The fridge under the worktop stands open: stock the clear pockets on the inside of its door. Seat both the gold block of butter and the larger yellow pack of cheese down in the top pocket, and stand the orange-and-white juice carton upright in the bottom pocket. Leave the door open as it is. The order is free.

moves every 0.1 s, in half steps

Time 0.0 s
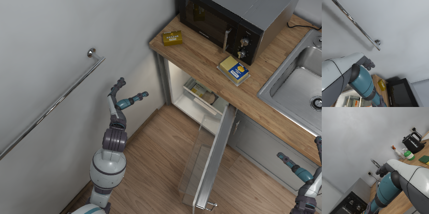C566 R598777326467515593593490535119t521486652i530630654m506630655e565839176 L443786398564515575576474441119t521513652i530370654m506370654e392862281

hold
L509504510499500502500
L524510523500500508500
L540518537499498513500e518494531
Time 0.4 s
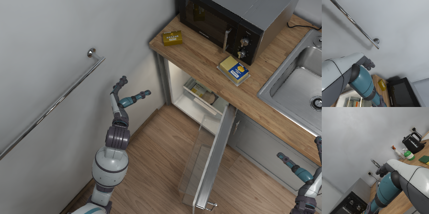C566 R598777326467515593593490534119t521486652i530630654m506630655e565839176 L446788401563518575577477441119t521513652i530370654m506370654e393862283

L553524549498498515500e523492542
L564528558497498519500e531488550
L571532563497500521500e536486555
L574530564497500521500e539484556
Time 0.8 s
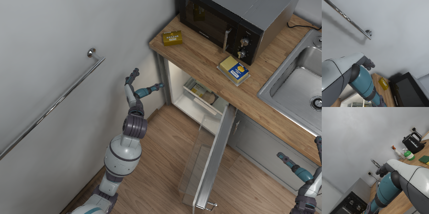C566 R598777326467515593593490534119t521486652i530630654m506630655e565839176 L460795414559529576581487442119t521514652i530370654m506370654e399860293

L574532566497500521500e541480556
L576528566497500521500e543476555
L578530563495500522500e545476555
L577532561495500522500e548474554
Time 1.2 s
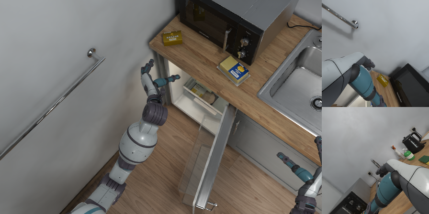C566 R598777326467515593593490534119t521486652i530630654m506630655e565839176 L476802428553540575582499443119t521514652i530370654m506370654e409855305

L579530561495500522500e550472551
L581528560495502522500e554468550
L582526558495502520500e558466549
L585526553493502520500e561464547
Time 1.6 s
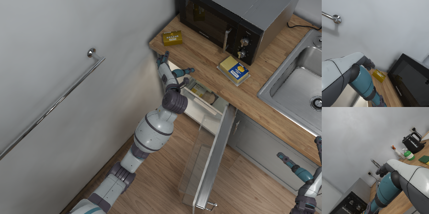C566 R598777326467515593593490534119t521486652i530630654m506630655e565839176 L493808441546551573581510442119t521514652i530370654m506370654e420848316

L589524550490504519500e565458546
L594516538488508517500e568456541
L598510523485510516500e571456536
L599504502482514511500e571458528
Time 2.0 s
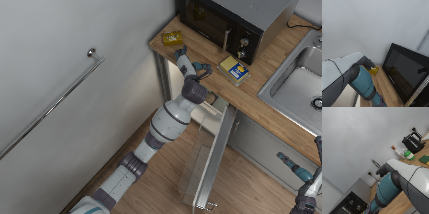C566 R598777326467515593593490534119t521486652i530630654m506630655e565839176 L513812448542563565576515437119t521514652i530370654m506370654e435839326

L601498485477516508500e564458523
L599502475475516506500e548454533
L597514474475516506500e541452533
L587522478477514506500e533454533
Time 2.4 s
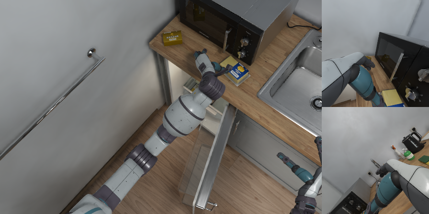C566 R598777326467515593593490534119t521486652i530630654m506630655e565839176 L535815442545575548568507427119t521514652i530370654m506370654e447829332

L579522478479512505500e530456528
L562524483483510504500e517462527
L546518486488508503500e513470519
L525512494492504502500e510484508
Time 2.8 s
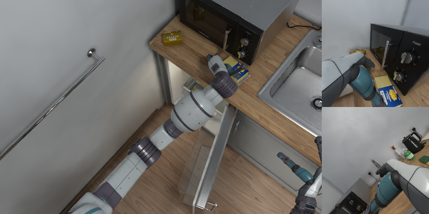C566 R598777326467515593593490534119t521486652i530630654m506630655e565839176 L547820439544582537563501423119t521514652i530370654m506370654e452821337

hold
L502500500
hold
hold
Lt500502500i500497499m500499500
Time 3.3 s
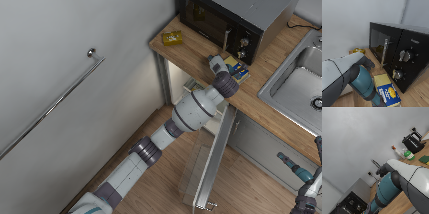C566 R598777326467515593593490534119t521486652i530630654m506630655e565839176 L548820439544582536563500422119t521514652i530370654m506370654e453820337

Lt500510496i500488494m500493496
Lt499519490i500479486m500483489
Lt501523485i500475480m500480486
Lt501520485m500481485
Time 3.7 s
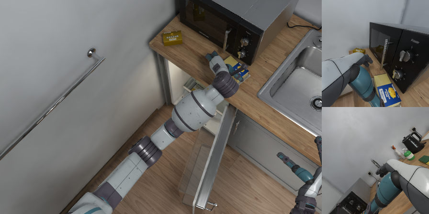C566 R598777326467515593593490534119t521486652i530630654m506630655e565839176 L548820439544582536563500422119t522536640i530347638m506351642e453820337

Lt500512489i500492491m500490490
Lt498506493i500496495m500491491
Lt496502496
Lt500501498m500496497
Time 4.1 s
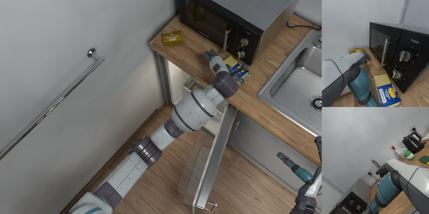C566 R598777326467515593593490534119t521486652i530630654m506630655e565839176 L548820439544582536563500422119t519544630i530341631m506340631e453820337

L500504500t501498501i500501502m500502503
L507516504t502495504i500505506m500506507
L515532511t501495504i500509509m500505505
L520544516t501496504i500506505m500506505
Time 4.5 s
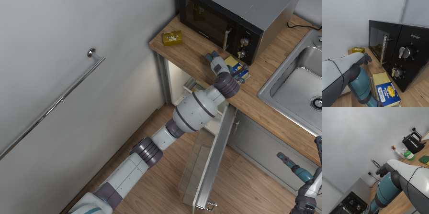C566 R598777326467515593593490534119t521486652i530630654m506630655e565839176 L550825440544582536563500422119t521540634i530347638m506345637e454820337

L523552519t500496505i500505504m500505504
L523554517500500498500t500496505
L520548516i500501500m500501500
L517540512t500494503i500505503m500503501
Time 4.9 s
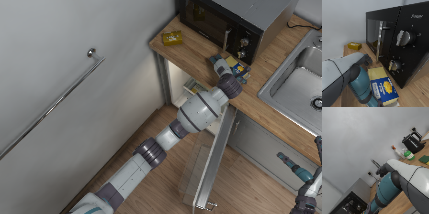C566 R598777326467515593593490534119t521486652i530630654m506630655e565839176 L554836444545582536563499422119t521535639i530351640m506349640e458819336

L513528509t500501499i500500501m500500501
L505514505t500499500i500501500m500501500
Lt500492505i500506502m500504501
Lt500500501i500499500m501500500
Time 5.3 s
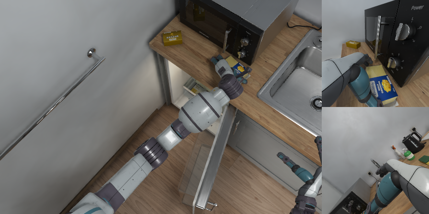C566 R598777326467515593593490534119t521486652i530630654m506630655e565839176 L556838445545582536563500422119t522530642i530355642m506353641e459818335

Lt500497502i500502502m500501501
Lt500506497i500497499m500499501
Lt500500499i500502502m500503504
Lt500497501i500503503m500504504
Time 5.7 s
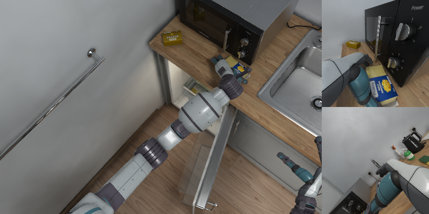C566 R598777326467515593593490534119t521486652i530630654m506630655e565839176 L556838445545582536563500422119t522532641i530354643m506353644e459818335

Lm500505504
Lt500495503i500505504m500506504
Li500505503m500505503
Li500506504m500505504
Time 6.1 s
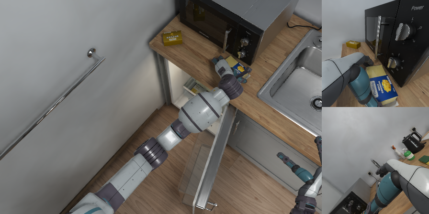C566 R598777326467515593593490534119t521486652i530630654m506630655e565839176 L556838445545582536563500422119t521526645i530360647m506360649e459818335

Lt500498501i500506503m500505503
Lt500497502i500505503m500505503
Lt500497502i500505503m500501500
Lt500497502
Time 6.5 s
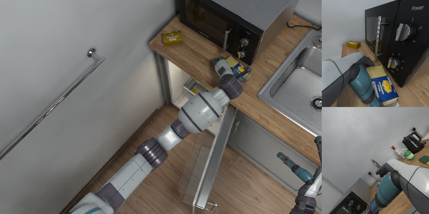C566 R598777326467515593593490534119t521486652i530630654m506630655e565839176 L555838445545582536563500422119t521523647i530366651m506363651e459818335

Lt500496503i500505503
Lt500496501i500504501m500503501
Lt500488503i500509503m500506502
Lt500479505i500514504m500509502
L500502500t500479505i499515504
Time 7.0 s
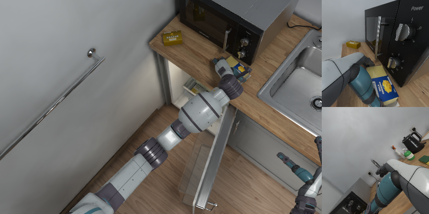C566 R598777326467515593593490534119t521486652i530630654m506630655e565839176 L556838445545582536563500422119t522520648i530367652m506364651e459818335

Lt500478505i499518505m500510502
Lt499479504m500511502
hold
Lt498480504
hold
L500500500
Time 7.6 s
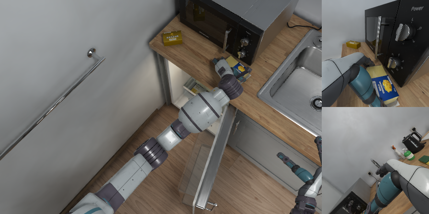C566 R598777326467515593593490534119t521486652i530630654m506630655e565839176 L556838445545582536563500422119t523519649i530367652m506364651e459818335

L497492497e491498506
L492480492
L480462478
L466454463502502500500e456522505
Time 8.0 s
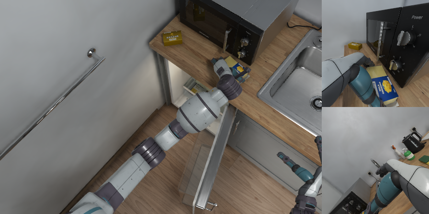C566 R598777327467515593593490535119t521486652i530630654m506630655e565839176 L553833441545582536563500422119t521519649i530367652m506364651e456820336

L454458448506508500500e429538503
L448468441513516503500e412550495
R498500500 L455484445517524504500e407550490
L466492455521530503500e405542491
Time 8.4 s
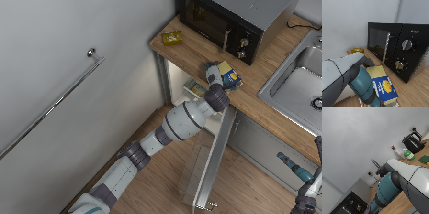C566 R598777326467515593593490535119t521486652i530630654m506630655e565839176 L543827430548579538552510415119t521519649i530367652m506364651e439829335

L473498459523530502500e405534493
L474500463523530502500
L477500465523532502500
L477500467523532502500
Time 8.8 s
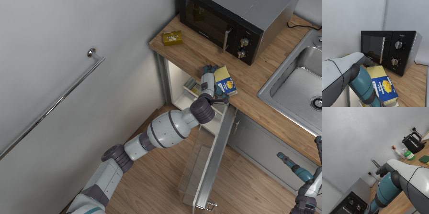C566 R598777326467515593593490535119t521486652i530630654m506630655e565839176 L539828422555573540531527409119t521519649i530367652m506364651e419835334

L478502468523530502500
L480502470523530502500
L480504470523530502500e412492503
L479502472523530500500e413486505
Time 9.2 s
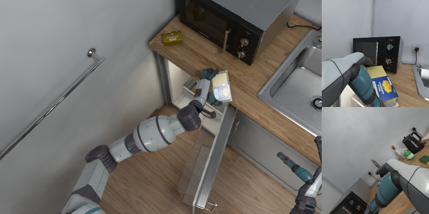C566 R598777326467515593593490535119t521486652i530630654m506630655e565839176 L535828415562568539510543410119t521519649i530367652m506364651e401836333

L479502472523530500500
L479504472523532502500
L481502472523532502500t499481504i499519505
L479504472523530502500
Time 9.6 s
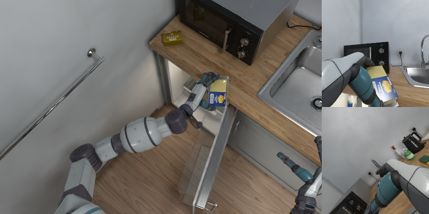C566 R598777326467515593593490535119t521486652i530630654m506630655e565839176 L531829409569563536488558419119t521519649i530367652m506364651e384832334

L479504472523530502500
L477504473523530502500e440476500
L477504473523528502500e444478499
L477504475525528502500
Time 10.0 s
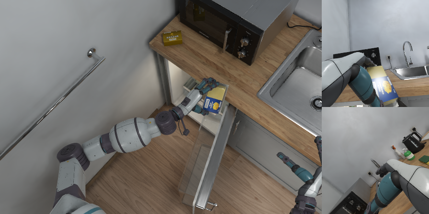C566 R598777326467515593593490535119t521486652i530630654m506630655e565839176 L526830402574559532471571436119t521520649i530368652m506365652e371827333

L477504475526530504500
L477504475524530504500
L475506473523528502500
L475506475523526502500
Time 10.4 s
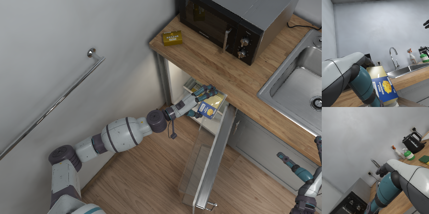C566 R598777326467515593593490535119t521486652i530630654m506630655e565839176 L522832396579556526457580458119t521520649i530368652m506365652e363826331

L481502480519522501500t501481504i499518504m501511502
L486500487515516500500
L488504486513514501500
L489502488511512501500
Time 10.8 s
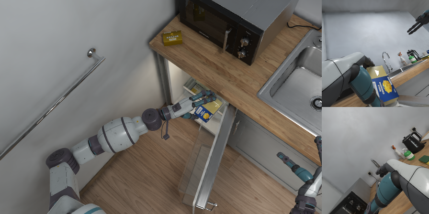C566 R598777327467515593593490535119t521486652i530630654m506630655e565839176 L519832392581554523451583473119t522520649i530368652m506365652e360827328

L492498494506508500500
hold
hold
L500498500500500500500
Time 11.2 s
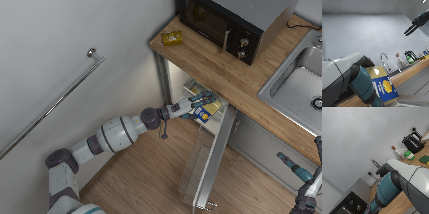C566 R598777326467515593593490534119t521486652i530630654m506630655e565839176 L518832392581554522451584476119t522520649i530368652m506365652e359827327

L495500495504506501500t498481504m501510502
L489500488511510501500
L486500485513512501500
L485500483515514500500
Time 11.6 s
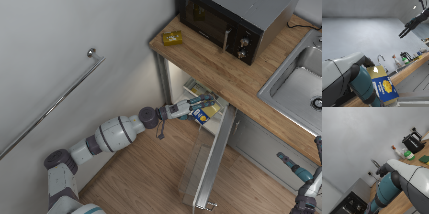C566 R598777326467515593593490535119t521486652i530630654m506630655e565839176 L516833389582554520448584486119t522520649i530368652m506365652e358827327

L481502480519520501500
L477506475523524502500e492502492
L475506473526526504500e492500494
L474508471526528504500
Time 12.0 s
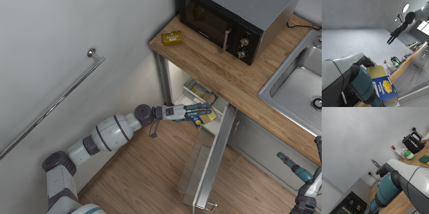C566 R598777326467515593593490535119t521486652i530630654m506630655e565839176 L512834384584552515446583511119t522520649i530368652m506365652e356827325

L477508473526528504500
L479510472526528504500
L481510472526528504500
L482510469524528504500
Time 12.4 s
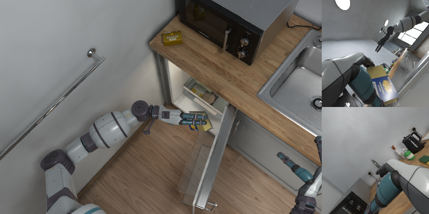C566 R598777327467515593593490535119t521486652i530630654m506630655e565839176 L507836377585553508449577538119t522520649i530368652m506365652e355825326

L484512469524530504500
L486512468524530504500
L488514468524530504500
L490514467524530504500
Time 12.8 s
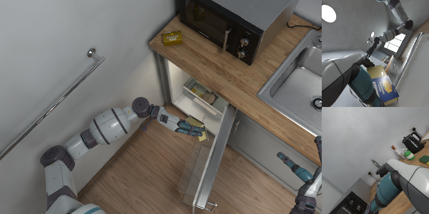C566 R598777326467515593593490534119t521486652i530630654m506630655e565839176 L504840370584554499458566562119t522520649i530368652m507365652e356822330

L490514467524530504500t497481504
L492514467524530504500
L494516467524530504500
L496518466524530506500
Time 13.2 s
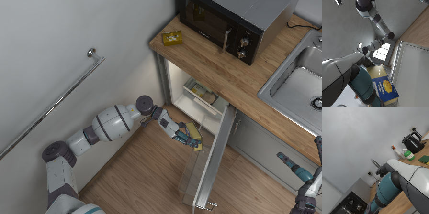C566 R598777326467515593593490534119t521486652i530630654m506630655e565839176 L502844362581557491472552581119t522520649i530368652m507365652e358820334

L496518466522528507500
L498518466522530507500
L497520464522530505500
L500520465522530505500
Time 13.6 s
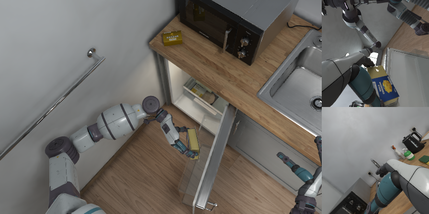C566 R598777326467515593593490534119t521486652i530630654m506630655e565839176 L501849354576563485489536593119t522520649i530368652m507365652e362817338

L501522463522530507500
L503522462522530507500
L503524462522530507500
L503526462522530505500t496482503i499518505
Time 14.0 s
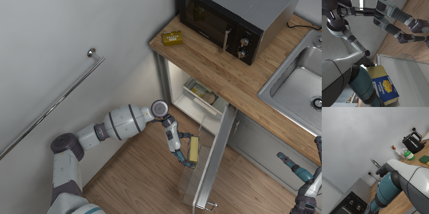C566 R598777326467515593593490534119t521486652i530630654m506630655e565839176 L502855346570569480510519598119t522520649i530368652m507365652e368816342

L505530462522530505500
L509536461522530507500
L513538462522528505500
L514542466518524506500
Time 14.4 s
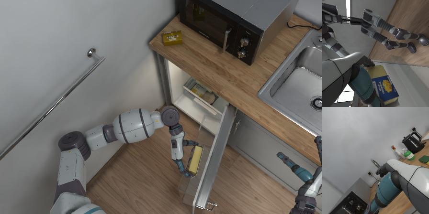C566 R598777327467515593593490534119t521486652i530630654m506630655e565839176 L503863337563574477530504595119t522519649i530367652m507364652e375818344

L514542474511516503500
L513536484507508502500
L508520492t497484503i498521505m500512502
hold
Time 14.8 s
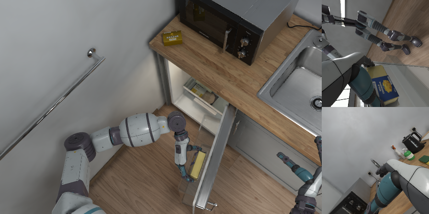C566 R598777326467515593593490534119t521486652i530630654m506630655e565839176 L506870335560576477536500593119t522519649i530368652m507365652e380820344

hold
hold
L500518500
L500542500
L498564499
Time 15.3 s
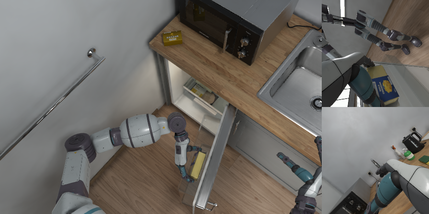C566 R598777326467515593593490534119t521486652i530630654m506630655e565839176 L506875334560577477536501593119t522520649i530368652m507365652e381822343

L498572499
L498574499
L498566500502500500500
L500548500e511520485
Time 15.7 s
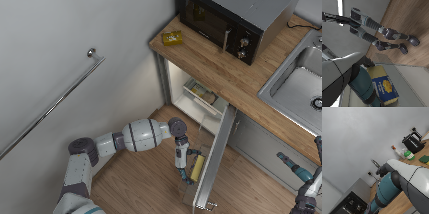C566 R598777326467515593593490534119t521486652i530630654m506630655e565839176 L505890334560576477536500593119t522520649i530368652m507365652e383826339

L498532500
L498516500
hold
hold
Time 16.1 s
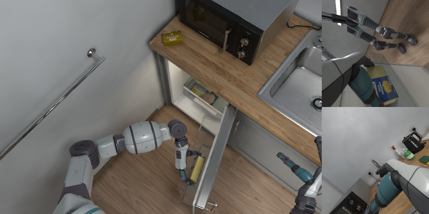C566 R597777326467515593593490534119t521486652i530630654m506630655e565839176 L505894335561576477536499593119t520520649i530368652m506365652e383828337

hold
L500500500500500500500
hold
hold
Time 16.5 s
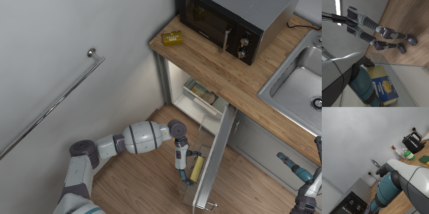C566 R598777326467515593593490534119t521486652i530630654m506630655e565839176 L505894335561576477536499593119t520520649i530368652m506365652e383828337

hold
L500498500t500484504
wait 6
Lt501483503
hold
L500500500t500491502i499510503m500506501
Lt499500500i500502501m500501501
Lt499502499i500501500m500501500
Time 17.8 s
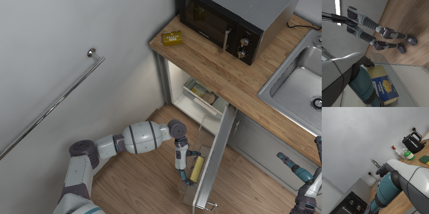C566 R598777326467515593593490534119t521486652i530630654m506630655e565839176 L505894334561576478536499593119t522520649i530366652m506364652e383828338

Lt499502499i500501500m500500499
Lt499501499
Lt499501499i500500499m500499499
Lt500505497i500496497m500496497
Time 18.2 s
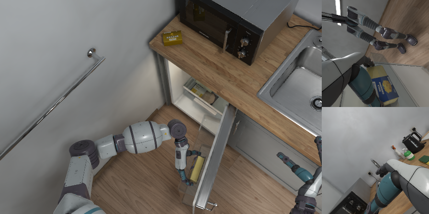C566 R598777326467515593593490534119t521486652i530630654m506630655e565839176 L505894334561576477536499593119t521523647i530366651m506363651e383828338

Lt505508495i500490493m500493495
Lt503509494i500487491m500491493
Lt498507495i500489493m500491494
Lt494505496m500495496
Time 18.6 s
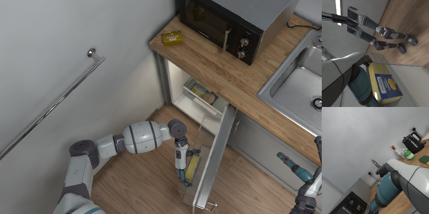C566 R598777326467515593593490534119t521486652i530630654m506630655e565839176 L505894335561576477536499593119t524533641i530354642m506353644e383828338

Lt496503497
hold
hold
Lt501498501
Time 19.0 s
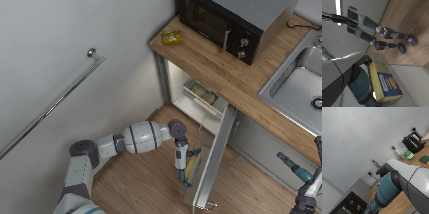C566 R598777326467515593593490534119t521486652i530630654m506630655e565839176 L505894335561576477536499593119t519537637i530351641m506351642e383828338

hold
Lt502497502
Lt502500500i500497497m500497497
Lt503503497i500495495m500495495
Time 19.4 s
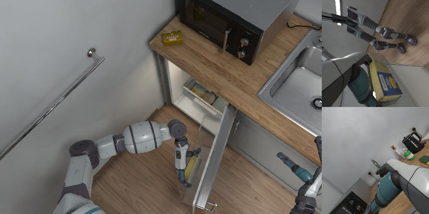C566 R598777326467515593593490534119t521486652i530630654m506630655e565839176 L505894335561576478536499593119t520537638i530350640m506350641e383828338

Lt503503496
Lt502503496
Lt501501497
hold
Lt501499500
Lt501499500
hold
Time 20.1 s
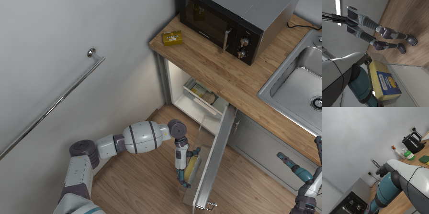C566 R598777326467515593593490534119t521486652i530630654m506630655e565839176 L505894335561576477536499593119t521539633i530346636m506346637e383828338

L500498500t501499500
L491486504
L481466507499500502500
L470442512t501500500
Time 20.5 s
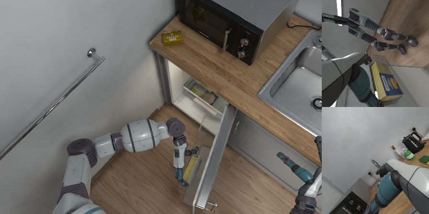C566 R598777326467515593593490535119t521486652i530630654m506630655e565839176 L502889335560577477536500593119t521538634i530346636m506346637e381826339

L461424516500500498500t500500501
L451424520500502492500
L447436519500504484500
L447464519500508473500
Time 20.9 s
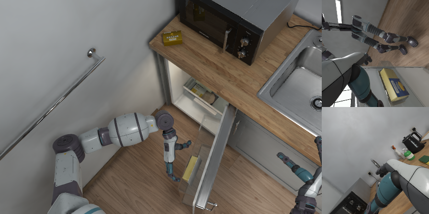C566 R598777326467515593593490535119t521486652i530630654m506630655e565839176 L492874340566572477537496593119t521538635i530346636m506346637e369818341

L447494519500510465500
L451512518499510461500
L452518516499508461500
L454520516501508463500
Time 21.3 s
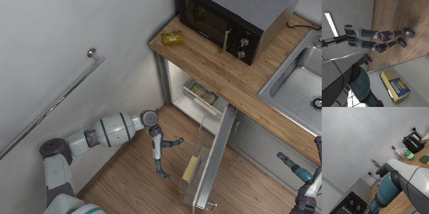C566 R598777326467515593593490535119t521486652i530630654m506630655e565839176 L482875343581551471541485590119t521538635i530346636m506346637e356815336

L457522517501508463500
L457520519501506463500
L458518521501502463500
L455510528503496462500
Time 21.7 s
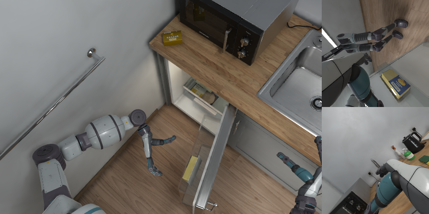C566 R598777326467515593593490535119t521486652i530630654m506630655e565839176 L473878347591527469538473588119t521538635i530346636m506346637e349817330

L454504532505490462500
L455496536505486464500
L458490537504482468500
L460486539503476470500
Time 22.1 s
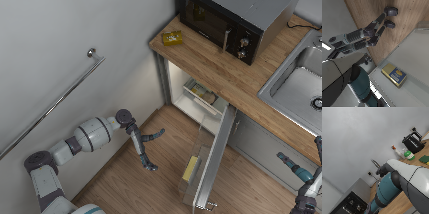C566 R598777326467515593593490535119t521486652i530630654m506630655e565839176 L464875356598504480520462590119t521538635i530346636m506346637e341817322

L463482540503474470500
L465480542501472473500
L467476543502470475500
L467474541502470475500e477520448
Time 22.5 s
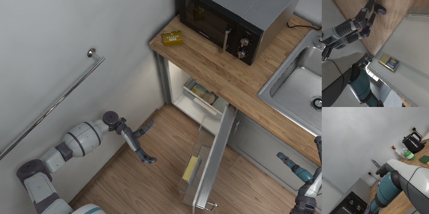C566 R598777326467515593593490535119t521486652i530630654m506630655e565839176 L457870366599485501493459591119t521538635i530346636m506346637e334818313

L469472541500470475500e482526445
L471472540500468477500
L474468544501466479500
L476468543501466479500
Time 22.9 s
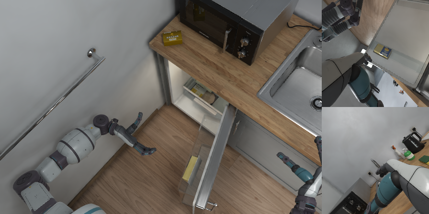C566 R598777326467515593593490535119t521486652i530630654m506630655e565840176 L450862377592469524465462586119t521538635i530346636m506346637e330823302

L475468541499466480500
L475468541499466480500
L478468543500466482500
L480466542498464482500
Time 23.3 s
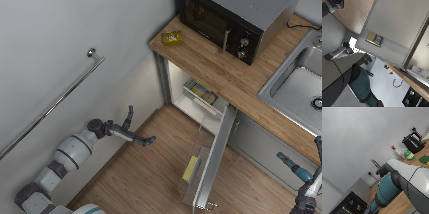C566 R598777326467515593593490535119t521486652i530630654m506630655e565840176 L445854387578458545440468574119t521538635i530346636m506346637e330829291

L480466542498464482500
L482466542498464482500
L484464545498464482500
L487464547496466484500
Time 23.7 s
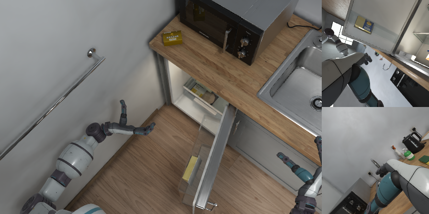C566 R598777326467515593593490535119t521486652i530630654m506630655e565840176 L440846398558450564420478555119t521538635i530346636m506346637e335837280

L491462548494466485500
L494462551492464485500
L497464552490464486500
L501464555488466486500
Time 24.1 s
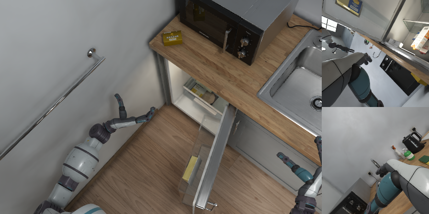C566 R598777326467515593593490534119t521486652i530630654m506630655e565840177 L437838410534450579406490534119t521538635i530346636m506346637e343845274

L507462560486466487500
L514464565483466488500
L518466565479468489500
L525466568475470492500
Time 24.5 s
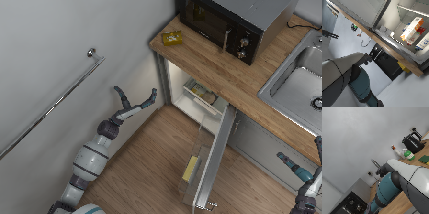C566 R598777326467515593593490534119t521486652i530630654m506630655e565840177 L438831425509459591401501510119t521538635i530346636m506346637e355852275

L530466571473472492500
L539468573471476493500
L545472573468480494500
L549472574466484494500
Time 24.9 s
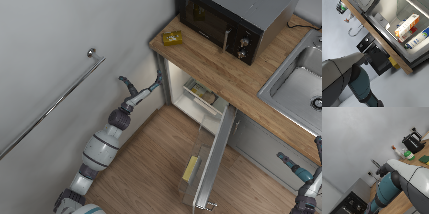C566 R598777326467515593593490534119t521486652i530630654m506630655e565840177 L444826441490479597401506491119t521538635i530346636m506346637e363852288

L553476571464486495500
L557480570462490495500e507446618
L561482569460494498500e506434624
L562486567460498498500e509422626
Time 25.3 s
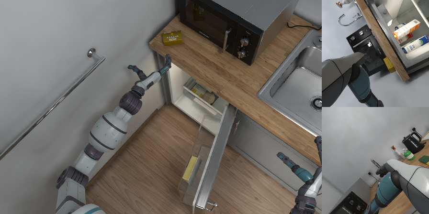C566 R598777326467515593593490534119t521486652i530630654m506630655e565840177 L456823456482506598402505482119t521538635i530346636m506346637e367843311

L564490565458500496500
L565490562458502496500
L564492560460504498500
L564496558460506498500
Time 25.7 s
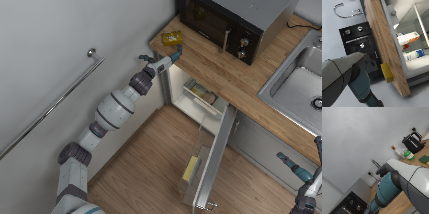C566 R598777326467515593593490534119t521486652i530630654m506630655e565840176 L469824468483534592402501481119t521538635i530346636m506346637e373827335

L564496556460508496500e552422586
L558496551464510497500e559434572
L554498544468510496500
L543500533474508496500
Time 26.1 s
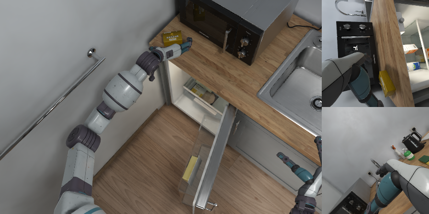C566 R598777326467515593593490534119t521486652i530630654m506630655e565840176 L482825478489556582401499487119t521538635i530346636m506346637e385813350

L532496523481506497500
L517498512489504499500
L505498505496502499500
hold
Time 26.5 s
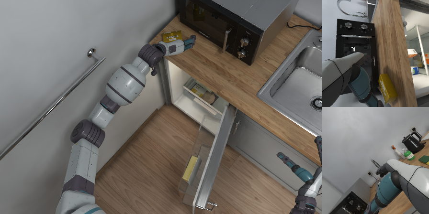C566 R598777326467515593593490534119t521486652i530630654m506630655e565840176 L485826480491562578401499489119t521538635i530346636m506346637e391809354

hold
L498516517t500500502i500501501m500501501
L496534534t500496505i500505504m500504504
L493548547t500492506i500508507m500507507
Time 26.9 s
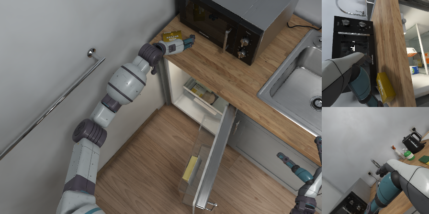C566 R598777326467515593593490534119t521486652i530630654m506630655e565840176 L484830485491562578401499489119t521535639i530349639m506349640e394808355

L492548551502500500500t500489507i500510508m500510508
L492542543i500511508m500511508
L495532530t500494504i500511508m500511508
L496516517i500511507m499511507
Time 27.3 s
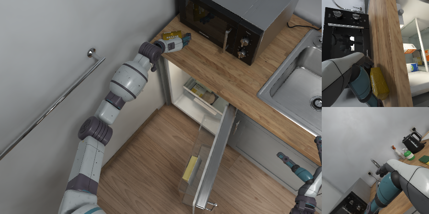C566 R598777326467515593593490534119t521486652i530630654m506630655e565840177 L483839494491562578401500489119t521524646i530362649m506362651e400807357

Lt500498501i500506503m499505503
Lt500496502i500506503m500505502
Lt500493504m500504502
Lt500492504i500502501m500501500
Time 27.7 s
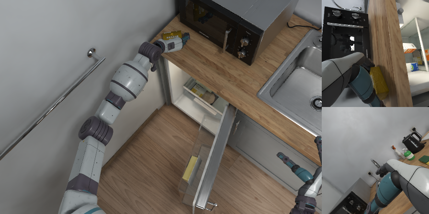C566 R598777326467515593593490534119t521486652i530630654m506630655e565840176 L483839494491561578401500489119t521519649i530369653m506369654e401806357

Lt500495501i500506502m500503501
Lt501500500i500502501
Lt500499501m500504501
Lm500505500
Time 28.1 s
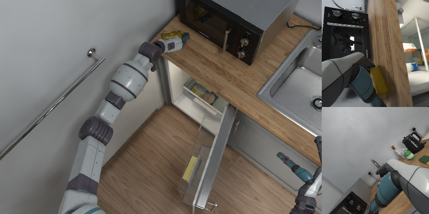C566 R598777326467515593593490534119t521486652i530630654m506630655e565840176 L483839494491561578401500489119t521516651i530372654m506372655e401806357

Lt500497502
Lt500496502m500505500
Lt500496501i500501500m500505500
Lt500496501m500505500
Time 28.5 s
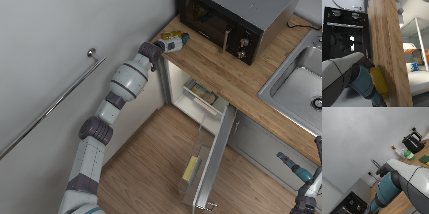C566 R598777326467515593593490534119t521486652i530630654m506630655e565840176 L483839494491561578401500489116t521512652i530373654m506379654e401806357

Lt500494501m500505500
Lt500498501i500499500m500505500
Lt500498501i500503501m500501500
Lt500491502i499509502m500503500
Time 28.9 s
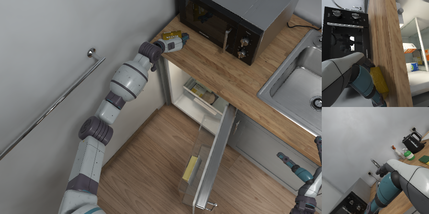C566 R598777326467515593593490534119t521486652i530630654m506630655e565840176 L483839494491561578401500489111t522509653i530374655m506381654e401806357

Lt500483503i499513503m500505500
Lt500480503i500514502m500508500
L500500500m500508500
Lt499485502i500512501m500510500
hold
Li500509501
Lt499485501i500508501
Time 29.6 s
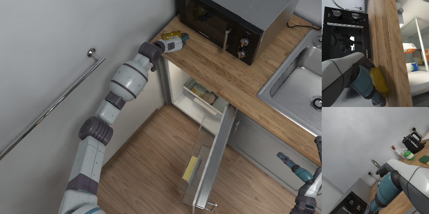C566 R598777326467515593593490534119t521486652i530630654m506630655e565840176 L483839494491561578401500489095t522499655i530384656m506384655e401806357

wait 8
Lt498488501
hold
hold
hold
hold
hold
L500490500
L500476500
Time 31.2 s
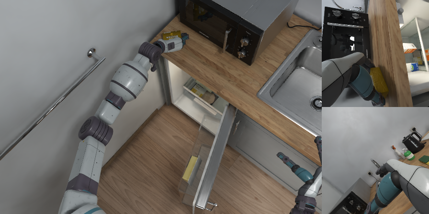C566 R598777326467515593593490534119t521486652i530630654m506630655e565840176 L483838494491561578401500489094t521499655i530384656m506385655e401806357

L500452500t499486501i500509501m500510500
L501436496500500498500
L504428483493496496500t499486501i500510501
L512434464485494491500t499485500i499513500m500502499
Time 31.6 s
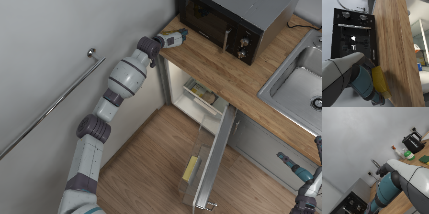C566 R598777326467515593593490534119t521486652i530630654m506630655e565840176 L483826492491563577401501488088t521497655i531384656m506394655e399803358

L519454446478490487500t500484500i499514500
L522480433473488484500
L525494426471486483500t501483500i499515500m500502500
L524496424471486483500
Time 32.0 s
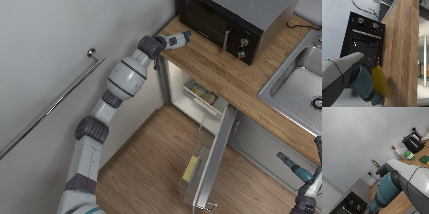C566 R598777326467515593593490535119t521486652i530630654m506630655e565840176 L488821478493577564403509479086t520496654i531384655m506395654e396806357

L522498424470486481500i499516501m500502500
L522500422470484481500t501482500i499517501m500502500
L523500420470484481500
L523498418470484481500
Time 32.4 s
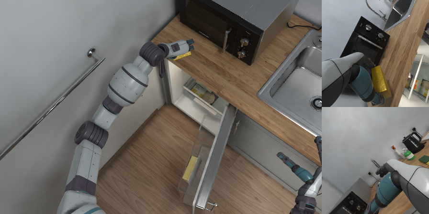C566 R598777326467515593593490535119t521486652i530630654m506630655e565840176 L493821461499589546408517465084t520496654i531384655m506398654e395811353

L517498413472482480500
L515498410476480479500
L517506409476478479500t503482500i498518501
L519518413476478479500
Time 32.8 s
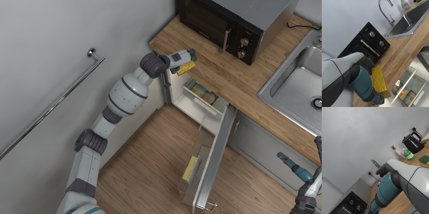C566 R598777326467515593593490535119t521486652i530630654m506630655e565839176 L497821441507595529417522448084t520496654i531384655m506398654e392820347

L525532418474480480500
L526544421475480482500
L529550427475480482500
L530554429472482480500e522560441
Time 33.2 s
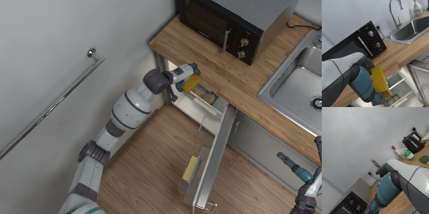C566 R598777327467515593593490535119t521486652i530630654m506630655e565840176 L503830423518597514430523432085t521496654i530384655m506398654e394832336

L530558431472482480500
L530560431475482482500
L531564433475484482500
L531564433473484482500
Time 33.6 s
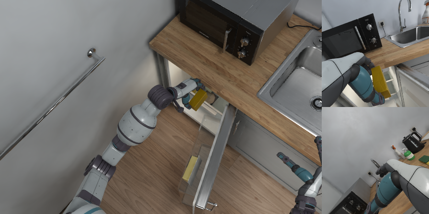C566 R598777326467515593593490535119t521486652i530630654m506630655e565839176 L510843408532595498443517419085t521496654i529384655m506398654e398845322

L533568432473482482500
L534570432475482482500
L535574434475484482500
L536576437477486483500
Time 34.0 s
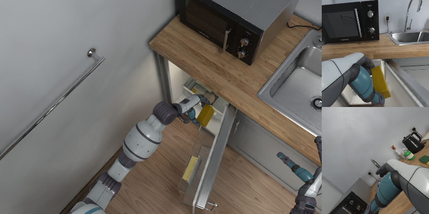C566 R598777326467515593593490535119t521486652i530630654m506630655e565839176 L517858393546587485456507410084t521496654i529384655m506398654e403855305

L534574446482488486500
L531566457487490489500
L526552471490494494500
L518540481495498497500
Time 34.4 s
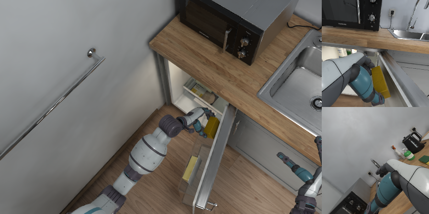C566 R598777326467515593593490534119t521486652i530630654m506630655e565839176 L525872383554581479464500407084t520496654i529384655m506398654e408861292

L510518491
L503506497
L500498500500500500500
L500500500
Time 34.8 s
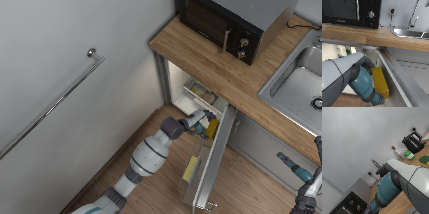C566 R598777326467515593593490534119t521486652i530630654m506630655e565839176 L526874382555581479464500407084t520496654i529384655m506398654e409861290

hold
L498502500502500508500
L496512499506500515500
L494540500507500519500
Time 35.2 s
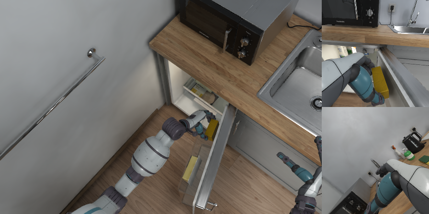C566 R598777326467515593593490534119t521486652i530630654m506630655e565839176 L525877382549585481464500407084t520496654i529384655m506398654e409861291

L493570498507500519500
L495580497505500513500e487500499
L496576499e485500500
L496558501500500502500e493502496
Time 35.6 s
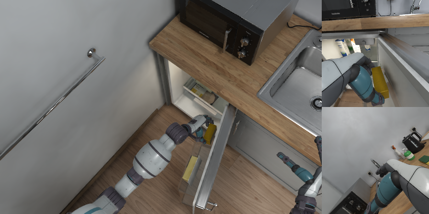C566 R598777327467515593593490534119t521486652i530630654m506630655e565839176 L524894382541590483464499407084t520496654i529384655m506398654e407861290

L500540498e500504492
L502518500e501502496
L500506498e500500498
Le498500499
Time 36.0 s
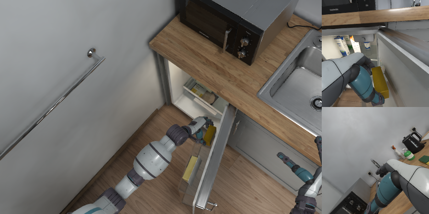C566 R598777326467515593593490534119t521486652i530630654m506630655e565840177 L524898382541590484464500407084t520496654i529384655m506398654e407861289

hold
Lt502487500i500514501
Lt501496500i500505500
Lt500501500i500499500
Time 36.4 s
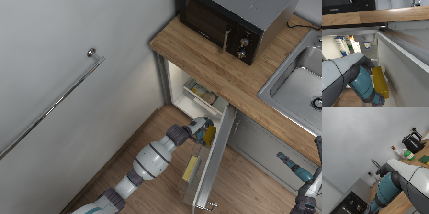C566 R598777326467515593593490534119t521486652i530630654m506630655e565840176 L524898382541590484464500407086t520497654i530384655m506398654e407861289

L500500500m500499500
Li500499500m500498500
Lt500500501
Lt500502500i499498500m500496500
Lt501507500i500493500m500491500
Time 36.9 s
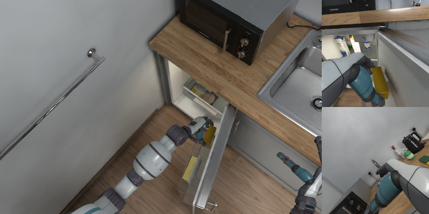C566 R598777326467515593593490534119t521486652i530630654m506630655e565840176 L524898382541590484464500407091t520500654i530381654m506396654e407861289

Lt501511498i500493500m500485500
Lt501512498i500490498m500481501
Lm500484500
Li500497499
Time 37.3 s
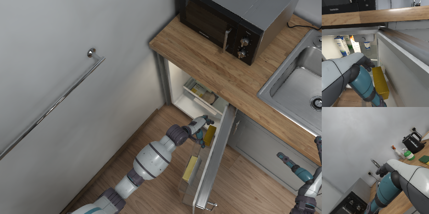C566 R598777326467515593593490534119t521486652i530630654m506630655e565840176 L524898382541590484464499407119t521513652i529370653m506375655e407861289

Lt500499500
Li500502501m500499500
Li500502501
hold
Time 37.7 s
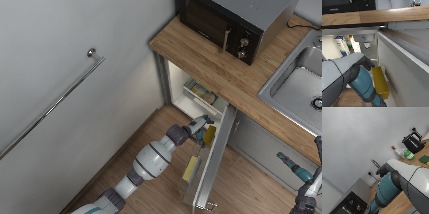C566 R598777326467515593593490534119t521486652i530630654m506630655e565840176 L524898382541590484464499407119t521512652i529370653m506372654e407861289

hold
L495480503
L487460507
L480440509
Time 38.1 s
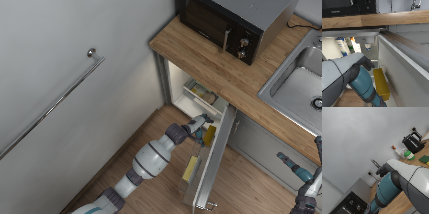C566 R598777326467515593593490535119t521486652i530630654m506630655e565840177 L522894383541590484464500407119t521512652i529371654m506372654e406861290

L475426508
L472414511
L467418515503504503500
L452458524510512508500
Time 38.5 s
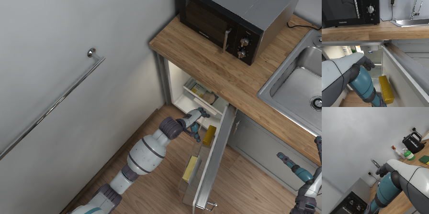C566 R598777326467515593593490535119t521486652i530630654m506630655e565840176 L516877385540590485463500407119t521512652i529371654m506372654e402859295

L438502534515520511500
L439530538517524512500
L453530543518526514500
L476510551516526515500
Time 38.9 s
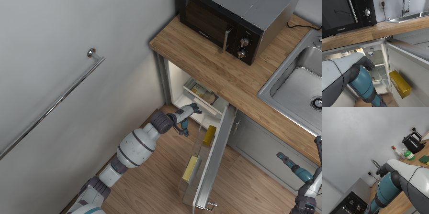C566 R597777326467515593593490534119t521486652i530630654m506630655e565840176 L504880393529595490448508415119t521512652i529371654m506372654e389854303

L496488559516526513500
L501494555517520512500
L501514545517512512500
L498526532516506508500
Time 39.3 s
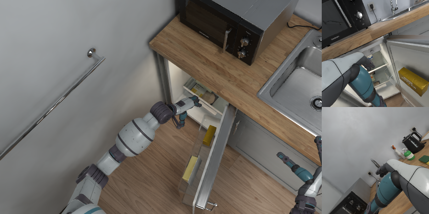C566 R598777327467515593593490535119t521486652i530630654m506630655e565840176 L503881405519598499435511425119t521512652i529371654m506372654e388848315

L499524521514502505500
L499516511
hold
hold
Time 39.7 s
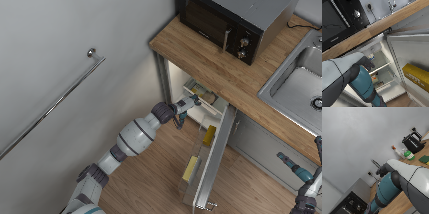C566 R598777326467515593593490534119t521486652i530630654m506630655e565840176 L503884408517599504434514427119t521512652i529371654m506372654e389848315

hold
L500498500
R500498500
L500498500
R500498500e505506505 Le499508502
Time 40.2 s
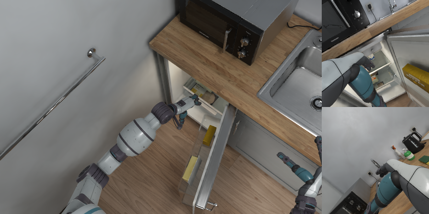C566 R598777326467515593593490534119t521486652i530630654m506630655e565839177 L503884408517598504434515427119t521512652i529371654m506372654e389848315

Re508512506 L500498500
Re510514508 Le498516507
Re513512509 L502494501502500500500e498516509
R500498500e513516511 Le498520507
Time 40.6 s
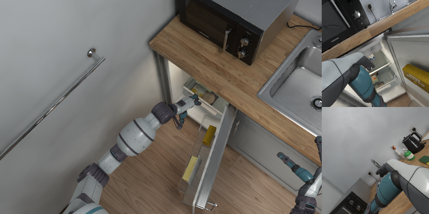C566 R598777326467515593593490534119t521486652i530630654m506630655e567842178 L503884408517598505434515427119t521512652i529371654m506372654e388851316

Re514520513 Le500522508
Re514520515 Le500524510
Re516522515 Le499526513
R500496500e518522516 Le499528513
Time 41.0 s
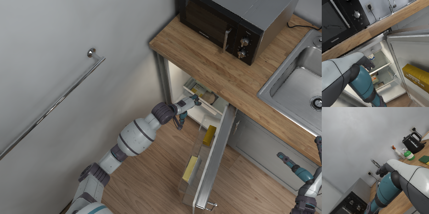C566 R598777326467515593593490534119t521486652i530630654m506630655e570847181 L503884408516599505434515427119t521512652i529371654m506372654e388856318

Re519524518 L500496502e500530515
Re521524517 Le500530515
Re521526519 Le501532514
Re522526521 Le502534516
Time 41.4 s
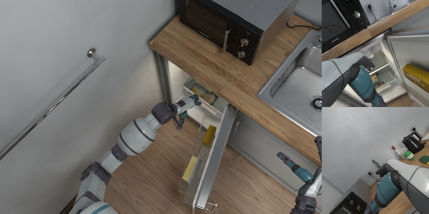C566 R598776326467515593593490535119t521486652i530630654m506630655e574852185 L503884408516598505434515427119t521512652i529371654m506372654e388863321

Re522526521 Le502534516
Re523524519 Le502532516
Re521522519 Le502532516
Re521522519 Le502530518
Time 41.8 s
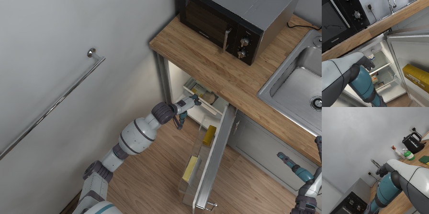C566 R598776326467515593593490534119t521486652i530630654m506630655e579857189 L503884408517598505434515427119t521512652i529371654m506372654e388870324

Re521522519 Le502530518
Re521520519 Le504530517
Re521520519 Le504530517
Re521520519 Le504530517
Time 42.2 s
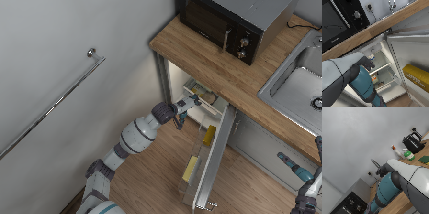C566 R598776326467515593593490535119t521486652i530630654m506630655e584861194 L503884408516598505434515427119t521512652i529371654m506372654e388877327

Re520518522 Le504530517
Re519518520 Le504528517
Re519516520 Le506528517
Re519516520 Le506528517
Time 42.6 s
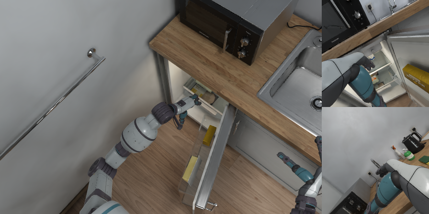C566 R598776326467515593593490535119t521486652i530630654m506630655e588865198 L502884408516598505434515427119t521512652i529371654m506372654e389883331

Re519516520 Le507528519
Re521516519 Le507528519
Re522516521 Le507528521
Re522516521 Le507528521
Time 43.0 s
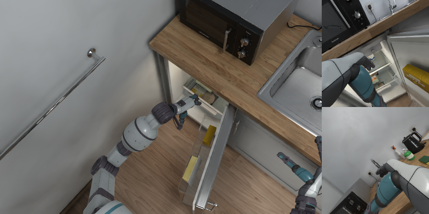C566 R598776326467515593593490535119t521486652i530630654m506630655e593868203 L503884408517598505434515427119t521512652i529371654m506372654e391890335

Re520514522 Le507528521
Re520514522 Le507528521
R498500499e520514522 Le510528522
Re522514523 Le510528522
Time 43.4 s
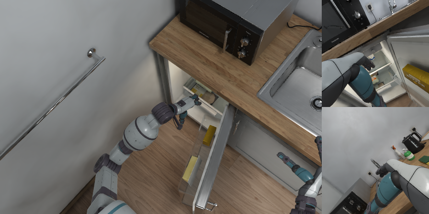C566 R598776326467515593593490535119t521486652i530630654m506630655e597871208 L503884408516598505434515427119t521512652i529371654m506372654e392896339

R500500500e522514523 Le510528524
Re522512523 L500500500e510528524
Re522512523 Le512528524
Re520510522 Le512526522
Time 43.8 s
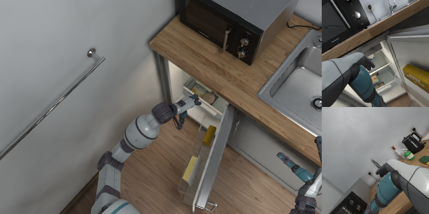C566 R598777326467515593593490534119t521486652i530630654m506630655e602874213 L502884408516598505434515426119t521512652i529371654m506372654e395902344

Re515510519 Le509520520
Re512508516 Le508516516
R500502500e511508512 L500502500e508514515
Re509508510 Le505514513
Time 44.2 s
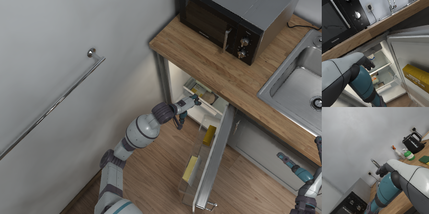C566 R598777326467515593593489535119t521486652i530630654m506630655e605875217 L502884408516599505434515427119t521512652i529371654m506372654e396906348

hold
Re506504507 Le504508509
hold
Re505506505 Le503510505
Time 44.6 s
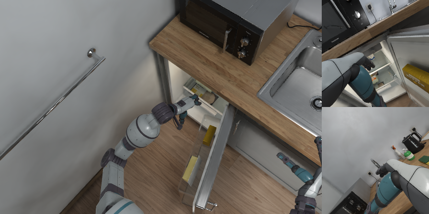C566 R598777326467515593593490535119t521486652i530630654m506630655e607876218 L502884408516599505434515426119t521512652i529371654m506372654e397908350

hold
hold
hold
hold
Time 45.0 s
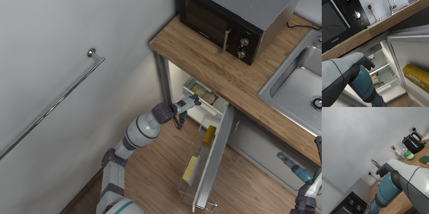C566 R598777326467515593593489535119t521486652i530630654m506630655e607876219 L502884408516598505434515427119t521512652i529371654m506372654e397908350

hold
L498508509505502503500t500495501i500501500m500502500
L496516517512506507500t500493501i500504501m500505500
L494524526519508512500i500506500m500506500
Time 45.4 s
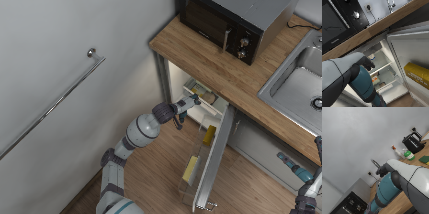C566 R598777326467515593593489535119t521486652i530630654m506630655e607876219 L502885410514599509432516429114t521508653i529373654m506374654e396908351

L493528531527508516500i500506500m500505500
L493532539529508517500t500494501i500503500m500502500
L494536541531510517500t500499500m500502500
L495538545532512519500t500501500
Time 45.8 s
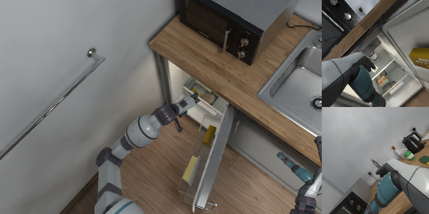C566 R598777326467515593593489535119t521486652i530630654m506630655e607876219 L500892419503596529425521437103t521502654i529379655m506378654e390906351

L499540546532512519500
L501542547530512519500
L506544548530512519500
L514546554530512521500
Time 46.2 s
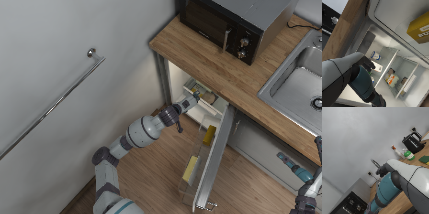C566 R598777326467515593593489535119t521486652i530630654m506630655e607876219 L500900430493587549416522450105t521505653i529379655m506379654e386904351

L520548557528514522500
L530550561526516522500
L537548565526516520500
L540538560527518518500
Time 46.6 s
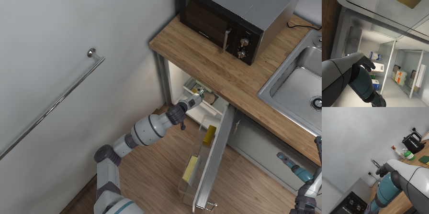C566 R598777326467515593593489534119t521486652i530630654m506630655e607876219 L506910444486573567408516463105t521505653i529379655m506379654e390903354

L542528553526522514500
L539518548528524512500
L536510547527526510500
L535508543527526508500
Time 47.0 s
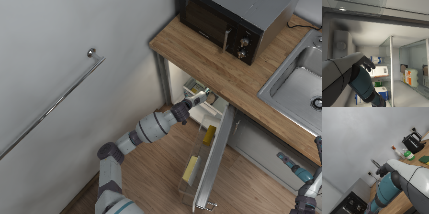C566 R598777326467515593593489534119t521486652i530630654m506630655e607876219 L514914456491557582402511482105t521505653i529379655m506379654e394900357

L535504543528526505500
L534502539528526505500
L532498539526528506500
L531496540526528504500
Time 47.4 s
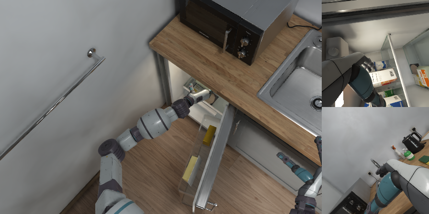C566 R598777326467515593593490534119t521486652i530630654m506630655e607876219 L522914465506539592400507503105t521505653i529379655m506379654e396896360

L529494540525526502500
L529496534523526502500
L526494529521522503500
L518494524517518502500
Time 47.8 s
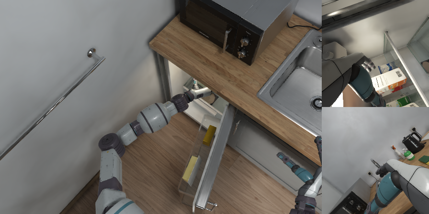C566 R598777326467515593593490534119t521486652i530630654m506630655e607876219 L529912473522523595402502522105t521505653i529379655m506379654e398889366

L513496517511514501500
L506496509
L502498501502502500500
hold
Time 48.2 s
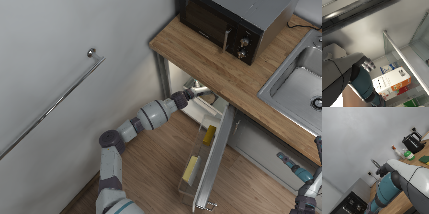C566 R598777326467515593593489535119t521486652i530630654m506630655e607876219 L531912475528518595404500528105t521505653i529379655m506379654e399886368

hold
L515502517
L529504534
L544506553
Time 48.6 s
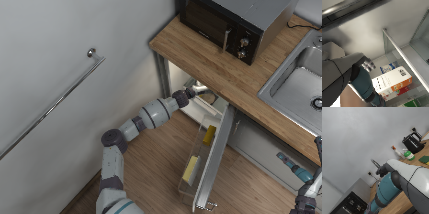C566 R598777326467515593593489534119t521486652i530630654m506630655e607876219 L534912479528517595404500528105t521505653i529379655m506379654e404884370

L545508565
L541502572
L528500571
L519496559
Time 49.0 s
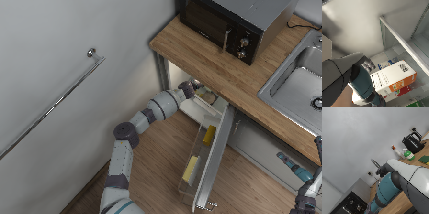C566 R598777326467515593593490534119t521486652i530630654m506630655e607876219 L543913494528517595404500528105t521505653i529379655m506379654e422875376

L511498543
L506498523
hold
hold
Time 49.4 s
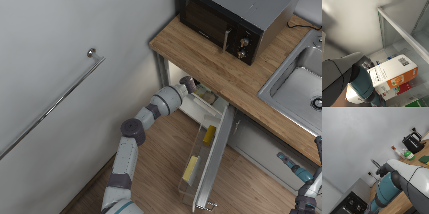C566 R598777326467515593593490534119t521486652i530630654m506630655e607876219 L544913500528517595404500528105t521505653i529379655m506379654e429870377

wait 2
L500502500
Lt500497500i501503500m500504500
Lt500495500i501504500m500506500
Li500504500
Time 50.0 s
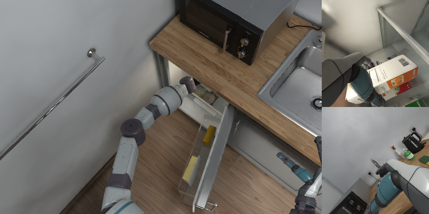C566 R598777326467515593593490535119t521486652i530630654m506630655e607876219 L544913500527518595404500528099t521502653i530382655m506383654e429870377

Lt500496500i500504500m500505500
Lt500496500i500504500m500505500
Lt500496500i500504500m500505500
Lt500496500i500504500m500505500
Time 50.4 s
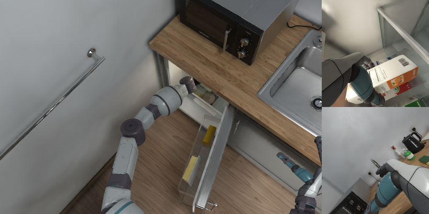C566 R598777326467515593593490535119t521486652i530630654m506630655e607876219 L544913500527518595404500528088t521497653i530387655m506389654e429870377

Lt500496500i500504500m500505500
Lt500496500i500504500m500505500
Lt500496500i500504500m500505500
Lt500496500i500504500m500505500
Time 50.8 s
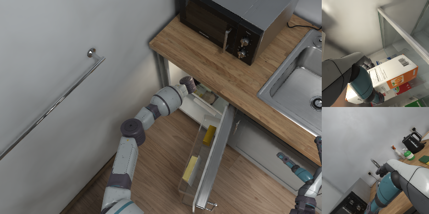C566 R598777326467515593593490535119t521486652i530630654m506630655e607876219 L544913500528518595404500528078t521492653i530392655m506395654e429870377

Lt500496500i500504500m500505500
Lt500496500i500504500m500505500
Lt500496500i500505500m500505500
Lt500496500i500505500m500499500
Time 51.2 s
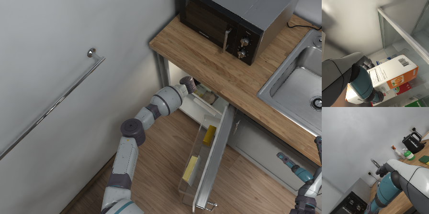C566 R598777326467515593593490535119t521486652i530630654m506630655e607876219 L544913500528518595404500528068t521488653i530397655m506400654e429870377

Lt500496500i500505500m500499500
Lt500501500i500505500
Lt500496500i500503500m500502500
Lt501483499i500510499m500507499
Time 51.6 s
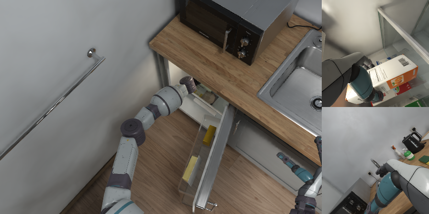C566 R598777326467515593593490535119t521486652i530630654m506630655e607876219 L544913500528518595404500528066t521487653i530401655m506399654e429870377

Lt502470495i500517497m500510498
Lt502468495i500520497m500511498
Lt502467494i500522496m500513498
Lt502468494i499523496
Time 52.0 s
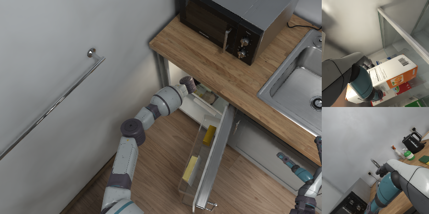C566 R598777326467515593593490535119t521486652i530630654m506630655e607876219 L544913500527518595404500528061t521483653i530402655m506401654e429870377

hold
hold
L500488500
L499480494
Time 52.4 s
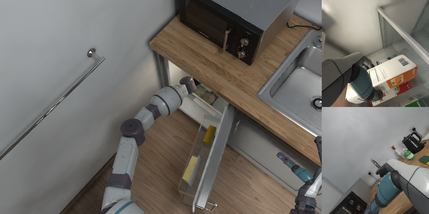C566 R598777326467515593593490535119t521486652i530630654m506630655e607876219 L544913500527518595404500528061t522483653i529402654m506402654e429870378

L491480473500500500500
L479484450
L462486431
L451490419
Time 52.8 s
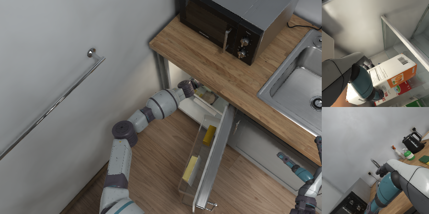C566 R598777327467515593593490535119t521486652i530630654m506630655e607876219 L540911490527518594404500528061t524484654i530402655m506402654e415875375

L440496418t498467493i500522496
L433496420
L427496423
L427500423502502500500
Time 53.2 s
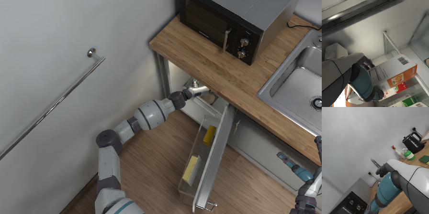C566 R598777327467515593593490535119t521486652i530630654m506630655e607876219 L526911472527518594404500528061t524483653i530402655m506402655e392885367

L435512419503508497500
L442526418503514495500
L454540417505522495500t497467493
L463548417507526494500
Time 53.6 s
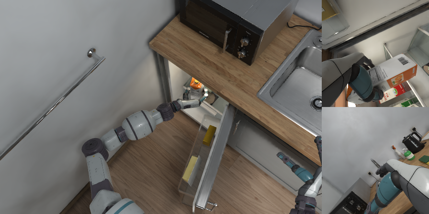C566 R598777327467515593593490535119t521486652i530630654m506630655e607876219 L514916454537516592407501537061t523483653i530402655m506402655e374889357

L471558417507530494500
L476562419506532492500
L482564420506534492500e471500483
L485566421506534492500e481498490
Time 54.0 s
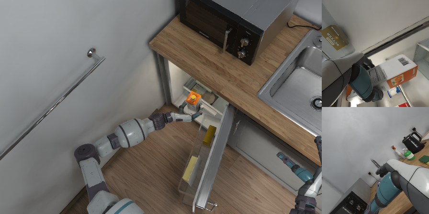C566 R598777327467515593593490535119t521486652i530630654m506630655e607876219 L510929436558510581418504558061t522483653i530402655m506402655e364890351

L485564421504534493500
L488562419503536495500
L487558417503536495500
L489556414501536496500
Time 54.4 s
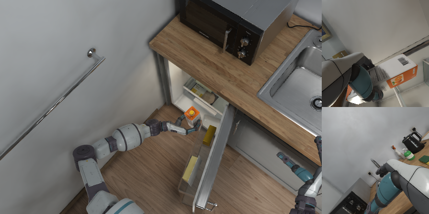C566 R598777327467515593593490535119t521486652i530630654m506630655e607876219 L507942418577505564436505577061t522483653i530402655m506402655e362890349

L488554412500538498500
L490548412500538498500
L492544411500538498500
L494542409498536499500
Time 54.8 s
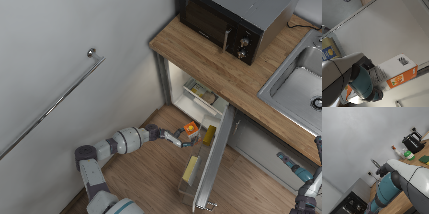C566 R598777327467515593593490535119t521486652i530630654m506630655e607876219 L506954398591504541459506591061t522483653i530402655m506402655e364891350

L494538409496536501500
L493538405497538503500
L491536407497538503500e521504511
L491534405497538503500e523504511
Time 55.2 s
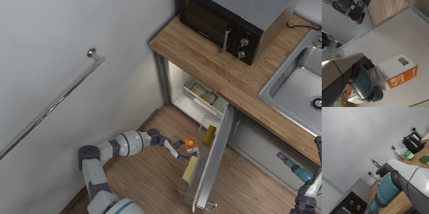C566 R598777327467515593593490534119t521486652i530630654m506630655e607876219 L504962377599505516484508598061t522483653i530402655m506402655e367893351

L489534406499536504500e523506509
L485534407499536504500
L479534408501536506500
L475534409504536507500
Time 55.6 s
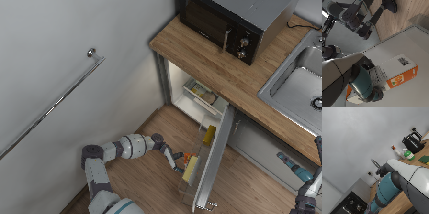C566 R598777327467515593593490535119t521486652i530630654m506630655e607876219 L501970356599508490509508599061t522483653i530403655m506402655e371894351

L468534413508534508500
L465538416511532510500
L476544428510526508500
L492550442508520506500
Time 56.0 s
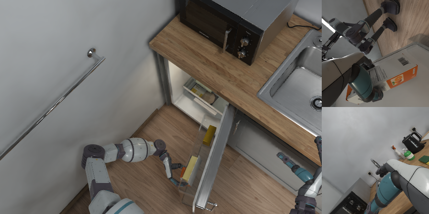C566 R598777326467515593593489535119t521486652i530630654m506630655e607876219 L494979337594515470530502595061t522483653i530402655m506402655e372895352

L507546461505512505500e532520502
L513536478503506503500
L509518494
L503504497
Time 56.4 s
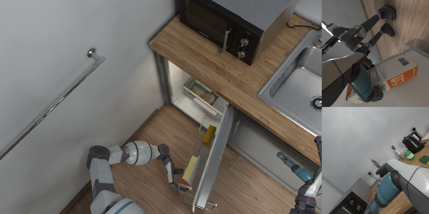C566 R598777327467515593593490535119t521486652i530630654m506630655e607876219 L496987332592518465536501593061t522483653i530402655m506402655e377899351

hold
hold
L516504492502502501500
L531514484502504501500
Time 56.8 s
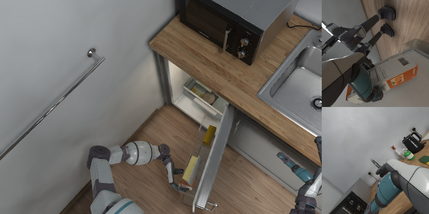C566 R598777326467515593593490534119t521486652i530630654m506630655e607876219 L497988331592519464536500593061t522483653i530402654m506402655e379899351

L533538482502504501500
R500500500 L522562488502502501500
L511580495
L503586497t498468494m501512497
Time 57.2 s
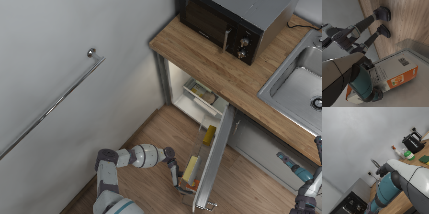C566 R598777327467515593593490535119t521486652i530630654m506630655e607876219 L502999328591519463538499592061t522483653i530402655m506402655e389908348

L500580498
L500566500
L500548500
L500532500
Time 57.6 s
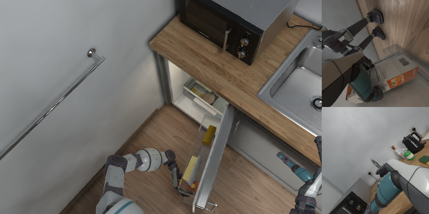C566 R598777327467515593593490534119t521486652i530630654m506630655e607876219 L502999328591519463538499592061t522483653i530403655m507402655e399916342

L500514500
L500502500
hold
hold
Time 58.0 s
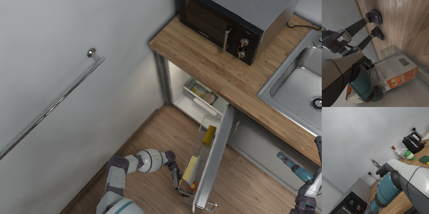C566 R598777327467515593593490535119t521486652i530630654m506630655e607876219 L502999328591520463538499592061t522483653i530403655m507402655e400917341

L500500500
L500504500
L500498500
hold
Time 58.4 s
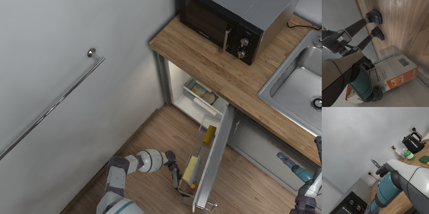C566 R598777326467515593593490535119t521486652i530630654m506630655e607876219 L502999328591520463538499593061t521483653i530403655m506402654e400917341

hold
hold
hold
hold
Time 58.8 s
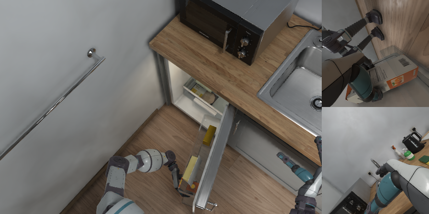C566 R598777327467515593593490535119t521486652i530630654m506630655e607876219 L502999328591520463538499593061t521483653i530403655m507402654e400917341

L500500500t499472495i499518497m500510497
Lt500488499i500507499m500504499
Lt501500500i501500500m500500501
Lt500501500i500499500m500500501
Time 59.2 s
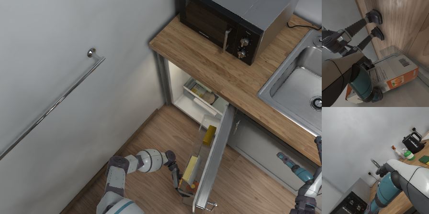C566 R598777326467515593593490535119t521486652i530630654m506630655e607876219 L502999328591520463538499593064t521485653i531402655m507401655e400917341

Lm500499500
Lt500499500i500499500
L500500500t499500500i500498500m500498499
Lt500504500i500494500m500494500
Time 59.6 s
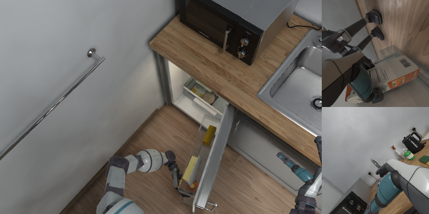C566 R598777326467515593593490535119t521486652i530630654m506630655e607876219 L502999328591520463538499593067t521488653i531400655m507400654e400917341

Lt500507500i500491500m500491500
Lt500510499i499490500m500490500
Lt500510499i499492500m499492500
Lt500504500
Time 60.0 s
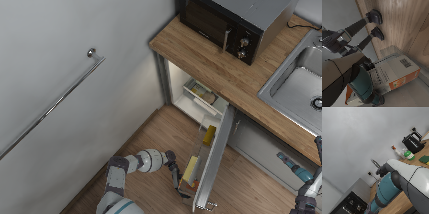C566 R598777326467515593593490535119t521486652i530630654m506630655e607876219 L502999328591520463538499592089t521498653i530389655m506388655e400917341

hold
Lt500498501
Lt500498500
hold
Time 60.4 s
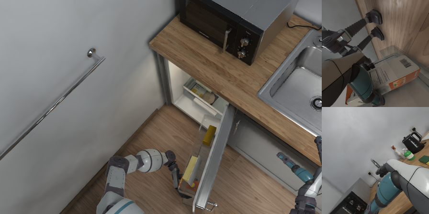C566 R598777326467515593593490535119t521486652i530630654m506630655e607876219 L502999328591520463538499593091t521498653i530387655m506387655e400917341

hold
hold
L496476501
L494450501
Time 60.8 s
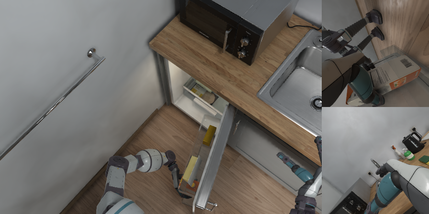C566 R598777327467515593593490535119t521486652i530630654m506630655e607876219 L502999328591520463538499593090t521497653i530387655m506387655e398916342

L491426504
L491412504
L485400508
L483394504
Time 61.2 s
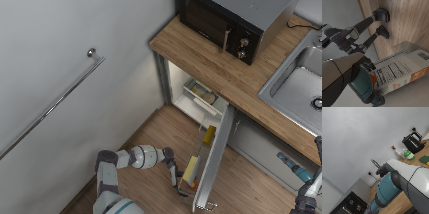C566 R598777326467515593593490535119t521486652i530630654m506630655e607876219 L500998329591521463538499593090t521497653i530387655m506387655e385906348

L477394498492502494500e442444523
L472396486485504489500e448454515
L468402473480504484500e451468502
L470408462475502482500e455478493
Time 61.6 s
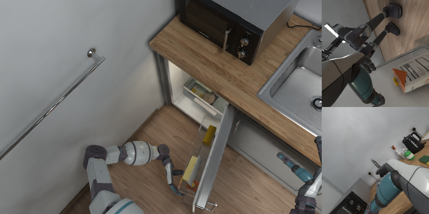C566 R598777326467515593593490535119t521486652i530630654m506630655e607876219 L494975326591513461539504592090t521497653i530387655m506387655e372895351

L471418460473502482500
L474430463475502482500
L480446468478502485500
L484462479484502487500
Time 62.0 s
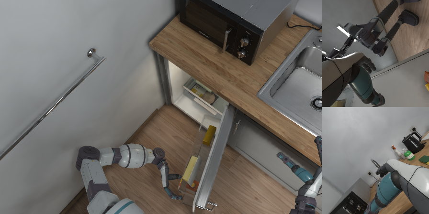C566 R598777326467515593593490535119t521486652i530630654m506630655e607876219 L489959318591496460541516590090t521497653i530387655m506387655e365893349

L493480487
L499494496495500497500
hold
hold
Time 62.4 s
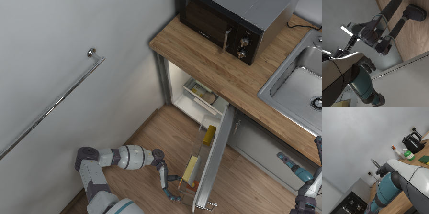C566 R598777326467515593593490535119t521486652i530630654m506630655e607876219 L488956317591491460541519589090t521497653i530387655m506387655e364893348

hold
hold
hold
hold
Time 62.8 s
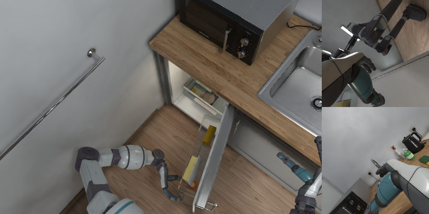C566 R598777326467515593593490535119t521486652i530630654m506630655e607876219 L488956317591491460541519589090t521497653i530387655m506387655e364893348

hold
hold
hold
hold
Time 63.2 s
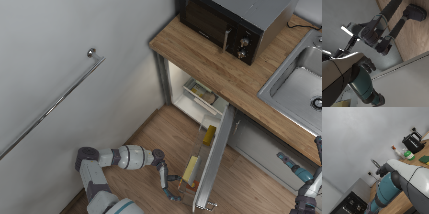C566 R598777326467515593593490535119t521486652i530630654m506630655e607876219 L488956317591491460541519589090t521497653i530387655m506387655e364893348

done
